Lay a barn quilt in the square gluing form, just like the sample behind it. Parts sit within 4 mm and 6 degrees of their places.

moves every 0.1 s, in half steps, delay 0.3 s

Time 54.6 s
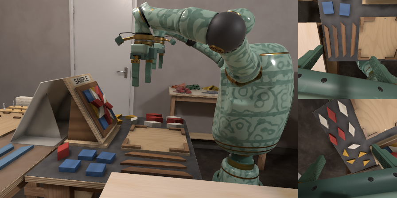C511 R512516541500600499468500405110e565469590 L496524433500600499532501595110e544484382

hold
R500506500 L500506500e496512499
R500522500e498514502 L500520500e490536498
R498540502e495526503 L500538500e486558498
R498548502e493536507 L498550502500500498500e484570497
R500548502e492540509 L498550502e484570497
R502540500e492538509 L502542500e488568498
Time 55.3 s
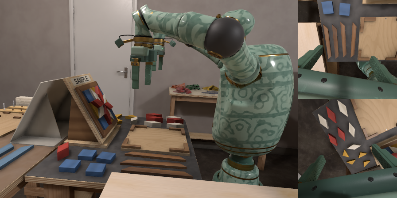C511 R512519541500600500468500405110e565470590 L496527433500600499532501595110e543487381

R504528499e495532505 L504528499e488562498
R505508497 L504510499500500502500e492540499
R504498499 L504500499
hold
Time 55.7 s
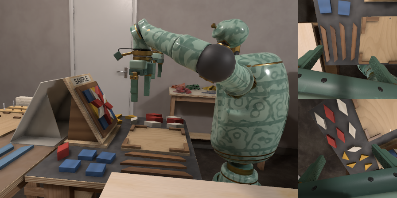C511 R512529542500600499468500405110e564478592 L495538433501600499532500595110e540502381

hold
hold
R503512519500508500500 L502510514500502500500
R507522542500516500500 L505518531500506500500
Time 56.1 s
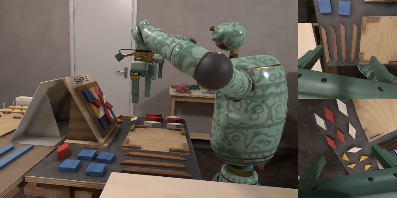C511 R512529541500600499468500405110e564480592 L496538432500600499532501595110e539507381

R511534569500522500500 L510528550500508500500
R510542585500526500460 L512538563500508500460
R513548591500528500460 L511542567500508500460
R513548591500526500460 L511542569502508500460
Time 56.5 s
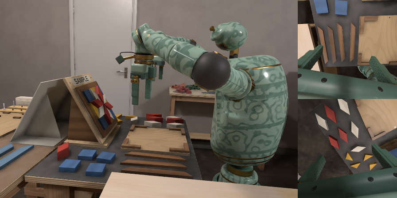C511 R513533547500600499461500408110e565481596 L496541437500600499535501594110e538507382

R515548592500526500477 L513542569502508500467
R513546591500526500500 L513542569502508500500
R513546591500526500500 L511540569502508500500
R513548593502526500500 L511540569502508500500
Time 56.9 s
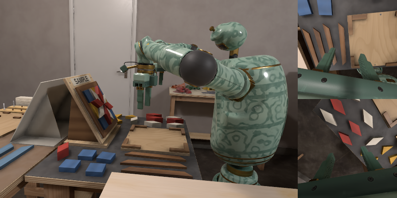C511 R515543566500600499443499418050e572487610 L498550451500600499540501592042e532506387

R513546591502526500500 L511542569500508500500
R513546591500526500500 L513542567502508500500
R513548591500528500500 L513542569502510500500
R513548591500528500500 L513540569502510500500
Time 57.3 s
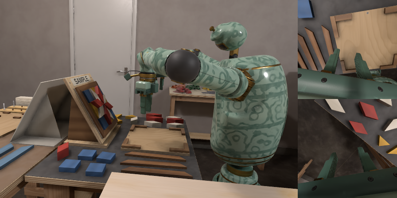C511 R518553586500600499428499430049e580494620 L500559465501600499546500589036e523505396

R515548592502526500500 L511542569502508500500
R513546591502526500500 L511542567502508500500
R513546591500526500500 L513542569502508500500
R513546593500526500500 L511540569500508500500
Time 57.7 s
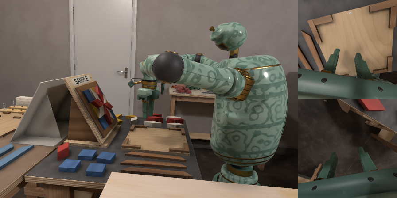C511 R520564606500600499416499446049e588501627 L503568480501600499552500586036e515507407

R513546593502526500500 L511542569500508500500
R513546589502526500500 L511542567502508500500
R514544586502526500500 L511540565502508502500
R511540579502526502500 L510536561502508502500
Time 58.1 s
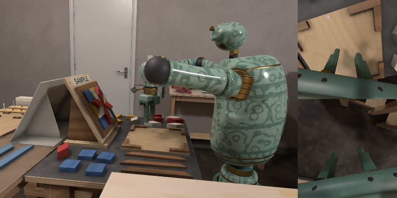C511 R522572623500600499408499461049e594507631 L505576493501600499556500583036e508511421

R509534564502524502500 L508528548502506500500
R506524546500518500500 L505520533502506500500
R504510523500510500500 L501510516
R501500506 L501502506
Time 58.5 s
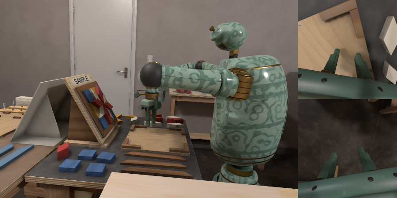C511 R525583643499600500402499482049e596513633 L507585508501600500561500579036e504516436

hold
hold
L500500498
hold
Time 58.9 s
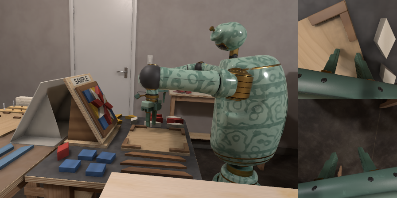C511 R526585648499600499401499488049e595515633 L507587511500600500563500578036e504518440

hold
hold
R500498498
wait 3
B500500503
B501501513
B502503527
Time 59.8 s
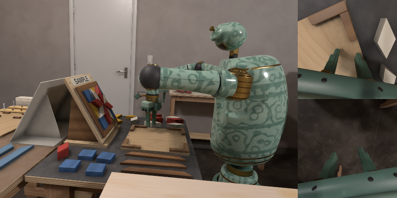C511 R525585648499600500401499488049e595515633 L507587511500600500563499578036e504518440

B502504541
B503505553
B503507562
B504508570
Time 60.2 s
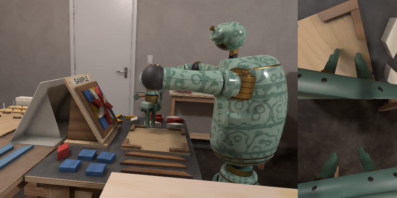C511 R517585642499600499402499483049e589515631 L506587504500600500559500581036e506518435

B504508575
B504507575
B503507574
B503507570
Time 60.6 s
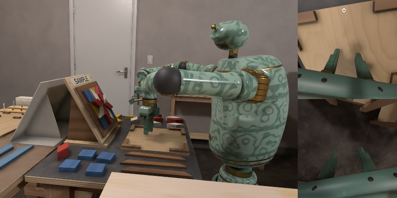C511 R488585617500600499407499464049e563515621 L504587480500600500542499591036e516518413

B503507562
B503505551
B503504538
B502502525
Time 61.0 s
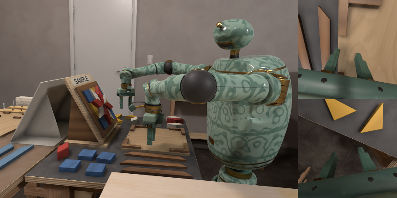C511 R464585583500600500416500445049e535515603 L508587453500600501522499597036e534518390

B500501511
hold
hold
hold
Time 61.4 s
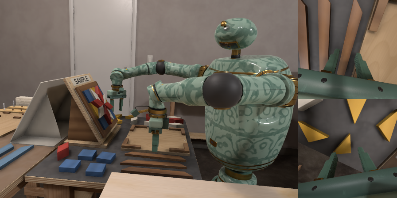C511 R454585566500600500422500437049e521515591 L511587440500600501512499599036e545518379

hold
hold
hold
hold
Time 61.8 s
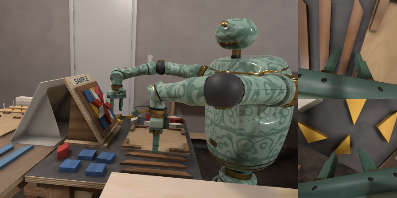C511 R454585566500600499422499437049e521515590 L511587440500600501512499599036e546518378

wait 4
L502512500
L502524500498500502500
L500532500
L500534500
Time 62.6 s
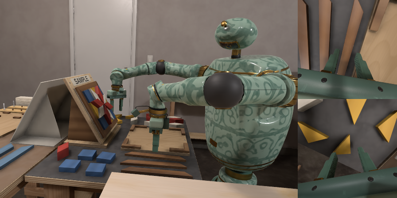C511 R454585566500600499422499437049e521515590 L511587441500600500512499599036e546518378

L502526500
L502516500
hold
L500502500
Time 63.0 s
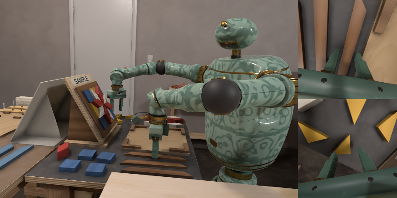C511 R454585566500600499422499437049e521515590 L511594441500600499512501599036e545522379

hold
L500498500500500500481
hold
hold
L502500500
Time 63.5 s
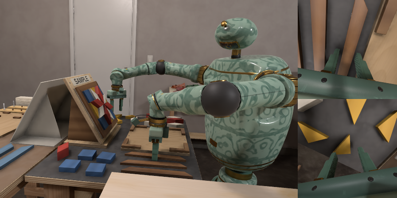C511 R454585566500600499422499437049e521515590 L511596441500600500512500599036e545523379

R502500500500506500500 L502482500
R502500500500516500500 L502448500500500500492
R502500500500526500500 L502440502
R502500500500532500500 L503460509
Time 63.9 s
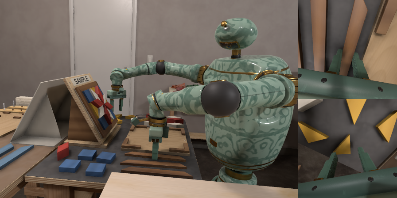C511 R454585566500600499422499437049e521515590 L511596441500600500512501599024e545523379

R502502502500534500500 L501484516
R502504502500534500500 L502496523
R502502502500534500500 L502498527500498500500
R502502500500534502500 L503498529
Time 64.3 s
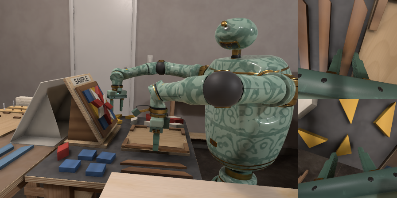C511 R454586566500600500414500448049e521515590 L511587441499600500512501599024e545517379

R502502502500534502500 L503498529
R502502502500534500500 L503500529
R502502500500534500500 L502500527502498500500
R502502498500534500500 L502500527
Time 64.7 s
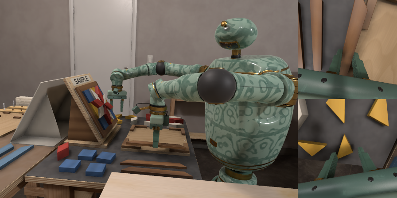C511 R455586567500600500404500472049e522516591 L511586446500600499511501599024e543516383

R502502500500534500500 L502498527500498500500
R502502502500534500500 L504498527
R502502502500532500500 L502502523
R502500500500528500500 L501506516
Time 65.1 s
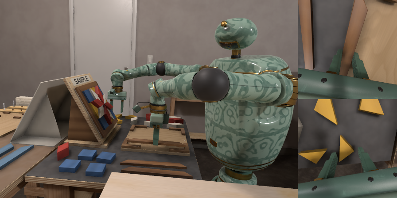C511 R455587567499600500400499500049e522517591 L512586452500600500510500599024e540516388

R502500500500518500500 L502506511500498500500
R502500500500508500500 L501504504
hold
hold
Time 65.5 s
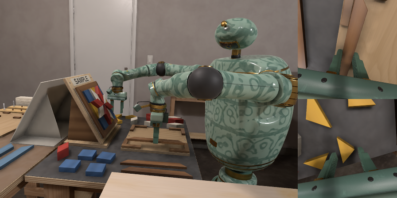C511 R455588567500600500403500523049e522518591 L512587457500600499510501599024e538516392

hold
hold
L502498500
L502496500
hold
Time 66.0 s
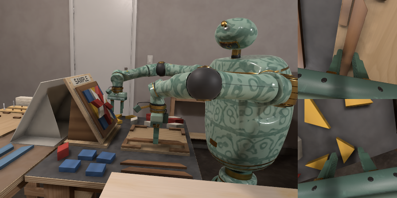C511 R455588567500600500404500527049e522518592 L512588458500600499509501600024e538516393

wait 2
R500506500 L500508498
R502514500 L500516498
R502520500 L500522498
R502518500 L502522498502500502500
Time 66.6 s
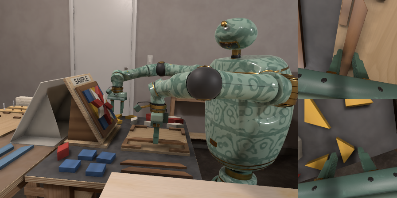C511 R455588567500600500404500527049e522518592 L512587458500600499509501600024e538516393

R500514500 L502518498
R500510500 L502512498
hold
hold
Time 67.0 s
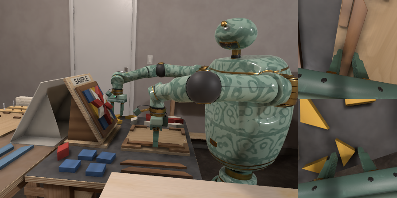C511 R455592567500600500404500527049e522519591 L512591458500600500509500600024e538519392

hold
R502498500498500500481 L500500500500500500510
L500500500500500500509
R502500500500500500500
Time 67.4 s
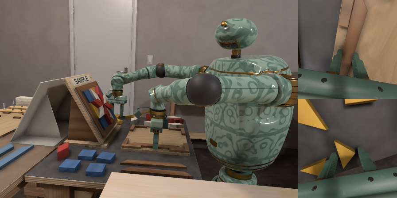C511 R455593567500600500404500527049e521520591 L512593457499600500509500600024e538520392

hold
R500482500 L502488498
R500450500500500500492 L502464498
R508440489500506500500 L501458494
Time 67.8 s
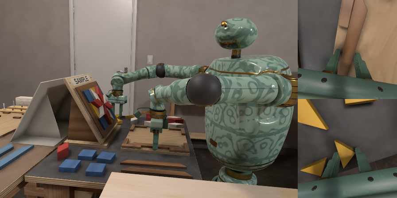C511 R455593567500600499404500527037e522520591 L512593457499600500509500600033e538520392

R519462469500516500500 L502474488
R532486445500526500500 L500492476500500500503
R542496422500532500500 L498498465
R552498407500536500500 L499498457
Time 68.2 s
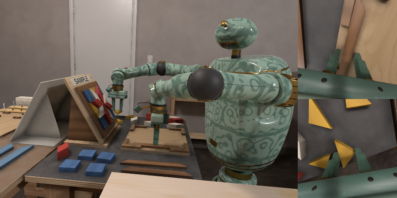C511 R456584566499600499405500530037e522517592 L512587456499600500509500600033e539516391

R555498402500536498500 L501498456
R555500402498536498500e485494481 L501498456
R553500402498536500500 L499500457
R555500402498536500500 L499500457
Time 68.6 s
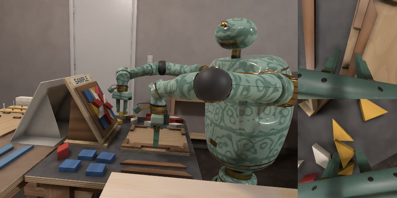C511 R464584551499600500413499549037e523516593 L512587450499600500509500600036e542516386

R555500404500536498500 L501500458
R553500403500536498500 L501498458
R553498402498536500500 L499498455
R555500402498536500500 L499498455498500498500
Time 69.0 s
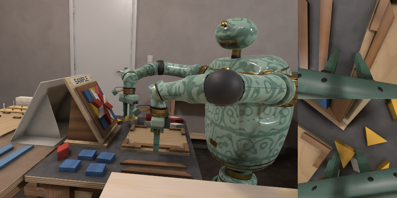C511 R477584528499600500431500573037e519516588 L512587440499600500509500600036e546516379

R555498402500536500500 L501500456
R555500404500536500500 L501500458e525510470
R553500403498536500500 L501500458
R553500403498536500500 L499498457
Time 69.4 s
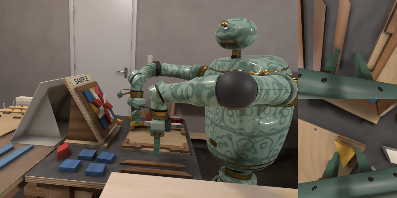C511 R488584507500600500453500588037e512517577 L512586431500600500509500600036e551516372

R555498404500536500500 L499498457
R555498404500536500500 L501502458
R550500407498536500500 L501510458
R544502422498534500500 L500516464
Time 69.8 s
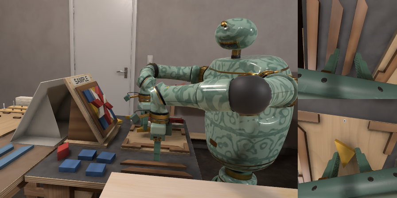C511 R500584487500600500478500597037e506520561 L512586421500600500509500600036e556518367

R534506441500528500500 L500520474
R522506463500520500500 L500516486
R511504484 L501508494
hold
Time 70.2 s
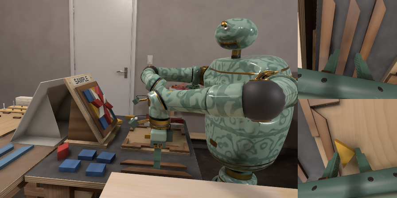C511 R510584469500600500503500600037e504523542 L512589413500600500509500600036e561520363

R500500502
hold
L500500500
hold
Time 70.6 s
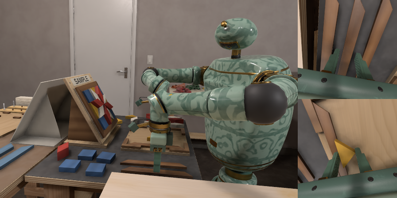C511 R512585465500600500509500600037e504525537 L512591412500600500509500600036e562521362

R502502502500502502500 L502502500
R504510503 L502508502
R504516503 L502516502
R502520500 L502520500
R500518498 L502518500
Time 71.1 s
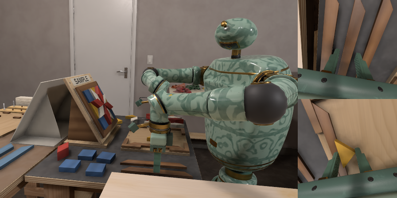C511 R512585466500600500510500600037e504525537 L512591412500600500509500600036e562521362

R500512498 L500512500
R500506500 L500506500
hold
hold
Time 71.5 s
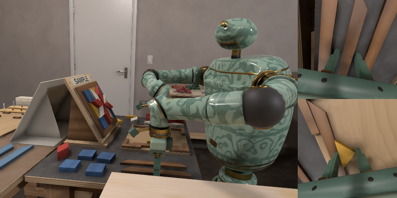C511 R512589465500600500510500600037e504527537 L512595412500600500509500600036e561523362

hold
R502500500500500500510 L500498500500502502481
R502500500500500500509
L502498500500500500500
hold
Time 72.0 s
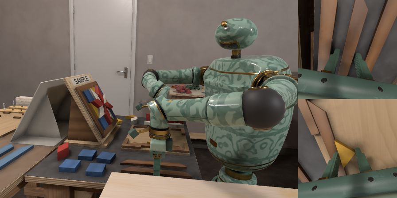C511 R512590465500600500510500600037e504528537 L512596412500600500509500600036e561524362

R500486500 L500484500500500500492
R500464500 L500454500
R498458512500504500500 L499446508500506500500
R491476529500512500500 L496466522500516500500
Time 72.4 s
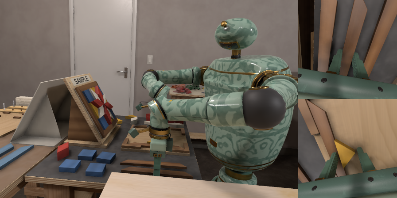C511 R512590465500600500510500600046e504528537 L512596412500600500510500600024e561524362

R479492551500518500503 L491486539500526500500
R469498576500522500500 L485494554500534500500
R463498589500526500500 L481498564500538500500
R460498593500526500500 L480500568500538500500
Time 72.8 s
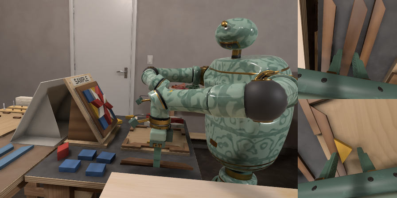C511 R511584468499600500514500599046e504524540 L511588414500600500515500599024e561520363

R458500590500526500500 L481500566500536500500
R459500588500524500500 L483498566500536500500
R457500588502524500500 L483498566500536502500
R455498588502526500500 L481498566502538502500
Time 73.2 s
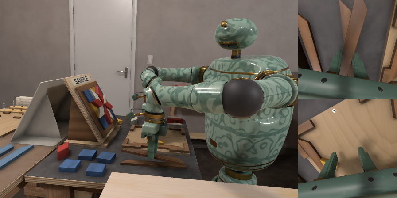C511 R503583485499600499531501595049e505524558 L507587426500600500540500592024e552521371

R451498585500526500500 L481500564502538500500
R449498585500526500500 L481500564500538500500
R447500582500526500500 L481498566500536502500
R446500582500524500500 L481498566500536502500
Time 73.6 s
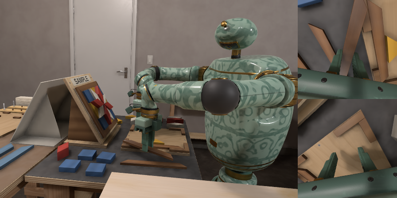C511 R494584504499600500548501588049e511524574 L503587440500600500563500577024e544522381

R442498577502524500500 L483500564500536500500
R437498574502526500500 L483500564500536500500
R433498570500526500500 L481498566502536502500
R430498565500524500500 L481498566502536502500
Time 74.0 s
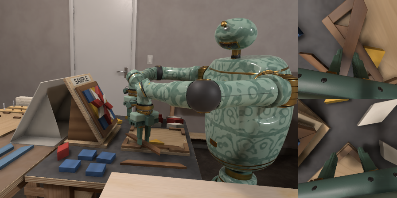C511 R482584522500600499564501577049e517524585 L498587454500600499582500557024e538524393

R423498558502526502500 L481498564500538502500
R415500548502526502500 L481498564500538502500
R413504534500526502500 L481498564500536502500
R411512519500524502500 L481500562502536500500
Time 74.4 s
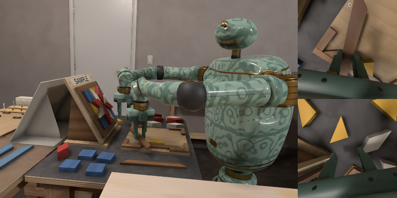C511 R468583537501600499577500564049e519523588 L494587467500600500594500533024e533527407

R422520505502522502500 L485502552502534500500
R438522496502520502500 L489506539500530502500
R463518494502516502500 L494506523500520502500
R485508495 L498504510500510502500
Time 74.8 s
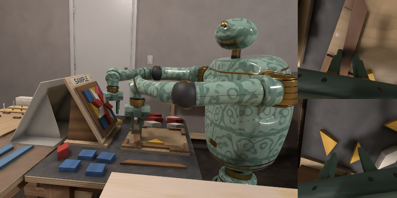C511 R449585545500600499587500548049e513524579 L490587481500600500600500506024e532529422

L500500502
hold
hold
hold
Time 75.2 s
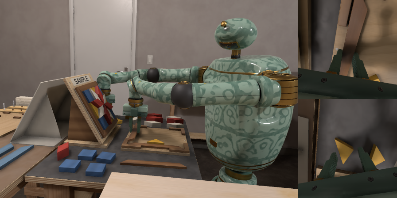C511 R440589545500600500592500538049e509526568 L488588487500600499599500490024e532531430

R500506498 L500504498
R500512500 L500512498500498500500
R500516500 L498516500
R500518500 L498516500
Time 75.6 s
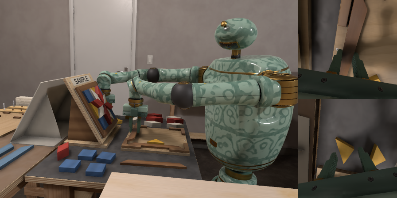C511 R440589544500600500592500539049e509526568 L488588487500600499599500490024e532531430

R500514500 L500514500
R500508498 L500508500
L500502500
hold
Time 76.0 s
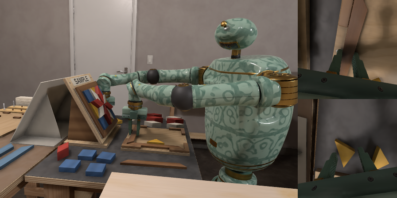C511 R440593544500600500592500539049e508528568 L487592487500600499600500491024e532533430

R502498500500498500481 L502500500500500500510
L502500500500500500509
hold
hold
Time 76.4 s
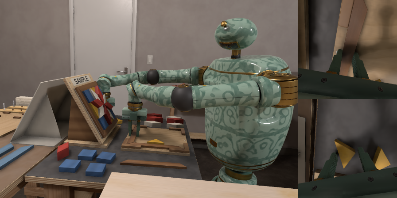C511 R440593544500600500592500539048e508529567 L487593487500600499600500491024e532533430

R502494500500500500492 L500494498
R502470500 L500474498
R504446499500502500500 L502458498500502500500
R517454497500504500500 L507466485500510500500
R533476495500508500500 L510482467500522500500
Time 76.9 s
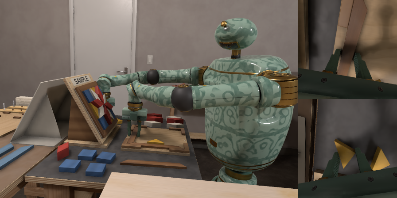C511 R440593544500600500592500539037e508529567 L487593487500600499600500490033e532533430

R552494491498510498500 L513496445500530500500
R567496485498510498500 L518500432500536500500
R576498480500512498500 L521500424500538500500
R575498476500512498500 L521498422498538500500
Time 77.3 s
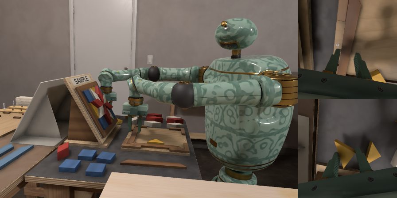C511 R443585544499600500593501536037e510525572 L488586483499600499598500483033e532530426

R572500472498512498500 L521498424498536498500
R570502467498512498500e520498528 L521500424500536498500
R569500461500512498500 L521500422500538498500
R566498456500510500500 L519500422498538500500
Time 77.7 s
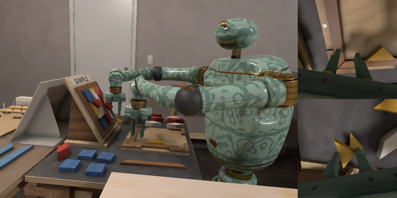C511 R458584540499600500596501529037e516525583 L492586468499600499590501457033e534533409

R563500452500510500500 L519500422498536500500
R559502449498512498500 L521500424500536498500
R554500444498512498500 L521500424500538498500
R549500439500512498500 L519500424498538500500
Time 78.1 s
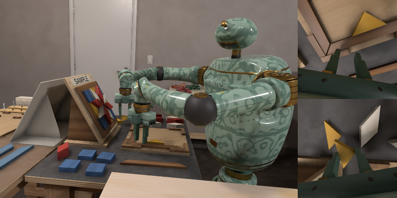C511 R472584532499600500598501520037e519525588 L496586452499600499575500434033e539535393

R543500436500512498500 L519500424498536500500
R537500435500512500500 L519500424500536500500
R534498433498510500500 L521500424500536498500
R530498428498510500500 L521498424498536500500
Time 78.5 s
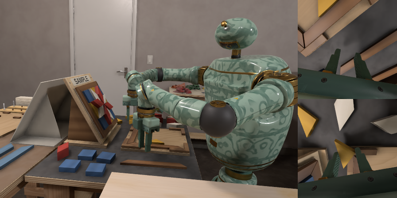C511 R484585521500600500599500512037e517527585 L501586436499600500554500416033e547537380

R525500427500512500500 L519500424498536500500
R521500426500512500500 L519500424500536500500
R514498429500510500500 L520506428500536498500
R511498433500510500500 L518512432500536500500
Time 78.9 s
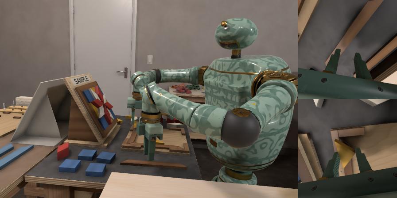C511 R491585506500600500600500503037e512529576 L505586420500600499530499405033e556539369

R507504446498510500500 L513518447500532500500
R506508463498508500500 L511522461498528500500
R503506480 L506514479498516500500
R501502494500502502500 L503504494
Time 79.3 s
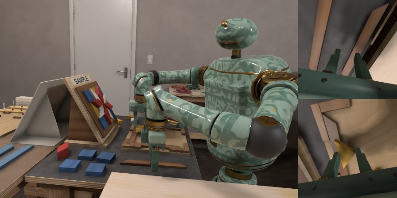C511 R494585491500600500600500495037e507531562 L509588405500600500503500400033e566541362

hold
hold
hold
R504504501 L500506502
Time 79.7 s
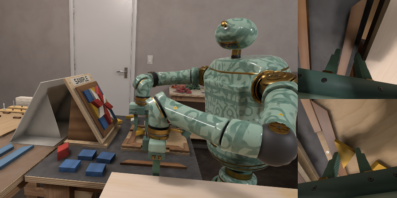C511 R495586486500600500600500491037e506532557 L510591399500600499490499400033e570543360

R504510501 L500514502
R502516500 L502518502
R500516500 L502518502
R500512500 L502514500
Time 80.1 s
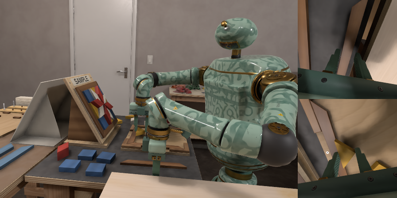C511 R495587486500600500600500491037e506532557 L510592399500600499491499400033e570544360

R500506502 L500508500
L500504500
R502500500
hold
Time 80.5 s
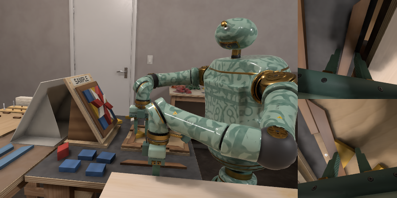C511 R495590486500600500600500491037e506534557 L510595400500600499491499400033e571546361

R500500500500500498510 L502498500500500500484
R500500500500500498509
R500498500500500500500
R502498500
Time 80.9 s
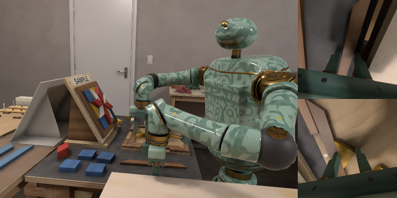C511 R495590486500600500600500491037e507534557 L510596400500600499491499400033e571546361

R502494500 L500494500500500500492
R502476500 L500470500
R499458504500498500500 L502446502500498500500
R497464516500488500500 L508452515500490500500
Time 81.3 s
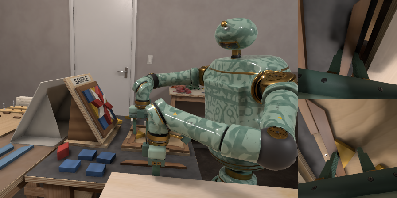C511 R495590486501600500600499491046e506534557 L510596400500600499491499400024e571546361

R495484532500478500503 L513476531500478500500
R491496551500468500500 L520492550500470500500
R489498565500464500500 L525496565500464500500
R488498571500464500500 L528498572500464500500e477500516
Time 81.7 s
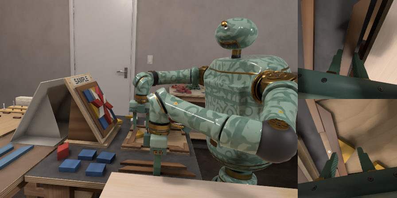C511 R495584488500600500600500496046e506531559 L511587402500600499496499400024e569541360

R488500573500464500500 L528500574502464500500
R486500571500464500500 L528500572502464500500
R486498571500464500500 L528498572500462498500
R488498573502464500500 L528498572500462498500
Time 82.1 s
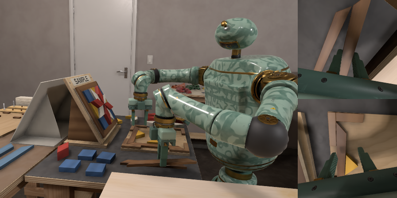C511 R492584502500600500598500522049e509528570 L516587415499600499522499402024e565540362

R488500573502462500500 L526498571500462500500
R486500571500462500500 L527498569500464500500
R486498573500464500500 L528500572502464500500
R488498573500464500500 L528500572502462500500
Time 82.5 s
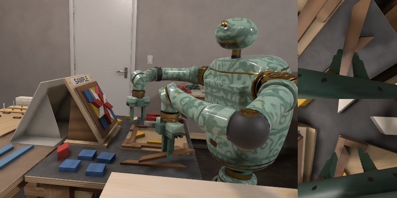C511 R489584517500600500588500548049e515525583 L522587430500600499548499412024e558538367

R488500571502464500500 L528498572500462500500
R486500571502464500500 L528498572500464500500
R486498573500462500500 L526498571500464500500
R488498573500462500500 L526498571502462500500e464490559
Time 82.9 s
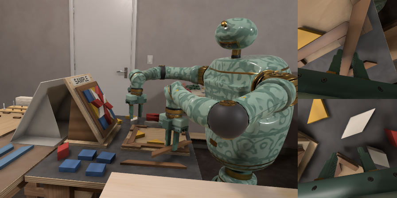C511 R486584532500600499572500570049e523523593 L527587445499600499570500428024e550535375

R488498571500464502500e534488528 L528498572502462500500e467492561
R488500571502464500500 L529500570500464500500
R486500573502462500500 L529498570500464500500
R488508569500462500500 L527500569502464498500
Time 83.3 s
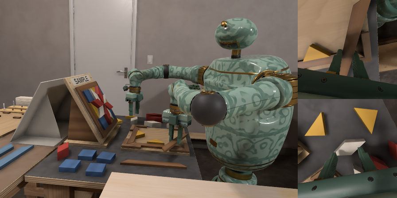C511 R482584547500600500550500587049e530522600 L533587461499600499587500450024e541532387

R489516563500464500500 L524500563502464500500
R491522551502468500500 L520504550502466500500
R494522537502474502500 L514506535500474500500
R497512520500484502500 L509504520500484500500
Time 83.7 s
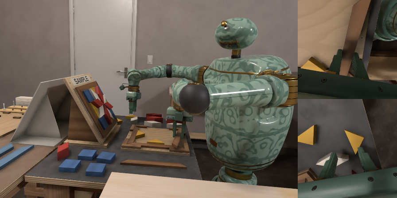C511 R479585562500600500525500597049e536521605 L538587475500600499597500475024e535528402

L503500507
L502500500502500500500
L500500498
R500500498
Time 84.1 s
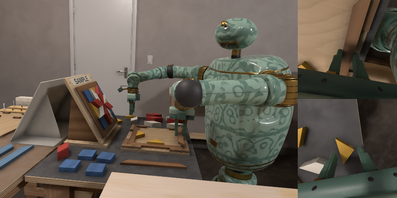C511 R478589569499600500509500600049e539522607 L541588482499600499600501491024e533526411

hold
hold
hold
R502506500 L502504498
R502512500500500498500 L502512498
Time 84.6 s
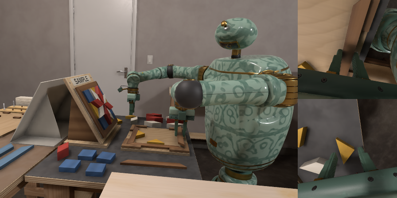C511 R478589569499600500509500600049e539522607 L541588482499600499600501491024e533526410

R502516498 L502516498e502522498
R500516498 L500516498
R502512500 L500514498
R502508500 L502508500
L502504500
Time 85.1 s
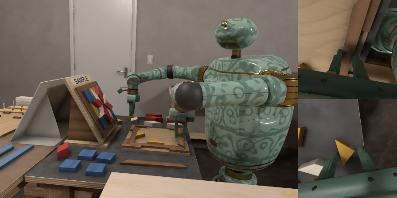C511 R478590569500600500509500600049e538522607 L541590481499600499600501491024e533529410

R500500500
hold
R500500500500500500481 L502500498500500498510
L502500498498500498509
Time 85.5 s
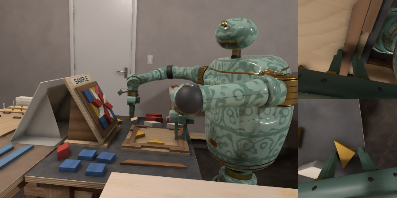C511 R478593569500600500509500600049e538523606 L541593481499600500600501491024e533531410

hold
L500498500500500502500
R502492500 L500494500
R502468500500500502492 L502476500
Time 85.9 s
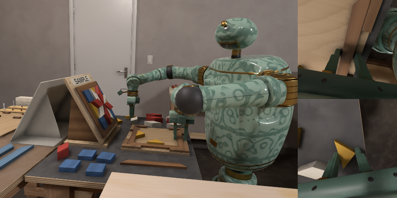C511 R478593569500600500509500600037e538523606 L541593481500600499600499491034e533531410

R503446496500498502500 L500458498500498500500
R513456484500490500500 L487466492500490500500
R522478467502478498500 L472484483500480500532
R531492446502468498500 L454496470500470500500
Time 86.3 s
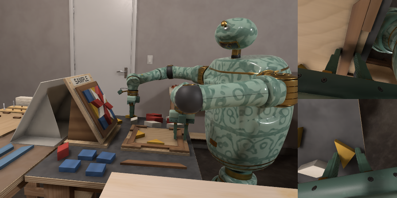C511 R478591569500600500509500600037e539522607 L541591481500600499600500491033e533529410

R540498432500464500500 L440498461500466500500
R547498425498464500500 L436498457500466500500
R549500425498464500500 L436498457500466500500e510504463
R547500425500462498500 L436500457500466500500
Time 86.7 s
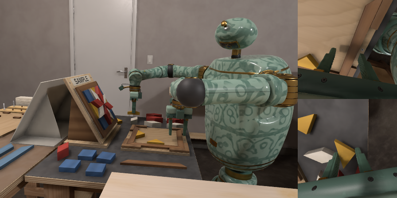C511 R482585563500600501495499600037e539521607 L535586478500600499600500504065e533524406

R547500425500462498500e469492477 L434500458500466500500
R547498425498464500500e469490477 L434498458500466502500
R547498425498464500500 L436498457500466502500
R547500425500462500500 L436500457500464502500
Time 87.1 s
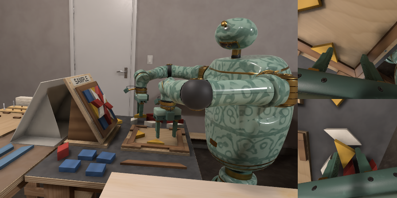C511 R492585547499600501468499595037e535521604 L522586469501600499596500529065e536524398

R547500425500462498500 L434498458500464500500
R547500425498464498500 L436498459500466500500
R547498425498464500500 L436498459500468502500
R547498425498464500500 L434500458500466502500
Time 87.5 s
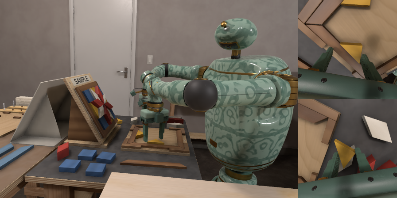C511 R502585531499600501443499582037e527519598 L508586459500600499585500553065e537524394

R547498425500464500500 L434500456500466502500
R547500425500462500500 L436498459500466502500
R547500425498462500500 L436498459500466502500
R547500425498464500500 L436498459500466502500
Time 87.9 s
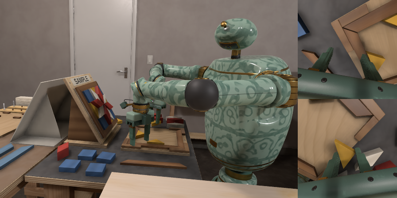C511 R512585515500600500423500564037e518519586 L494586451501600499569500572065e537524394

R547500427500464500500 L436500459500466502500
R545498426500462500500 L438498461500464502500
R542500432498464498500 L441500464500466502500
R533504447498468498500 L452508472500470502500
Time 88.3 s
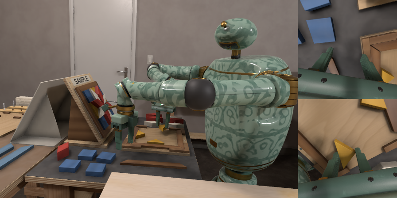C511 R522585499499600500409499541037e509519569 L480586441501600500549500587065e536524397

R525508462498474500500 L467516480500476502500
R514506480500486500500 L483512491500486502500
R505500495500494500500 L494504499
R502498500
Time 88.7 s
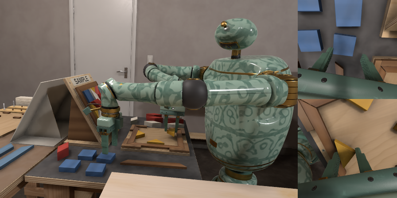C511 R530585486500600500402500519037e504519551 L468586434501600500528500596065e534525405

hold
hold
hold
R498506502 L502506500498500500500
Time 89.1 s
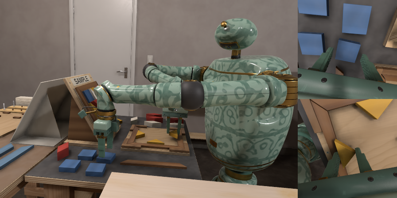C511 R533586482500600500400500509037e504520548 L465588432500600500520500598065e533527408

R498512502 L502512498
R500516500 L502516500
R502516498 L500516500
R502512498 L502514500
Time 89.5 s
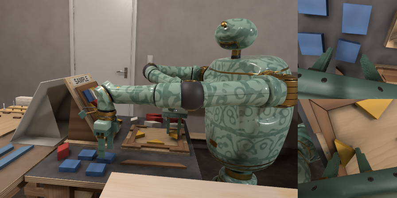C511 R532587482500600500400500509037e504520548 L465589432500600499520501598065e533527408

R502508500500502500500 L502508500
hold
L500500500
R502500500500500500510 L500500500500500500481
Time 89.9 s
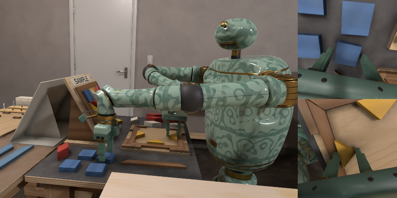C511 R533590482500600500400500509037e504522548 L465593432500600499520501598065e533529409

R502500500500500500509
hold
hold
R500494500 L502492500
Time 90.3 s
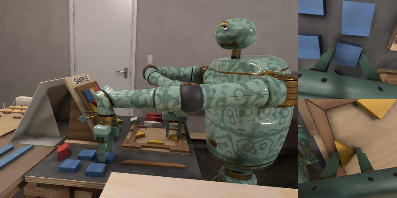C511 R533590482500600500400500510047e504522548 L465593432500600499520501598053e533529409

R500472500 L502456500500500500492
R499450504 L504422501
R497456518500510500500 L522434502500494500500
R490478537500522500503 L546470504500488498500
R480494559500528500500 L574494504500486498500e526476421
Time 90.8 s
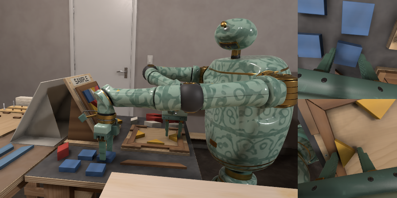C511 R533588482500600500400500510046e504521548 L465590432500600499520501598053e533527408

R473498577500532500500 L596498506500484498500
R474498583500534500500 L608500506500482498500
R473500585500536500500 L610500507500482498500
R471500584502534500500 L608500508501482496500
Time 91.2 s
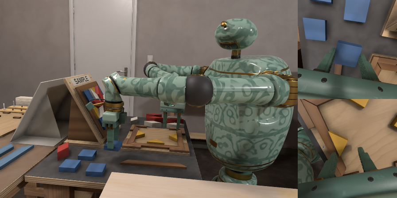C511 R530582490500600500403500523049e505518558 L474581433499600499513501599053e536521396

R471500586502534500500 L610502509501482496500
R471500586502534500500 L610500509500482498500
R471500584502534500500 L608500508500482498500
R472498580502534500500 L604502508501482496500
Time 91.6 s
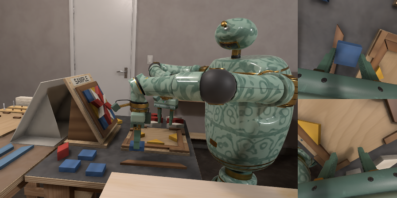C511 R524582507500600499411501546049e513518579 L496581434499600499500501600053e544516381

R475500577500534500500 L596502506501482496500
R479504561500530502500 L578506505500484498500
R484508544502524502500 L556508503500486498500
R490506523502514500500 L530508501
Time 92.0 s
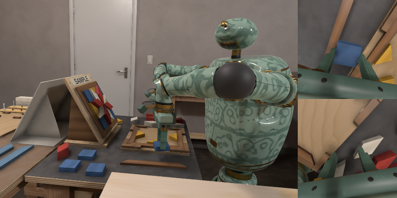C511 R517582525500600499426501567049e527519597 L519581436500600499487501599053e551511373

R497502508
hold
L502498502
hold
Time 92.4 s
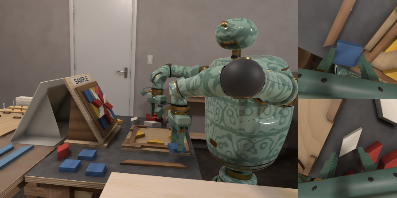C511 R514583535500600499439500579049e535520604 L531583437500600499477501597053e553510371

B498500491
B494501475
B491502457
B488502445
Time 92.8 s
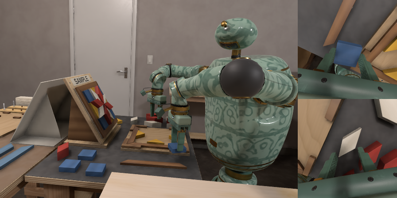C511 R514583535500600500439500579049e535520604 L531583437501600499477501597053e553510371

B487502437
B486503435
B487503439
B489502449
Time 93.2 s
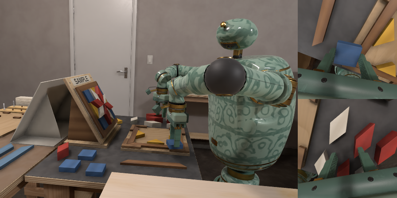C511 R523583547500600500448500585049e552520613 L529583447501600499489501599053e544510379

L500500498 B492501464
B496500482
hold
hold
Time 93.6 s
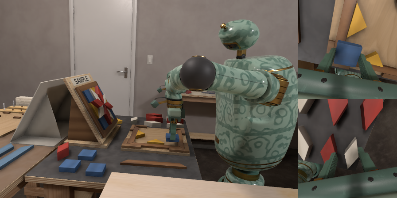C511 R540583562500600500464500593049e580520622 L529583463501600499506501600053e532510394

hold
hold
hold
hold
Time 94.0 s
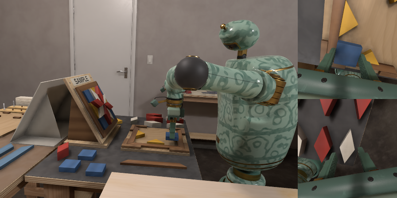C511 R544583565500600500467500594049e586520623 L529583466501600499509501600053e530510396

hold
hold
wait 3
R500508500 L498508502
R498516500 L496516501
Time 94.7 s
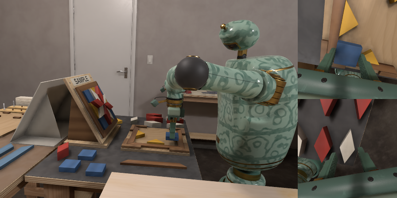C511 R544583565500600500466500594049e585520623 L529583466501600499509501600053e530510396

R500520500 L496520501
R500522500 L498518500
R500520500 L502518498
R500518500 L504520499
R502514500 L504516499
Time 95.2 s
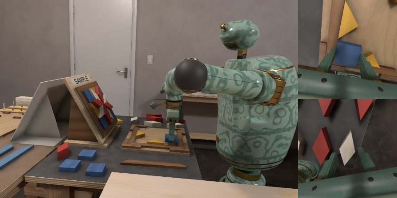C511 R543586564500600500466500594049e585521623 L529586466501600499509501600053e529512397

R502510500 L502510498
hold
hold
L500500500
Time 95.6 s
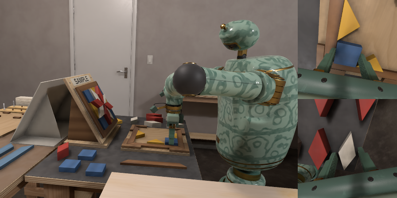C511 R543590565500600500466500594049e584523623 L529590466501600499509501600053e529514397

R500500498500500500481 L500500500500502500510
L500500500500502500509
L500500500500500500500
hold
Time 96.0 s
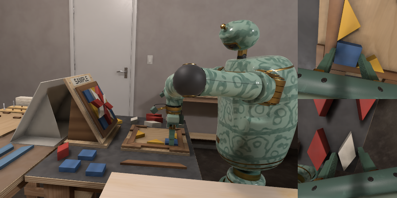C511 R543591565500600500466500594047e585523623 L529590466501600499509501600053e529515397

hold
hold
hold
hold
R502480500 L502486500
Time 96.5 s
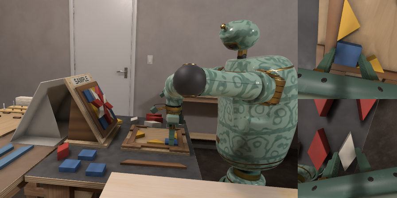C511 R543591564500600500466500594037e584523623 L529590466501600499510501600063e529515397

R500444500 L502464500
R498434489500506500500 L493460493
R493460470500516500500 L479476480
R485484443500526498500 L459492465500498500503
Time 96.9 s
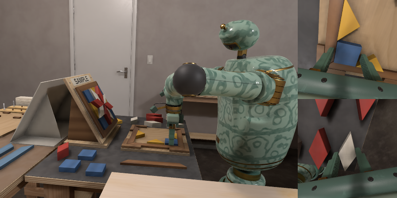C511 R543588564500600500466500594037e585523623 L529588466501600499510501600062e529514397

R475496419500532500500 L441498451
R473498406500534500500 L430500444500498500500
R472498400500534500500e400502434 L429498441
R472500400500534500500 L429498441500498500500
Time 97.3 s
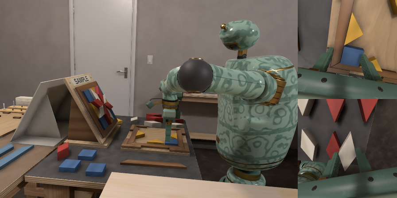C511 R542581558500600500477500597037e578520620 L525584462500600499509501600063e531511393

R472500402500534502500 L427498441
R472500402498536502500 L427500441500498502500
R472498402498534502500 L428500443500498502500
R474498402498534502500 L429500441500498502500
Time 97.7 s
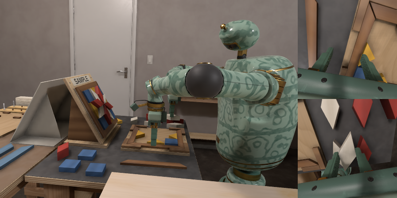C511 R535581535501600501505499600037e557521606 L508584449501600500508500600065e536514385

R472498400500534502500 L429498441500498502500
R472500400500536502500 L428498443
R472500402498536500500 L427498443500498502500
R472500404498534502500 L427500443
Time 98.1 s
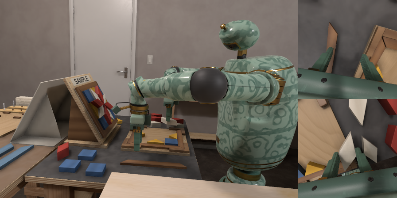C511 R530580514500600500530500595037e543524588 L492584436501600500507500600065e538516382

R470498402500534502500 L428500443500498502500
R472498404500534502500 L428502443
R473498408498534502500 L432510446498498502500
R477502423498532502500 L443518456
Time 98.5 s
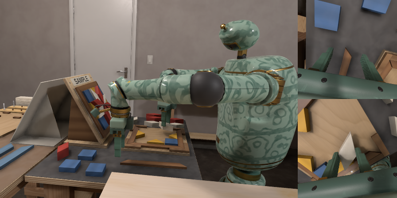C511 R524581493501600500553499584037e535526568 L477584424501600500505500600065e536518383

R481506442500528502500 L457522468500498502500
R488508463500520502500 L471518481
R494504485 L487508492
hold
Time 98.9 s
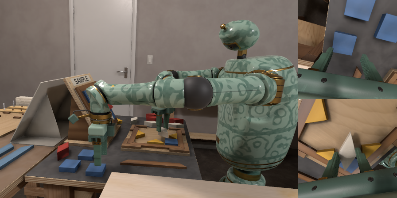C511 R519581475501600500572499569037e533527548 L464587412501600500504500600065e532522390

hold
hold
hold
R500498500500502500500
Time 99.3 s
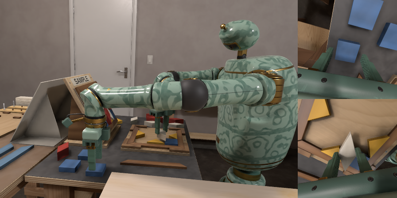C511 R518582472500600500576500564037e533528542 L461588411501600500504500600065e530524393

hold
L502500502
R502500500 L501500504
hold
hold
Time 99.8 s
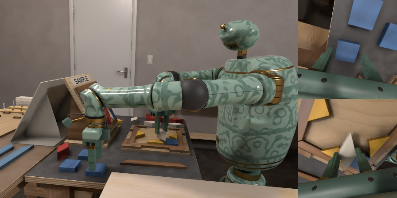C511 R518582472501600500577500564037e533528542 L461589411500600500504500600065e530524393

hold
R499502504500502500500 L503500496
R499504506500504502500 L505504495500498500500
R499510504500504502500 L503508496
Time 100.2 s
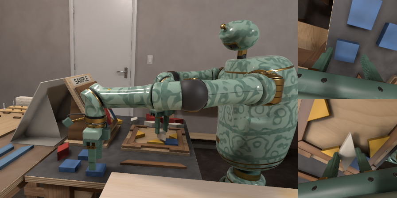C511 R518582472501600500577500564037e533528543 L461589411500600500504500600065e530524393

R502516500 L502512498
R502520498 L502514500
R502520498 L502514500
R502516498 L500510502
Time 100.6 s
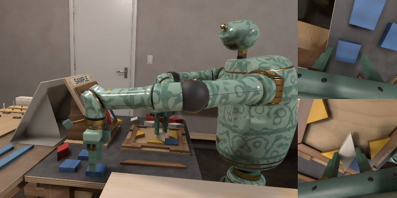C511 R517584473500600500578500562037e533529543 L461590410500600500503500600065e530525393

R500510498 L500506500
R500504498
hold
L502498500
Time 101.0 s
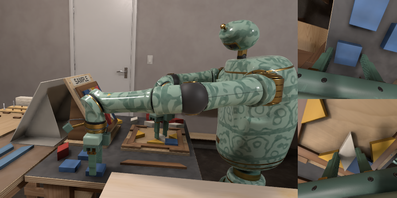C511 R518588472500600500578500562037e533532543 L461593411501600500503500600065e530526393

R502500500500500500510 L502498500498500500481
R502500500500500500509
hold
hold
R502486500 L500478500
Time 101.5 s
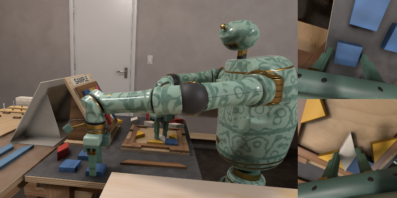C511 R518588472500600500578500562039e533532543 L461593410501600499503501600054e530526393

R502464500 L500444500500500500492
R500458510500494500500 L507434509
R500474524500484500500 L516458523
R497490542500474500503 L526484541500502500500
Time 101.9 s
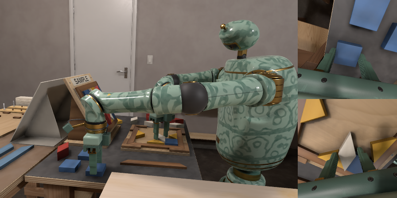C511 R518587472500600500578500562046e533532543 L461592410501600499503501600053e530526393

R492498559500468498500 L535496557
R492498572500466498500 L541498568502502500500e506484491
R493498578500466500500 L545498572
R495498576500466500500 L545498570500502498500
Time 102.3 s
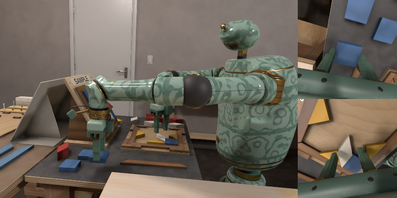C511 R517582477500600500571501570049e533528548 L464583415500600499503501600053e532521391

R494500574500466500500 L545500570500502498500
R494500574500466500500 L543500570
R493500576500466500500 L545498570500504500500
R493498576502466498500 L545498570
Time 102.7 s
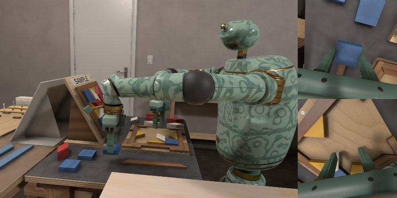C511 R515581492500600499551501586049e534525563 L473583429500600499504501600053e532518390

R493498576502464498500 L545498570
R494498574500466500500 L543500570502502498500
R494498574500466500500 L543498570
R494504574500466500500 L543498570500502500500
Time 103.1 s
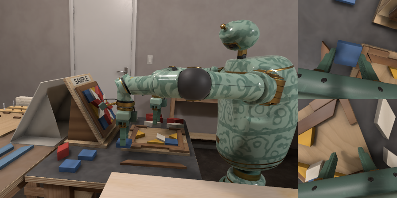C511 R513582508500600499528501596049e537523577 L482583444500600499506501600053e531516393

R492512570500466500500 L540498566500502500500
R494518562502468500500 L535502557
R496522548502472500500 L527506543500502500500
R499518528500480500500 L518508525
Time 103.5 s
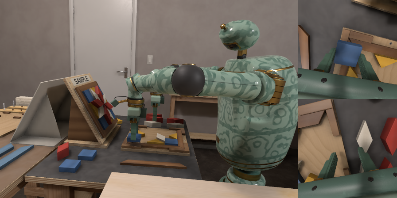C511 R512582524500600499503501600049e543520589 L491583459500600499508501600053e528515399

R500510510500490500500 L508504512
hold
hold
hold
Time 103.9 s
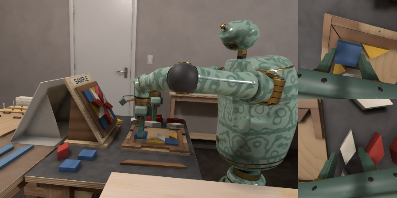C511 R510586534500600499482501598049e548521596 L496584469500600499509501600053e526514405

hold
hold
R500498500
L500498498
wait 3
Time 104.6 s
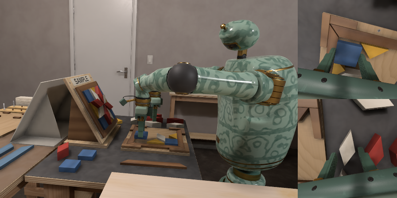C511 R510587535500600499481501598049e548521596 L496584469500600499509501600053e526514405

R502506500 L502508500500500498500
R502512500 L502518500
R500518500 L500524500
R500518500 L500524498502502500500
R502514500 L502520498
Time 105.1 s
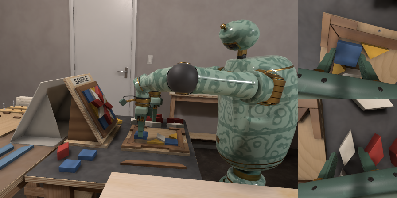C511 R510587535500600499481501598049e548521596 L496585469500600499509501600053e526515405

R502508500 L500512498
hold
L502500500
hold
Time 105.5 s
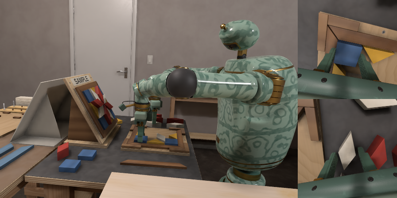C511 R510591535500600499481501598049e548523596 L496590469501600500510500600053e526518405

R500500498500500500481 L502500500500500500510
L500500500500500500509
hold
hold
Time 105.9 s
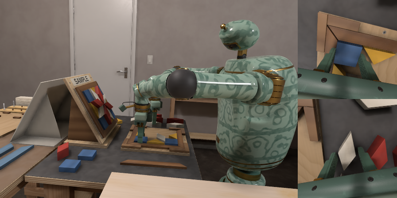C511 R510591535500600499481501598047e548524596 L496590469501600500510500600053e526519405

R502474500500500500492 L502486500
R502432500 L502464500
R500422488500496500500 L506458491
R497452467502488500500 L509474473
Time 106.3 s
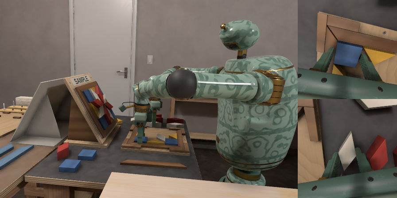C511 R510591535500600499481501598037e548524596 L496590469501600500510500600062e525519405

R490484439502482500500 L515492450500498500474
R484496412500476500500 L518498430
R485498398500474500500 L524498419500498500500
R486498394500474500500 L527498415
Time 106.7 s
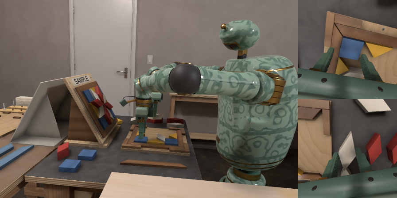C511 R510579530500600500475500597037e547517594 L498584465500600500510500600062e527515402

R484498394498474502500 L527500415498498500500
R484500394498474502500 L527500415
R483500396500474502500 L524508417500498498500
R485498400500474502500 L524522421500498498500
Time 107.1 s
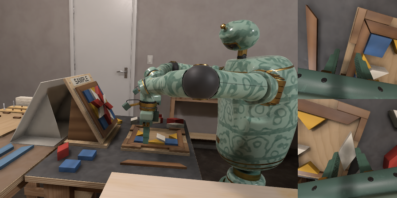C511 R506579509501600500458500591037e537516576 L502584448500600500508500600036e534515387

R486500414498476502500 L522532431
R491506436498478502500 L517530448498498500500
R495508461498484502500 L509520469
R497504483 L504508487
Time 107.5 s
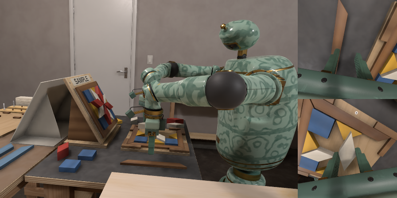C511 R503579487501600500441500581037e533516555 L508587431501600500507499600036e545517373

hold
hold
hold
hold
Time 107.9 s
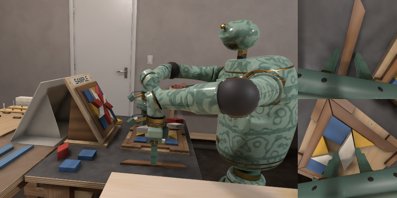C511 R502580480500600499434501575037e533517545 L509591425501600500506500600036e550520368

hold
hold
R502500502
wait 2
R500498500
hold
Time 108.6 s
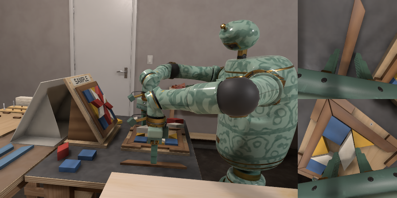C511 R502580480500600499434501575037e533517546 L509591425501600500506500600036e550520368

L502500500
R504502503502502500500 L502504500
R506506503502504500500 L500510502
R504512503 L500514502
R500520502 L500514500
R500528500e500526502 L502512500
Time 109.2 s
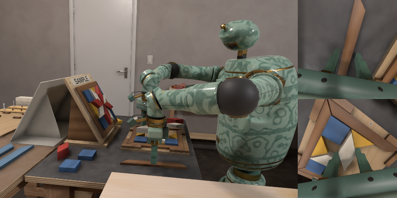C511 R502580480500600500435500576037e533517546 L510591425501600500506500600036e550520368

R498528498 L502512500
R498522500 L500510500
R498514500 L500506500
hold
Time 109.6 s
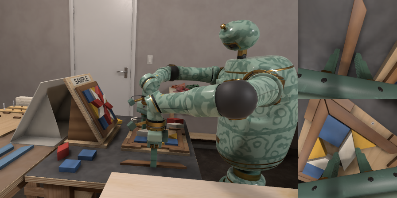C511 R502585480500600500436500577037e532520546 L509594426501600500506500600036e550521369

hold
R502500500500502500510 L502498500502498500481
R502500500500502500509
L500500500500500500500
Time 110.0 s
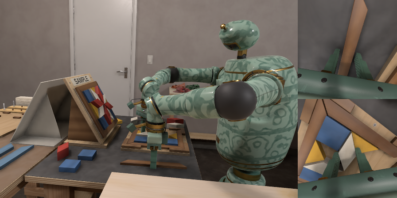C511 R502588480500600500436500577037e532523545 L509596426501600500506500600036e550522369

R500498500 L500500500
R500494500 L500492500500500502492
R500476500 L502460500
R504458503 L502428500500502500500
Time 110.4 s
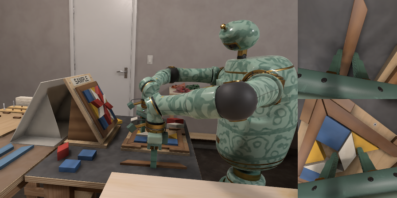C511 R502588480500600500436500577046e532523545 L509596426501600500506500600024e550522369

R508464512 L503440507498512500500
R511484516498502500500 L502472514498520498500
R508496514 L500492512500516498500
R503498507500502500500
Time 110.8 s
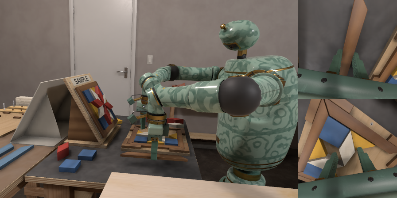C511 R502582481500600500436500577046e532520546 L509586426499600500507500600024e551519368

hold
hold
R513500518500504500503 L504498515500516502500
R526500539500506500500 L505498531500532502500
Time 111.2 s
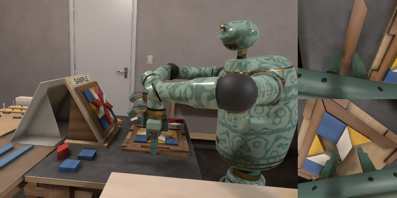C511 R503582483500600499437501578046e532519549 L509585427501600500516500599024e550517369

R530498548500506500500 L505498539498538500500e476494520
R530498548500506498500 L505500539500538500500e476494524
R529500545500508498500 L504500537500538500500
R531500546500508500500 L504498535500538500500
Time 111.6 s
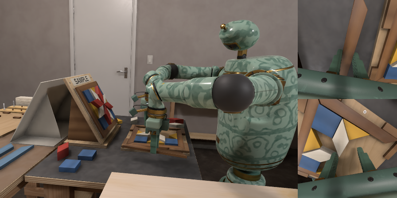C511 R506582488500600499439500580046e533518554 L510585431500600500530500595024e548518370

R530500548500506500500 L504498535500538500500
R528498547500506498500 L504498537500538500500
R529498545502508498500 L506498538500538500500
R531498546502508498500 L506500538500538500500
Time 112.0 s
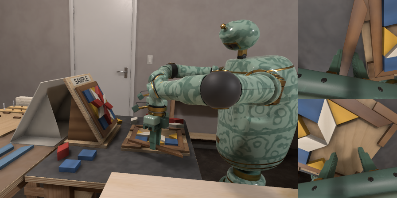C511 R513582498499600499444501583049e534518566 L511585439500600500556500583024e543517375

R531500546500506500500 L504500535502538500500
R531500546500506500500 L504498537502538500500
R531500546500506498500 L504498537500538500500
R529498545500508498500 L506500536500538500500
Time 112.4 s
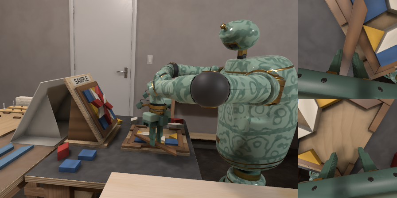C511 R518581508500600500448500586049e537518576 L511585447500600499577500564024e539518380

R528500547500508498500 L504500535500538500500
R530500548502508500500 L504498537500538502500
R531500546502506500500 L504498537500538502500
R529498545500506500500 L506498538500538500500
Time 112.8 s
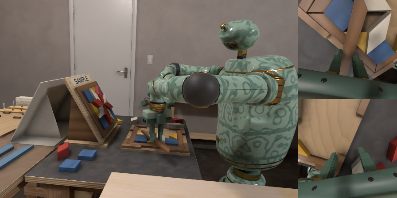C511 R524581516500600499452501588049e542518586 L512585454501600500590500543024e535519386

R529500545500506498500 L506498536500538500500
R531500546500508498500 L504498537500538500500
R531500546500508500500 L504500537500536500500
R529498545500506500500 L504500537502538500500
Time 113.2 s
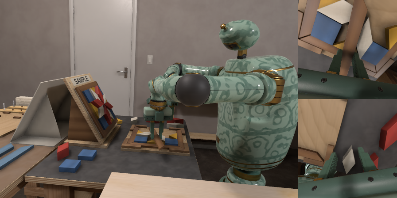C511 R530581528500600499457500590049e548518596 L513585462500600499599500513024e531520392

R529498545500506498500 L504498535502538500500
R529500545502508498500 L504498535500538500500
R529500543502508500500 L504500535500538502500
R527502541500506500500 L506500538500538502500
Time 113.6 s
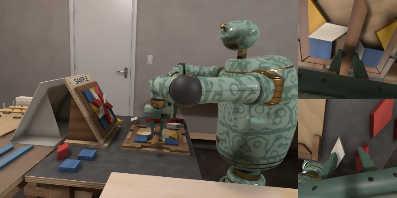C511 R536581538500600499462501592049e556518606 L513585470500600500599500484024e528522399

R521510532500506500500 L506498538500536500500
R516518525 L504498537500538500500
R508514512 L502500535500538500500
L504500535502538500500
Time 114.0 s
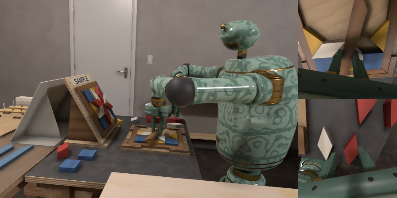C511 R542582547500600500467500594049e566519613 L514585478500600499591500457024e525524406

R502500500 L506498536502538500500
L506498536500538500500
R502498500500502500500 L504498537500538502500
L504500537500538502500
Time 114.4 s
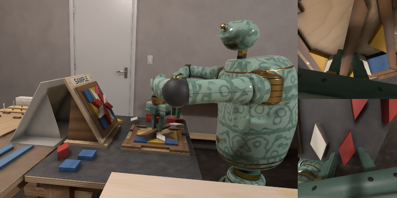C511 R543584549500600500468500595049e569520616 L514585486500600500575500434024e523526414

L504500535500538500500
R500500500 L506498536500536500500
L506498538502538500500
L504498537502538500500
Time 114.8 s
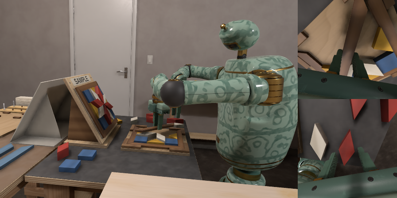C511 R544584549500600500468500595049e570520616 L515585494499600499553499415024e522528421

L504500535500536500500
L504500535500538502500
L504502535502538502500
L505506533502536500500e506524534
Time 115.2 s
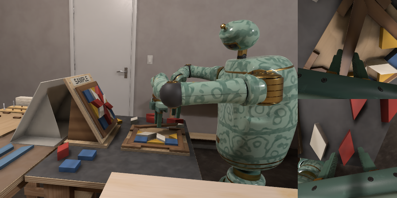C511 R543584549500600500468500595049e570520616 L516584502500600499528499404024e522530429

L504516525500534500500e507530528
L503520519500528500500
L501514508500516502500
L502504502
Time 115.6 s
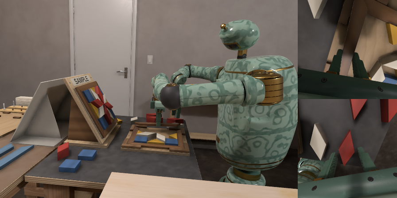C511 R543584549500600500468500595049e570520616 L516586509500600499501499400024e523534436

hold
hold
L500498500
hold
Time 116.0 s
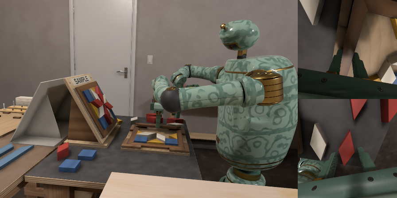C511 R543584549500600500468500595049e570520616 L516588510499600499490499400024e524537439

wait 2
R500506498 L502506500500500498500
R501512496 L502512500
R500516498 L502516500
R502518500 L502516500
R502514500 L502514500
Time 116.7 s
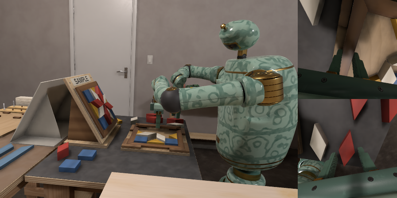C511 R543585549500600500468500595049e569521616 L517589511500600499490499400024e524538439

R500508500 L500508500
hold
hold
R502500498500500500481 L502500498500500500510
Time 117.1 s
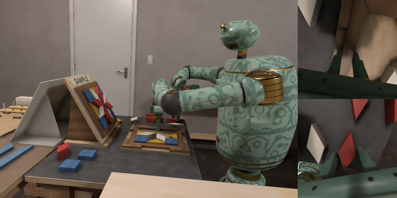C511 R543589549500600500468500595049e569522616 L517592511500600499490499400024e525540439

L502500498500500498509
hold
L500498500
R500492500 L500492500
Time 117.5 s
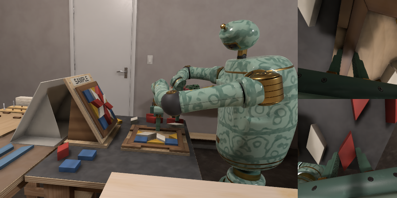C511 R543589549500600500468500595037e569523615 L517593511500600499490499400034e525540439

R500452500500500500492 L500454500
R501416496500498500500 L501422496
R501428480500488500500 L495436479500498502500
R498460461500478498500 L487470457500496500532
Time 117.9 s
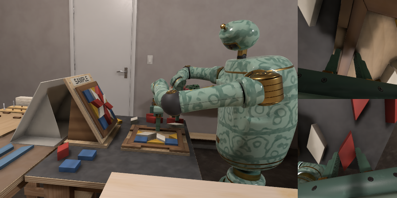C511 R543588549500600500468500595037e569522615 L517591511501600499490499400033e525540439

R493486436500472498500 L474492429500494500500
R490494415500468500500 L467498407500494500500
R491498407500464500500 L469500397500494500500
R491498407498464500500 L469500397500494500500
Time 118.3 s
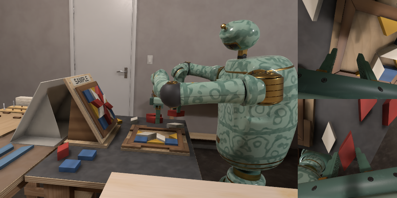C511 R543575543500600500458500591037e566516613 L515580505500600500492500400062e523532435

R491500409498466500500 L466500399500494498500
R491500409498466502500 L464500399498494498500e520508418
R491498407500464502500 L467498397498494500500e526508421
R491498409500464500500 L468498399500494500500
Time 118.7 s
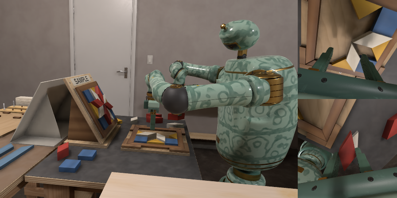C511 R541575524501600500437501577037e550515598 L508580483500600500497500400065e524532415

R491498409498466500500 L466500399500494500500
R491500409498466502500 L466500401498494500500
R491500409498466502500 L464500399498494502500
R491498409498466500500 L466498399500494502500
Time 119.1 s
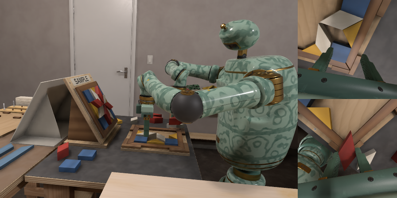C511 R539575504501600501419500559037e538513578 L501580462500600501501501400065e529533398

R491498407498464500500 L466498399500494500500
R489498409500464502500 L466500399498494500500
R489498411500466502500 L466500401498494500500
R491498411498466502500 L466498401500494500500
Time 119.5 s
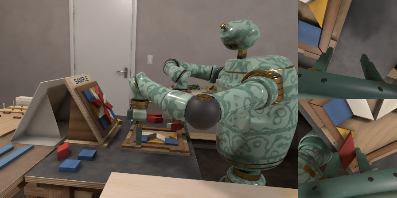C511 R537575485501600500407501536037e534512559 L493580440500600500506500400065e537534385

R490500413498466502500 L470498404500494502500
R489500419498466502500 L471500410500492502500
R493504436498470500500 L478504429
R494506454498474500500 L482508448498496500500
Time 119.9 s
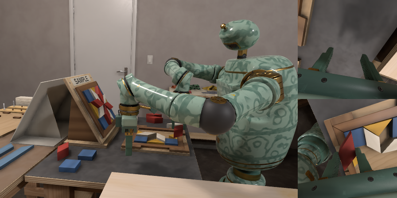C511 R536575465501600500401501511037e534511539 L486580419501600500510500401065e543534377

R496506477 L491506472
R499500494500496502500
R500498500
hold
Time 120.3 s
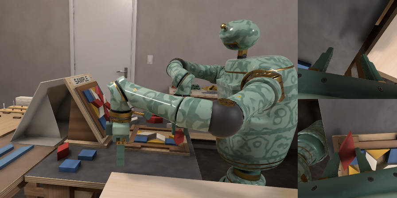C511 R535576453501600500400501490037e537511525 L481582405501600500514500401065e546534374

hold
hold
L502498502
hold
L502498502
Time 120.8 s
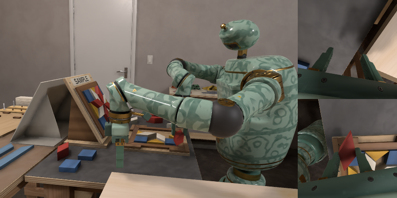C511 R534576452500600500400500490037e537511524 L481582404501600500514499401065e546534374

hold
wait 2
B501500498
B504500494
B509501488
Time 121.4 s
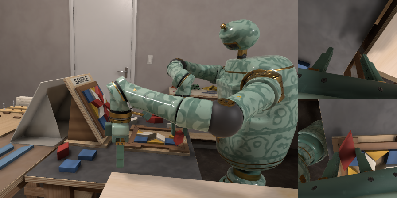C511 R534576453500600500400500490037e537511524 L481582405501600500514499401065e546534374

B513501482
B517502478
B520502474
B522502471
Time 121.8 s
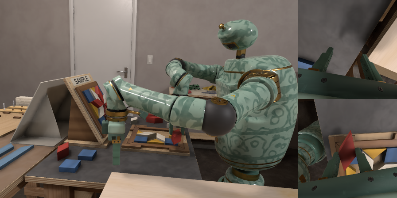C511 R531576455500600500400500493037e536511526 L477581408500600500511500401065e542534375

R500500502 B522501471
B522501471
B520502473
B517502476
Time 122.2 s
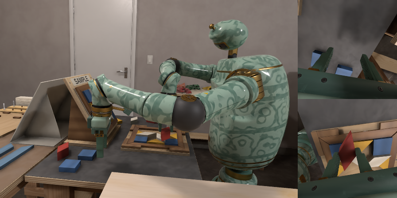C511 R520576463500600500400500500037e531511533 L462582420501600499504499400065e526534382

B514501481
L502498500 B510501487
B505500494
hold
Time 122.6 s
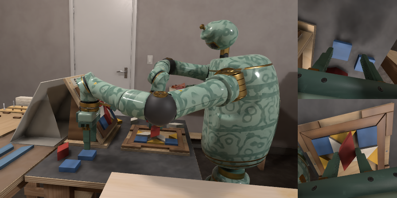C511 R510576471500600500400500508037e527511540 L450582433501600499496499400065e509534390

hold
hold
hold
hold
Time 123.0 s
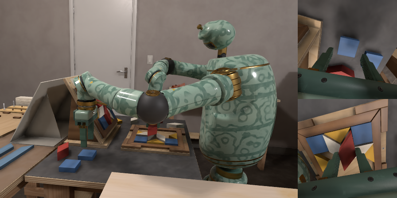C511 R509576473500600500400500510037e525511543 L447582436501600499494499400065e504534393

hold
hold
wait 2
R500510500 L500510498
R498520498 L498524498
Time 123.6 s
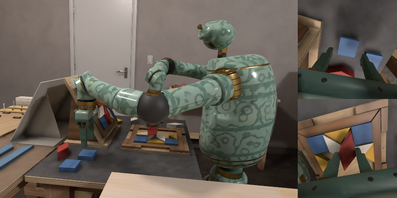C511 R509576473500600500400500510037e525511543 L447582436501600499494499400065e505534393

R498526498 L498532498
R500526500 L500532500
R502526500 L502530500500498502500
R502524500 L502528500
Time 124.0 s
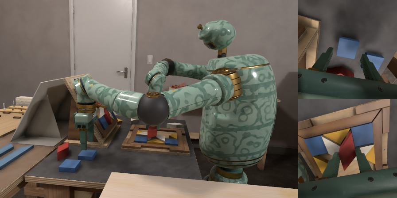C511 R508579473500600500400500510037e525513542 L447585436501600499494499400065e505535393

R500518498 L500522500
R500512498 L500514500
L502506500
hold
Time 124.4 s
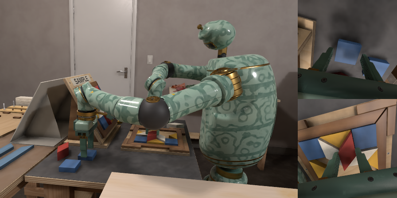C511 R508585473500600500400500510037e525516542 L447592436500600499495499400065e505538394

hold
R502500502500500500510 L500500500500500500481
R502500502500500500509
hold
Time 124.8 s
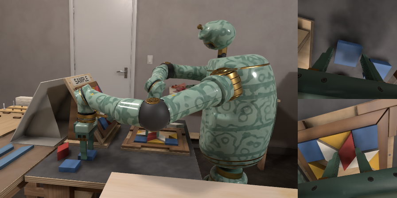C511 R508586472500600500400500510037e525517542 L447593436500600499495499400065e506539394

L502498500
R500494498 L502490500
R500476500 L502452500500500500492
R499458504 L504418503
R490464521 L516430511500490500500
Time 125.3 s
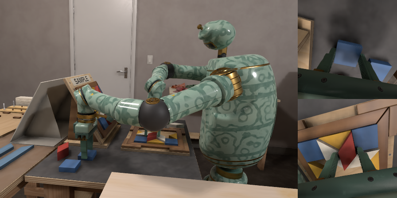C511 R508586473500600500400500510046e525517542 L447593436500600499495499400053e506539394

R475482540500498500503 L533466522500478500500
R456496566500496500500 L551490537500470498500
R443498586500496500500 L567496550500466498500
R440498593500496500500 L576498555498464498500
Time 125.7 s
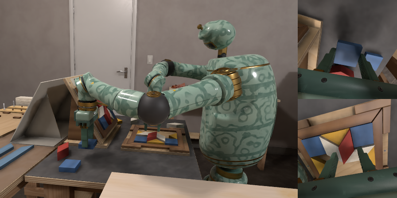C511 R507580474500600500400500510046e525513544 L448581437499600500498500400053e505534393

R439498595500496500500 L578500556500464498500
R439500595500496500500 L576500555500464498500
R439500595500496500500 L576500553500464500500
R439498595500496500500 L576500555500464500500
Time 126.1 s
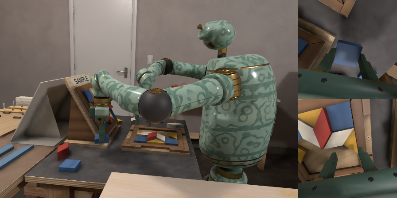C511 R496579490500600499400500507049e525512556 L461580446499600499522499402053e506532390

R440498593500496502500 L576500555500464498500
R440502593502496502500 L576498555500464498500
R439512595502496500500 L576498555500464498500
R442526592500496500500 L576500555502464498500
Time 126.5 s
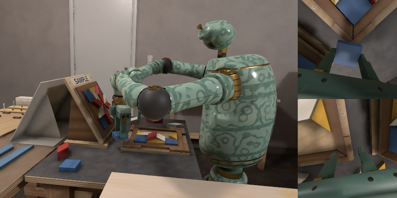C511 R482580511501600499400501503049e526511568 L477580458499600499547500412053e505530392

R445536584 L576500555502464498500
R456534566502498502500 L574498555500464500500
R470526548502496502500 L576498555500464500500
R483516526 L576498553500464498500
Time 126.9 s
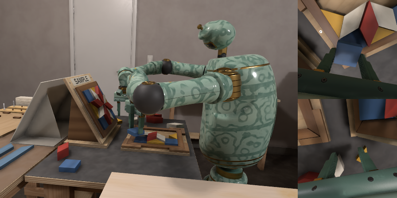C511 R469582531500600499400500500049e527514573 L492580469500600500569500427053e501528398

L576500553500464498500
L576500555500464498500
L574498555500464500500
L570502552502464500500
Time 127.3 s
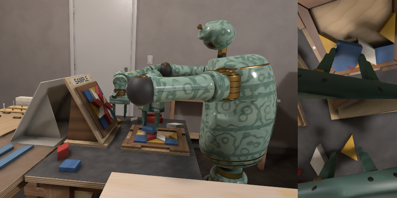C511 R462588542500600499400500498049e526519573 L508580481499600499585500448053e495525410

L567508548502464500500
L556514538502468498500
L540518529500474498500e500512551
L522514516500484498500e500514526
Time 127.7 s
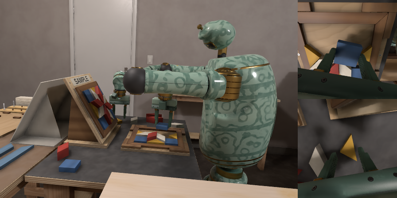C511 R462589541500600499400500498049e526519572 L523581492499600499596501472053e491520429

hold
hold
hold
hold
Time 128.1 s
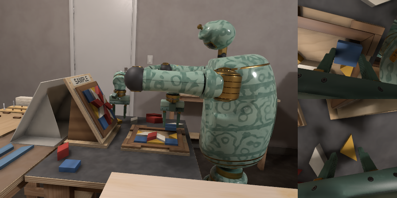C511 R462589541500600499400500498049e526519572 L532584499500600499600500491053e490520440

R502506500 L500508500
R502512498 L500518498
R502518498 L502524498
R500518500 L504524501
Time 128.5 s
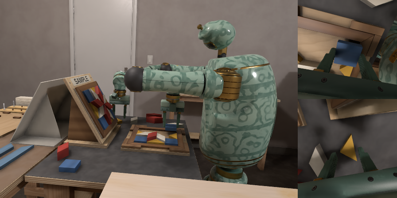C511 R462589541500600499400500498049e526519572 L532584499500600500600500491053e490520440

R500514500 L504518503
R502508500 L504512503
hold
hold
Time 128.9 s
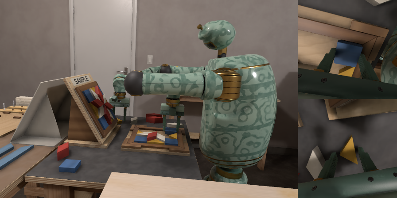C511 R462593541500600500400500498049e526521572 L532589499500600499600500491053e490524441

hold
R500500500500500498481 L500500500500500500510
L500500498500500500509
hold
hold
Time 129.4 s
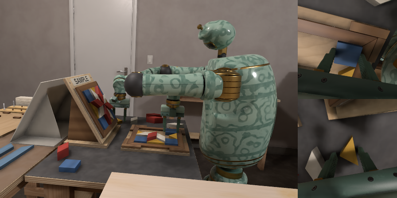C511 R462593541500600499400500498049e526522572 L532590499500600500600500491053e490525441

hold
hold
hold
hold
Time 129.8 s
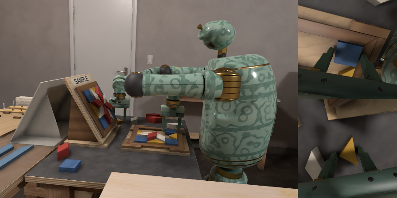C511 R462593541501600500400501498049e526522571 L532590499500600500600500491062e490525441

R500478500500500502492 L502482500
R500442498 L502452500
R507434495500506500500 L493446493500496502500
R516458491500518498500 L479466478500484500500
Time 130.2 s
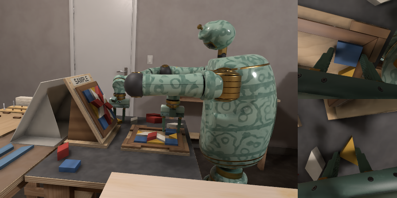C511 R462593541501600500400501498037e526522571 L532590499500600499600500491062e490525441

R525486482500528498500 L458486462500474500503
R533498473500532500500 L438496447500468500500e505502410
R542498471500534500500 L430498435500466500500e512508393
R544498467498536500500e507502521 L429500431500466500500
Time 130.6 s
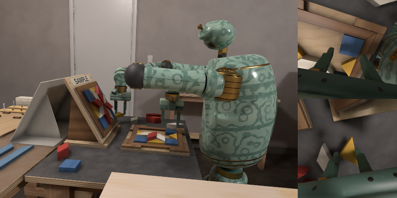C511 R464583541500600500400500504037e527515573 L530582497499600500600501496062e490517437

R544498467498538500500e505504517 L426500433498464500500
R544500469500536498500e506502513 L426500435498464500500
R543500471500536498500 L424500432498464502500
R544500469500536500500 L424500432500466502500
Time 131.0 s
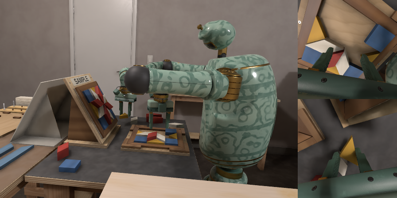C511 R472583534500600499405500532037e528514578 L514581482500600500597500523065e493518416

R542498469500536500500 L426498435500466502500
R544498469500536498500 L428498435500466502500
R544500469498538498500 L426500433498464500500
R544500469498538500500 L424500432498466500500
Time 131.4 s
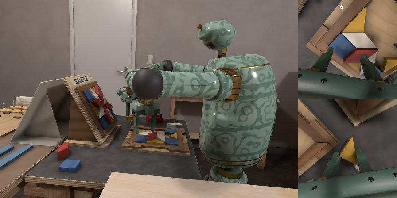C511 R481583527500600500417500556037e529514580 L498581468500600500588500547065e500519398

R542500469500536500500 L426500435500466502500
R544500469500536500500 L426498435500466502500
R544500469500536500500 L426498433500464502500
R542498469500536500500 L426500433498464502500
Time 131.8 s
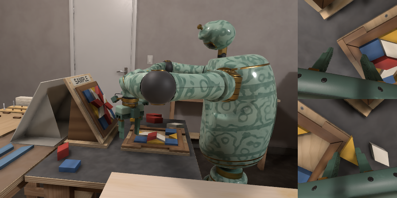C511 R490583521500600499436501577037e529515581 L482581454501600500573500568065e507519388

R542498469500536498500 L428500435498466502500
R544500469500536498500 L426498435500466500500
R544500469500536500500 L424498434500464502500
R542500469500536500500 L426500435500466502500
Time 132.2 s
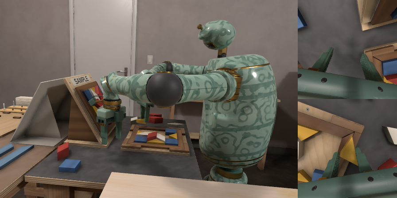C511 R499582514500600499458500591037e529516580 L467582440501600499553500585065e511520384

R542500471498536500500 L428508437500466502500
R542498471498536500500 L429524439500466502500
R537502476500534498500 L440534449498468502500
R526506480500530498500 L452532461498472502500
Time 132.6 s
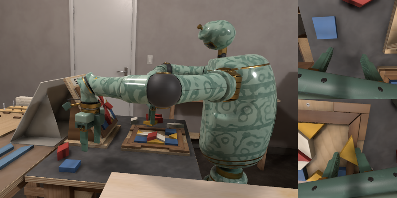C511 R508583507500600499484501599037e528519577 L451582426501600500530500595065e510520384

R516506487500520500500 L469520477500480502500
R509504495500510500500 L487508492500490502500
hold
hold
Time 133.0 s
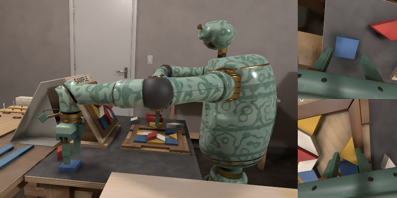C511 R514583503501600499505501600037e527522574 L440588416501600499510500600065e506523390

hold
hold
R500508500
R500516500
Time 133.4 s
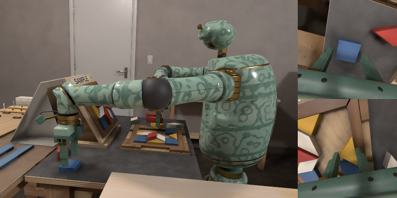C511 R516584502501600499510501600037e527522574 L438589415501600499505501600065e505524390

R502522500502500502500
R502524502
R502520502
R502512502498500500510
R502504500498500500509
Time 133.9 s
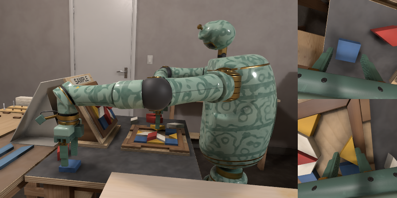C511 R515587502500600499510501600037e527524574 L438589415501600499506501600065e505524390

hold
hold
R500496500
R500476500
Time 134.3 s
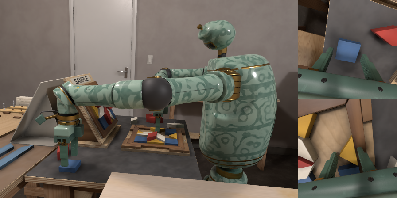C511 R516590503500600499510501600046e527526574 L438589415501600499506501600065e505524390

R504458503
R514466515502504500500
R530484529502508500503
R547494547500512500500
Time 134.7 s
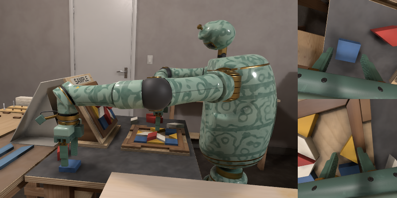C511 R515587503500600499510501600046e527525574 L438589415501600499506501600065e505524390

R559498561500514500500
R566500568500514498500
R566500568500514498500
R564500564500516498500
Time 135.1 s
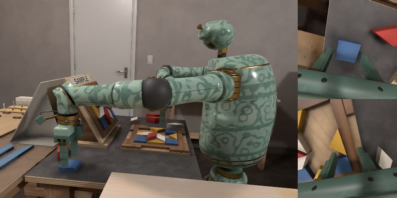C511 R523583510499600499516501599049e529522580 L438589415501600499506501600065e505524390

R559502559500516498500
R549512549500514498500
R534520536502510498500
R519514519
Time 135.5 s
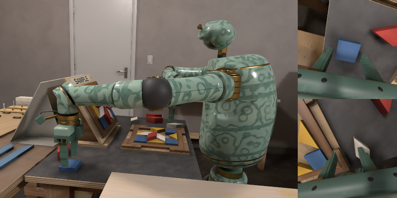C511 R536583524500600499527501596049e536523595 L438589415501600499506501600065e505524390

R507504505500502500500
hold
hold
R502506500
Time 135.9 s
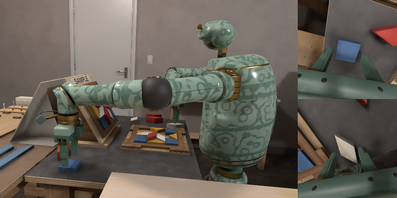C511 R542586530500600500533500594049e542526603 L438589415501600499506501600065e505524390

R500512500
R500518500
R502518500
R502514500
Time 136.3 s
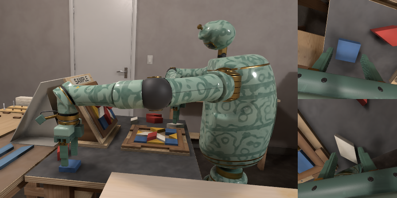C511 R542587530500600499533501594049e542526603 L438589415501600499506501600065e505524390

R500508500
hold
hold
R502500498500500500481
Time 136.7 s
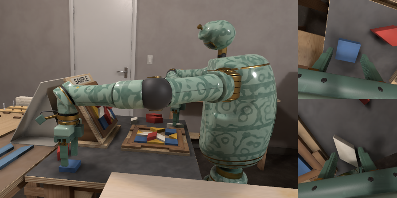C511 R542591530500600499533501594049e542528603 L438589415501600499506501600065e505524390

hold
hold
hold
R500492500
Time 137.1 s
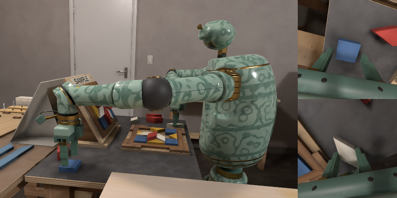C511 R542591530500600499533501594037e542529603 L438589415501600499506501600065e505524390

R500454500
R500418498
R493426479502496500500
R485456455502490498500
R472482426500488498500
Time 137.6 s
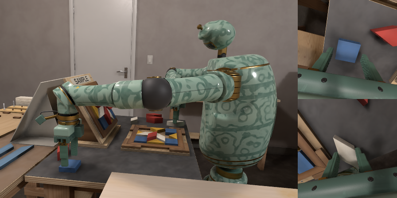C511 R541585530500600499533501594037e542527603 L438589415501600499506501600065e505524390

R463494407498488500500
R461498398498486502500
R461498396500486502500
R462500400500486502500
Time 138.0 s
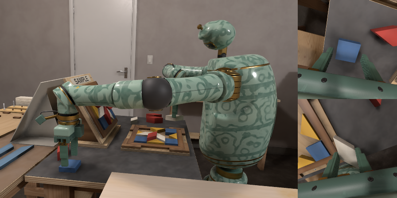C511 R537576519501600500527500596037e535520594 L438589415501600499506501600065e505524390

R465500407498486502500
R472504426498488502500
R478508448498490502500
R489506472
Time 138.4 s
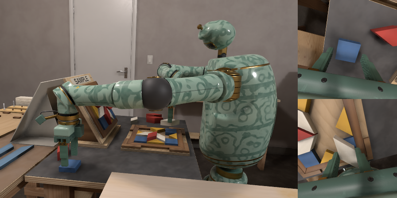C511 R529576497501600501517499599037e526519572 L438589415501600499506501600065e505524390

hold
R500500500
hold
hold
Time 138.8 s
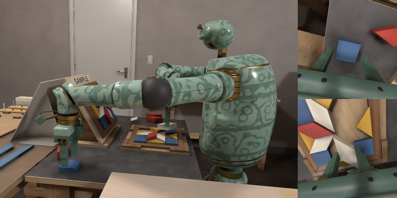C511 R526578488501600500511500599037e524519560 L438589415501600499506501600065e505524390

R502510500 L502504500
R502522500 L502508500
R500528500500500502500 L500512500
R500528500e500524500 L500512500
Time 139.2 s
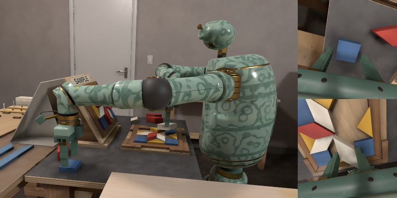C511 R525578488500600499511501599037e524519560 L438589415501600499505501600065e505524390

R504528501500498500500 L502512500
R506526501500496500500 L502510500
R504520501 L500506500
R502514500 L500504500
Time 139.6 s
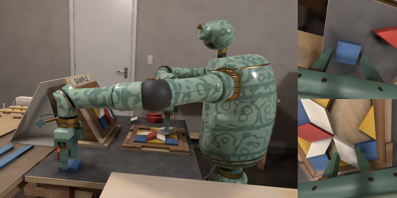C511 R526584488500600499511501599037e524523560 L438592415501600499505501600065e505525391

hold
L502500500
hold
R502500500500500500510 L502498500500500502481
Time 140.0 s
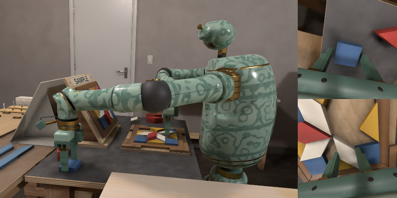C511 R526588488500600499510501600037e524526560 L438593415501600499506501600065e505526391

R502500500500500500509 L500498500
hold
hold
R500486500 L502474500
R500464498 L502430500500500500492e503466494
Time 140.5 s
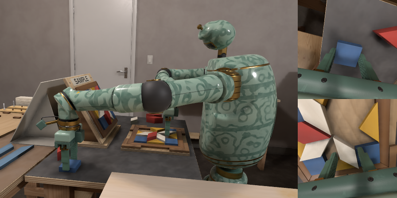C511 R526588488500600499510501600046e524526560 L438593415500600499506501600053e505526391

R497460506500506500500 L511420508
R491476517500516500500 L525448520
R478492533500526500503 L542482540500500498500
R468498545500534500500 L557496560
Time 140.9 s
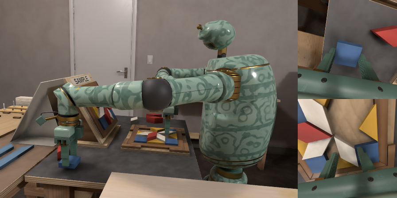C511 R526585488500600499510501600046e524524560 L438587415500600499506501600053e506523390

R462498554500536500500 L569498571
R462498556500536500500 L572498575500502498500
R460498556502536500500 L570498577
R460500554502536500500 L568500578
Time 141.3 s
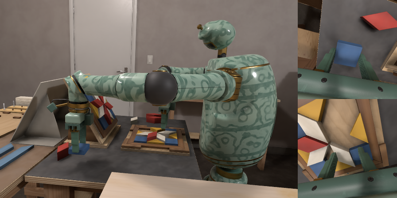C511 R521582494500600499527501596049e525523566 L446580423499600499506501600053e509519386

R460500556500538500500 L567500580
R462500556500538500500 L566500580
R462498556500536500500 L563500582500502500500
R460498554500536500500 L561500583e473486538
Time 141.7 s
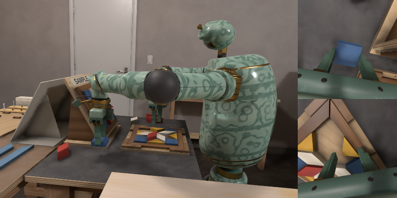C511 R513582506500600500551500586049e528523577 L461580439500600499506501600053e509518386

R460500554500536500500 L561500585e470484548
R462500556502536500500 L559498585502502498500
R462498556502536500500 L556498587
R460498554500536502500 L554498586
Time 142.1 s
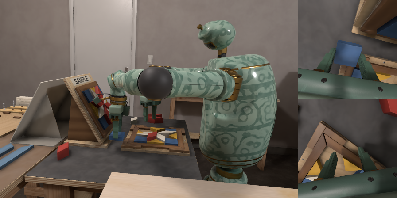C511 R504582518501600499573500569049e531524585 L474580456499600499507501600053e505516392

R460498554500536502500 L552500588
R460498556500538500500 L552498590500502500500
R462504554500536500500 L548500587
R463512551500536500500 L544504585
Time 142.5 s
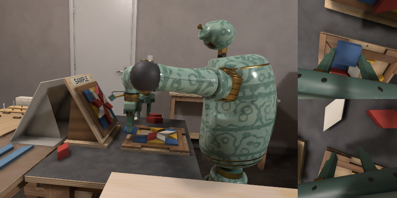C511 R495582529501600500588500547049e534525591 L485580474500600499508501600053e498514404

R468518543502534500500 L539512571
R476522534502530502500 L529520556
R486518520500520502500 L518518536
R494508509500510500500 L509508516502502500500
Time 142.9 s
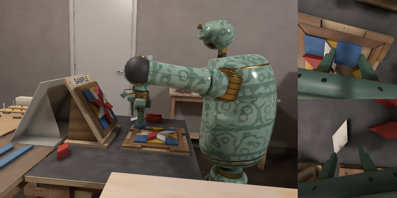C511 R487583541501600499598499521049e536526594 L495581493499600499509502600053e492511423

hold
hold
hold
L500500500
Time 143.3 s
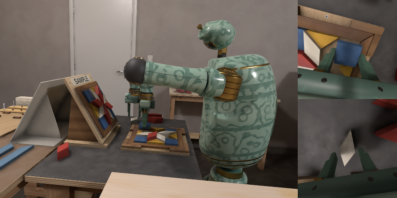C511 R483587546501600499600499505049e536528595 L500584502499600499509501600053e491513432

hold
hold
hold
hold
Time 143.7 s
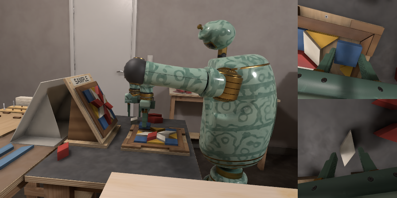C511 R483587546501600500600499505049e536528595 L499584502499600499510501600053e491513432

hold
L500498498
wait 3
R500506500500500502500 L502508500
R500512498 L502518500
R502516498 L500524502
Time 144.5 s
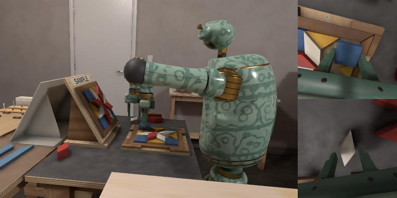C511 R483587546501600500600499505049e536528595 L499584501499600499510501600053e491513432

R502518500 L500524502
R502514500 L500518502
R500508500 L500512502
hold
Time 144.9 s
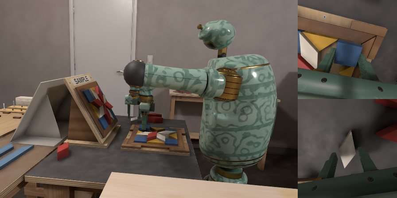C511 R483589546500600499600500505049e537530595 L499588502499600499509501600053e491515432

hold
R502500500500500500481 L500500498500500500510
L502500498500500500509
hold
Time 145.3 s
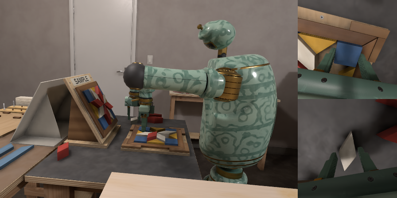C511 R483591546500600499600500505049e537531595 L499590502499600499510501600053e490517433

hold
R500492498 L500492500
R500454498500500500492 L500464500
R502416498 L498438498
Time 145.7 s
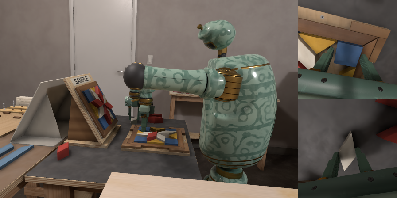C511 R483591546500600499600500505037e537531595 L499590502499600499510501600062e490517433

R508424491500494500500 L493448481500504500500
R514456480500490500500 L482474460500510498487
R518484465500486500500 L464494437498516498500
R522494455500484500500 L453498421498518500500
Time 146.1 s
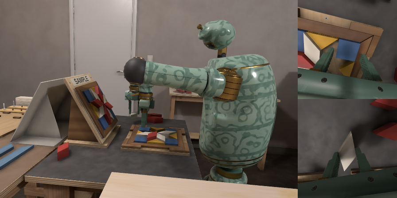C511 R483580546500600499600500506037e536526595 L498582501499600500510500600062e491512432

R524498451500482500500 L450500412500518500500
R526498452500482500500 L448498410500518500500e523524413
R526500452500482500500 L444500411500516500500e528520420
R524500453500484500500 L443500415498516500500e527516434
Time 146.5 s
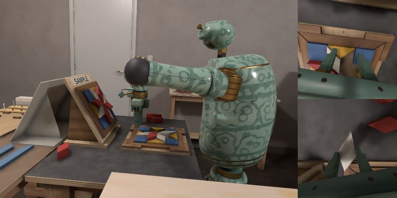C511 R487577538500600499599500516037e535522594 L491580487500600499521501598049e493512419

R524498453500484500500 L441498417498518502500
R526500454500482500500 L441500419498518502500
R526498452500482500500 L434500420500518500500
R526498454500484498500 L434500424500516500500
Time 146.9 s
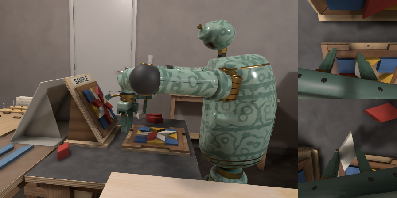C511 R492577528500600499596501529037e533522589 L479580469501600500534500594049e499516402

R526498454500484498500 L431498427500516502500
R526500452498482500500 L426498433498518502500
R524500451498482500500 L419500438498518502500
R524498453500482500500 L416500445500518502500
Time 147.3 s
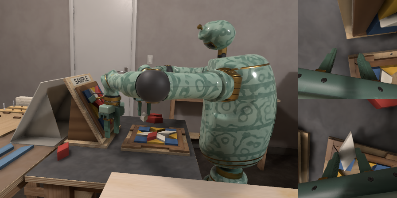C511 R498577518500600500591500541037e530522584 L465580452501600500545500589049e504519393

R526498454500484500500e490506466 L410500454500518502500
R526498454500484500500 L406498468500518502500
R524500455500482500500 L405498486500516502500
R523502457498482500500 L409500501500516502500
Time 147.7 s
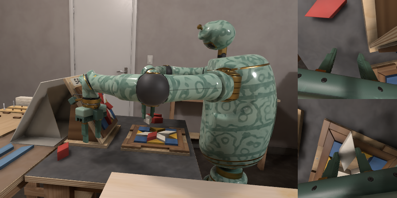C511 R503576508500600500585500552037e528522577 L448581439501600500557500582049e504521393

R518504467498486500500 L427504510498516502500
R514506476500488500500 L449506516497512504500
R508506487 L473504514499508504500
hold
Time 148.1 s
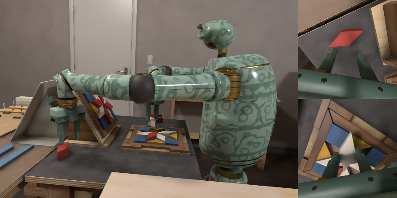C511 R508577498500600499578500563037e526523570 L428581436502600500567499574049e496523407

hold
hold
hold
R502498500
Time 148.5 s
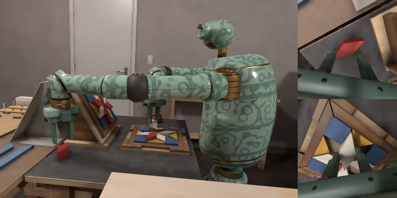C511 R509578496500600499575500566037e525523567 L423582437501600499571500571049e493524418

hold
L502498502
hold
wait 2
R504502501500502500500
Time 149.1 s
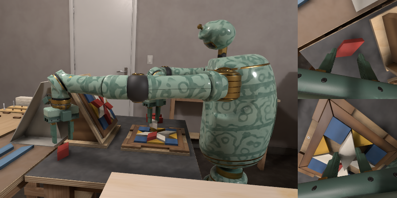C511 R509578496500600499575500566037e525523567 L423582438500600499570500571049e493524417

R504506499500506500500
R504514499
R502520500
R502524500
R502526500
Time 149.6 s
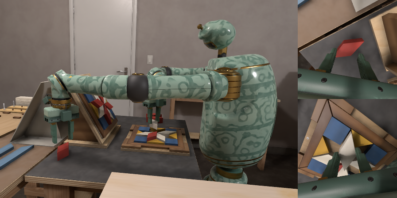C511 R510578496500600499577500564037e525524567 L423582438500600499570500571049e493524417

R502526500
R500524502
R500518502
R500512502500500500510
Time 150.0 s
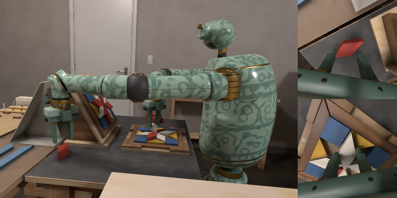C511 R510584496500600499577500564037e525527567 L423582438500600499570500571049e493524417

R500506500500500500509
hold
hold
R502494500
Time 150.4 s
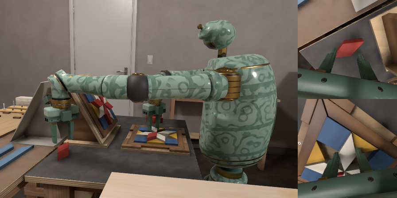C511 R510588496501600499577500564047e526530567 L423582438500600499570500571049e493524417

R502474500 L500500500500506500500
R501458504 L500500500500512500500
R503466521500494500500 L502502500500516500500
R504484545500488500503 L502502500500516500500
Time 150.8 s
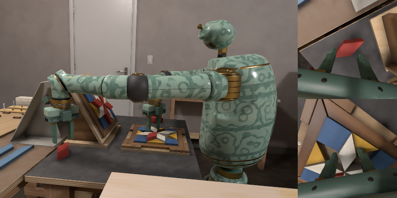C511 R510588496501600499577500564046e526530567 L423582438500600499570500571049e493524417

R505494576500482500500 L500504500500516500500
R508498597500480500500 L500502500500518500500
R510500607500480500500 L502502500500518500500
R510500607500480500500 L502502500500518500500
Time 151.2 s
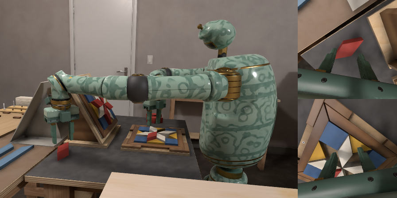C511 R510582501500600499574500567049e526525572 L423582438500600499577500563049e493525418

R508498607500480500500 L502504500500518500500
R508500607502480498500 L500504500500518502500
R509500603502480498500 L500504500500518502500
R508500595502482500500 L502502498500518500500
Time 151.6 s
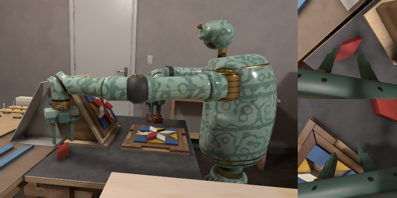C511 R511582522499600499564501577049e534523592 L423583438501600499585500553049e493526418

R507510578500484500500 L502502498500516500500
R505518556500486500500 L500502500500512500500
R503514529 L500500500500508500500
R501504508502496500500
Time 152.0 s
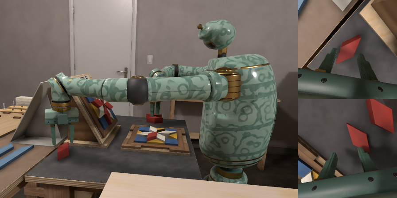C511 R513582544500600499552501585049e547521608 L423584438500600499591500540049e493527418

hold
hold
hold
R500506500500502500500
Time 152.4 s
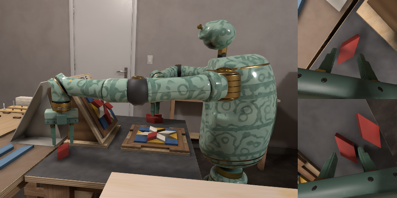C511 R513585552500600499546501589049e552521613 L423584438500600499594500535049e493527418

R500512500
R502518500
R502518500
R502514500
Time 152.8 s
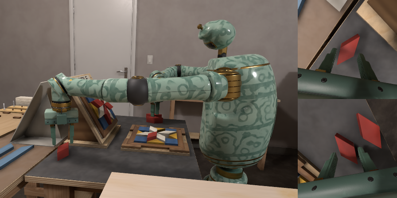C511 R513585552500600499546501589049e552521613 L423584438500600499594500535049e493527418

R500508500
hold
hold
R502500498500500498481
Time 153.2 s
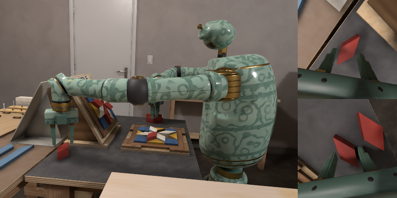C511 R513589552500600499546501589049e552523613 L423584438500600499594500535049e493527418

hold
hold
hold
R502492500500500500492
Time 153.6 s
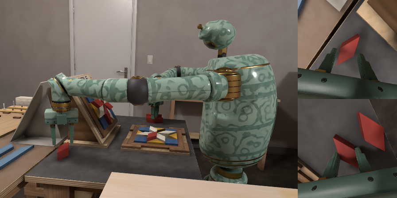C511 R513589552500600499546500589037e552524613 L423584438500600499594500535049e493527418

R500454500
R501416496
R506424479500506500500
R509456457500510500500
R510484429500512500500
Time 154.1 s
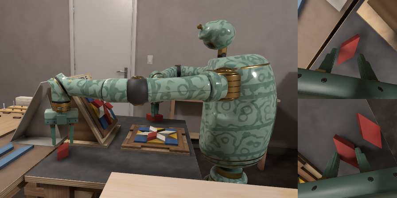C511 R513583552500600499546500589037e552522613 L423584438500600499594500535049e493527418

R513496409500514500500
R517498399500514500500
R517498397500514500500
R517500397498514500500
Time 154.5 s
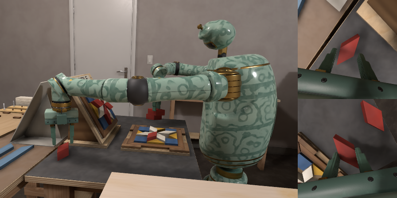C511 R515575541500600500553500585037e547517608 L423584438500600499594500535049e493527418

R515500397498514500500
R515500401498514500500
R517498399500514500500
R517498399500514502500
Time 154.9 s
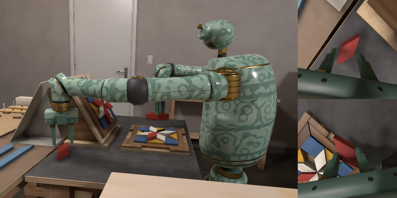C511 R518575519501600500561500579037e534519592 L423584438500600499594500535049e493527418

R517500397498516502500
R517500401498516500500
R515500409498514500500
R510504429498512502500
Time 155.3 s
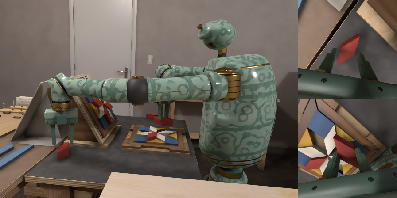C511 R522574498501600500570500572037e526520572 L423584438500600499594500535049e493527418

R509508449500510502500
R504506474
hold
R500500500498500500500
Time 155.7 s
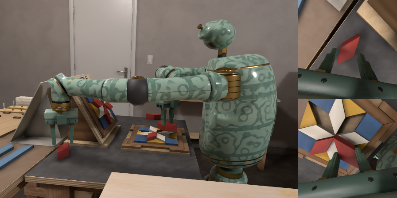C511 R525575480501600500577500564037e524522554 L423584438500600499594500535049e493527418

hold
hold
R502510500 L502504498
R502520502 L502510498
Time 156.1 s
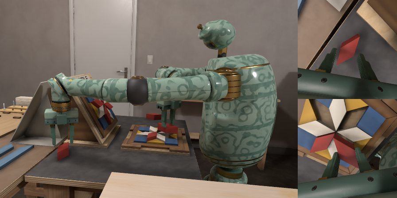C511 R525576478501600499578500563037e524523551 L423584438500600499594500535049e493527418

R500528502 L500512500
R500528500 L500512500
R502528500 L502512500
R502524500 L502510500
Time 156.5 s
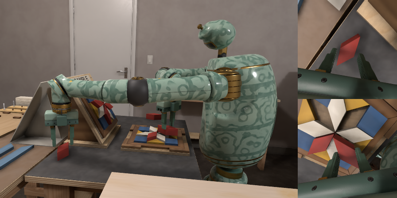C511 R525579478501600499577500563037e524524551 L423586438500600499594500535049e493528418

R500520500 L502508500
R500514500 L500506500
hold
hold
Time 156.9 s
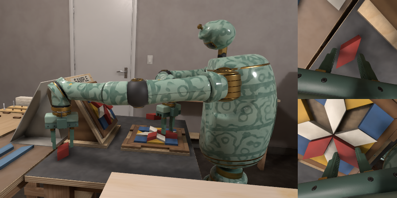C511 R525585478501600499577500563037e524528551 L423588438500600499594500535049e493529418

L502498500
R502500500500500500510 L502498500500500500481
R502500500502500500509
hold
hold
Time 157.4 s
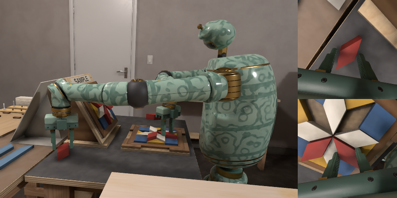C511 R525586478501600499578500563037e524529551 L423589438500600499594500535049e493529419

R500486500 L502474500500500500492
R500464500 L500430500
R502458511500498502500e498482512 L511410494500494500500e504450474
R499474528500494500500 L533424485500484500500
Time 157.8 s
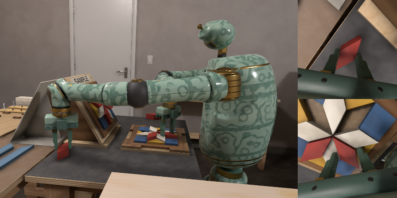C511 R525586478501600500578499563046e524529550 L423589438500600499594500535037e493529419

R495492554500490500503 L560454482500476500500
R491498578500488500500 L586480484500472498500
R491498592500486500500 L606496496500470498500
R490498598500486500500 L613500513501468496500
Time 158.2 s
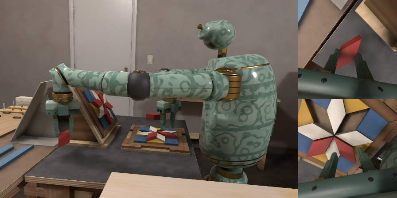C511 R525580480500600500577500564046e524526553 L425576437500600499593501538037e494521412

R489500600500488500500 L610500533501466496500
R488500597502488498500 L601500548501468496500
R488500597502486498500 L596500557500468498500
R488500597502486500500 L593500564500468498500
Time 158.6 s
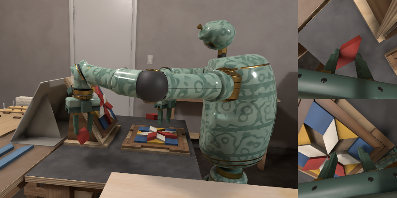C511 R522579499500600499570501572049e526524572 L446572436499600499581502559037e504519392

R490500598500488500500 L587500572501468496500
R490498596500488500500 L582500577503468496500
R490500598502486498500 L582502581502466498500
R490500596502486498500 L577500582500468500500
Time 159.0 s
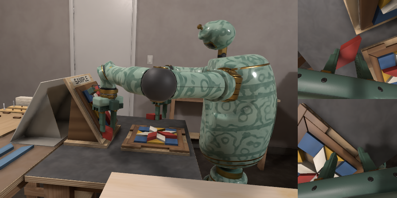C511 R519580520500600499562501578049e534522591 L466572447499600498565502576037e507517388

R488498597502488500500 L577500584500468498500
R488498597500488500500 L572500587500468498500
R488504595500486500500 L570502587502468498500
R489512591502486500500 L567504584502468500500
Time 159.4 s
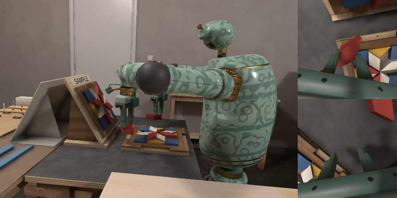C511 R517580540500600499554500584049e545519607 L483572464499600499545501589037e503513395

R491518576502488500500 L555510572502470500500
R494522558502490500500 L541518556502474498500
R496518538500494500500 L527518535502482498500
R499508516 L513510516
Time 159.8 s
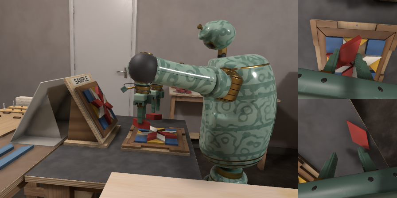C511 R514581561500600499546501589049e558518618 L497573481500600499523501597037e496508410

L505502505500498500500
hold
hold
hold
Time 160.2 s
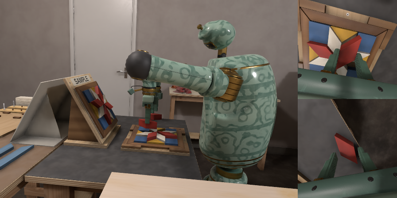C511 R513585569500600499541501591049e563519621 L503576490500600499509501600037e493507420

hold
L500500498
R500498498 L501500496
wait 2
R500500498
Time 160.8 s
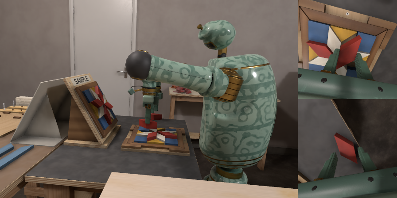C511 R513584569500600499541500591049e563519621 L503576490500600499509501600037e493507420

hold
L500500500
R500504500 L500510500
R500508500502498502500 L502520502502500502500
R502512500 L502528502
R502512500500500500500 L500528500
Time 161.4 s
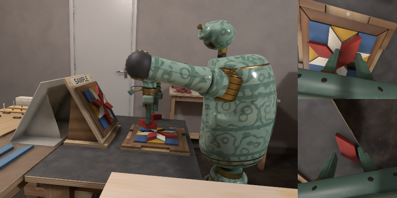C511 R513585569500600499541500591049e563519620 L503576489500600499509501600037e493507420

R502512500 L500528498
R500512500 L500526498
R500510498 L502520500
L502512500
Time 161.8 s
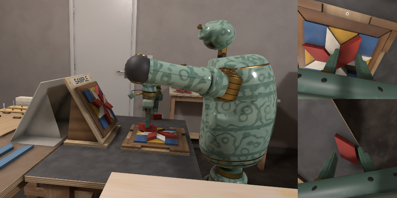C511 R513587569499600500540500591049e563521620 L503582490499600500509500600037e493511420

R502502500 L500504500
hold
hold
R500498500500500500481 L500500498500500500510
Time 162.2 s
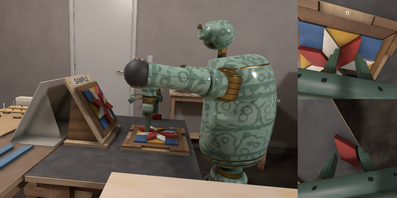C511 R512589569500600500541500591049e562522620 L503586490499600500509500600037e492514421

L500500498500500500509
hold
hold
R502492500 L502492500
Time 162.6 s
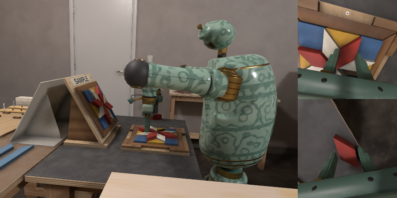C511 R513589569500600500541500591048e562522620 L503586490499600500509500600048e492514420

R502454498500500500492 L502454500
R501416496500498500500 L500416498
R503424480500488500500 L498416489
R507456461500478500500 L493440479500500500540
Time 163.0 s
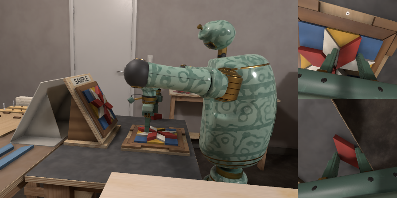C511 R513588569500600500541500591037e562522620 L503585490499600500509500600046e492514420

R504484438500470500500 L486470465500500498540
R505496420500468498500 L479490456498500498540
R509498412500466498500 L478498450498500500529
R509498410500464500500 L478500450
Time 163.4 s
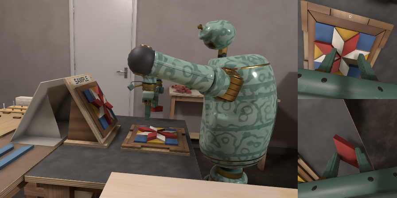C511 R513575564499600500530500595037e561515619 L502570487499600500509500600066e495503416

R509498412498464502500 L480500450
R509500412498466502500 L480500450
R509500412498466500500 L478498450
R507500412500464500500 L478498450500498500500
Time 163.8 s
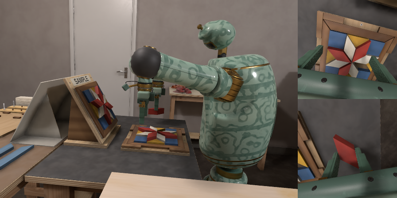C511 R515574545500600500505500600037e549513610 L497570476500600500509500600110e499504406

R507498412500464500500 L480500450
R509498412500466500500 L480500450
R509498412498466500500 L480500452
R509500412498464500500 L480498452
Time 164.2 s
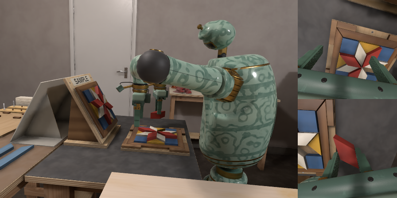C511 R516575526500600500479500598037e538513597 L492569466500600500509500600110e504507396

R508500416498464502500 L480498452
R507498422498466502500 L481500456
R506502438500470500500 L486504465
R505508456500476500500 L490508476
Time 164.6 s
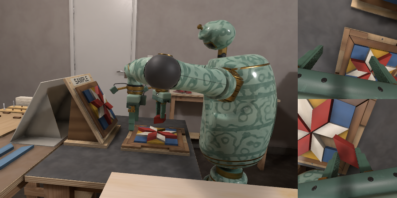C511 R518575507500600500454500589037e530512581 L488569455500600500509500600110e509509387

R504506476498486500500 L496506487
hold
hold
L500498500
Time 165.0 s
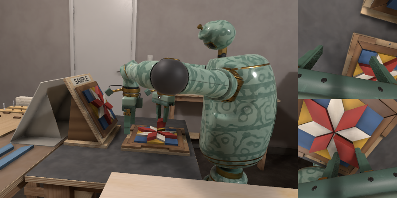C511 R520576495500600500437500578037e526512568 L485571448500600500509500600110e513512382

R500500500
hold
hold
hold
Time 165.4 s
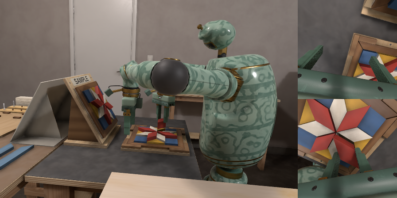C511 R520576495500600499437501577037e526512567 L485571448500600500509500600110e514512382

hold
R500510500502500502500
R500520500
R502528500
R500530500
R502528500
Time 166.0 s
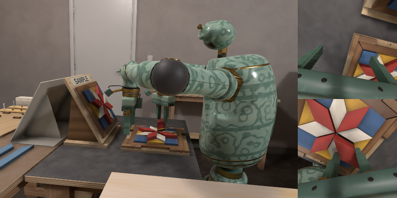C511 R519577495500600499437501577037e526512567 L485571448500600500509500600110e514512382

R502524500
R500518500500498500500
R500514500500498500510
R502508500500500500509
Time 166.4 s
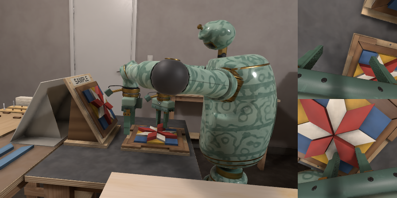C511 R520583495500600499437500577037e525516566 L485571448500600500509500600110e514512382

R502502500
hold
R500490500
R500452500
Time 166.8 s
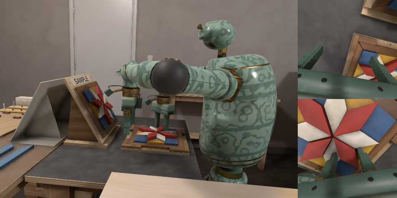C511 R520586495500600500436500577046e525518566 L485571448500600500509500600110e514512382

R500416502500502500500
R491412515500508500500
R481430531500516500540
R465440551500522500540
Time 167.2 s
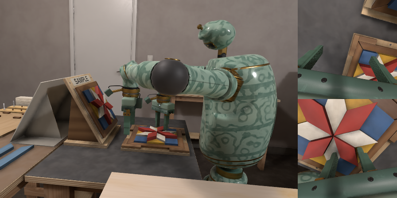C511 R519582495500600499436500577046e525515567 L485571448500600500509500600110e514512382

R456442566500526500540
R453440571500528498529
R456444566500526498500
R465454553500524500500
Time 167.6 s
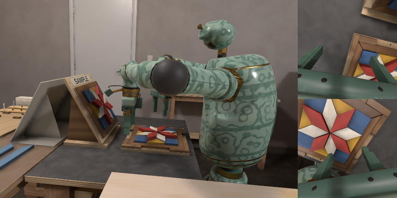C511 R515566501499600499444500583081e528506573 L485571448500600500509500600110e514512382

R475470538502520500500
R488484520502512500500
hold
hold
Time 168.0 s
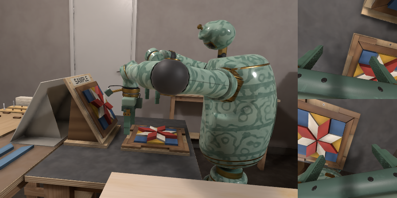C511 R506555515500600499462501592110e533499582 L485571448500600500509500600110e514512382

hold
hold
hold
R502500500
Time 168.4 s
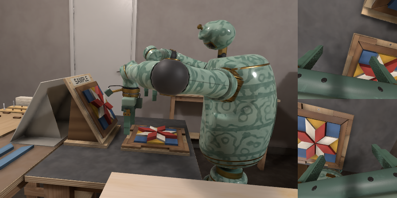C511 R504553517500600500467500594110e534498584 L485571448500600500509500600110e514512382

hold
hold
R500500500
hold
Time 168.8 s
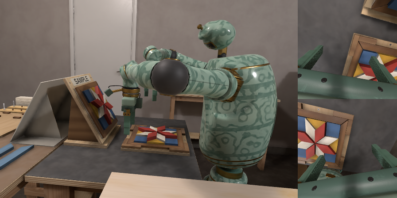C511 R504553517500600500466500594110e534498584 L485571448500600500509500600110e514512382

hold
hold
hold
hold
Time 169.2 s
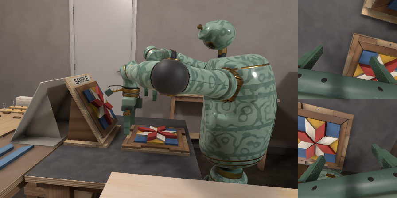C511 R504553517500600500466500594110e534498584 L485571448500600500509500600110e514512382

done
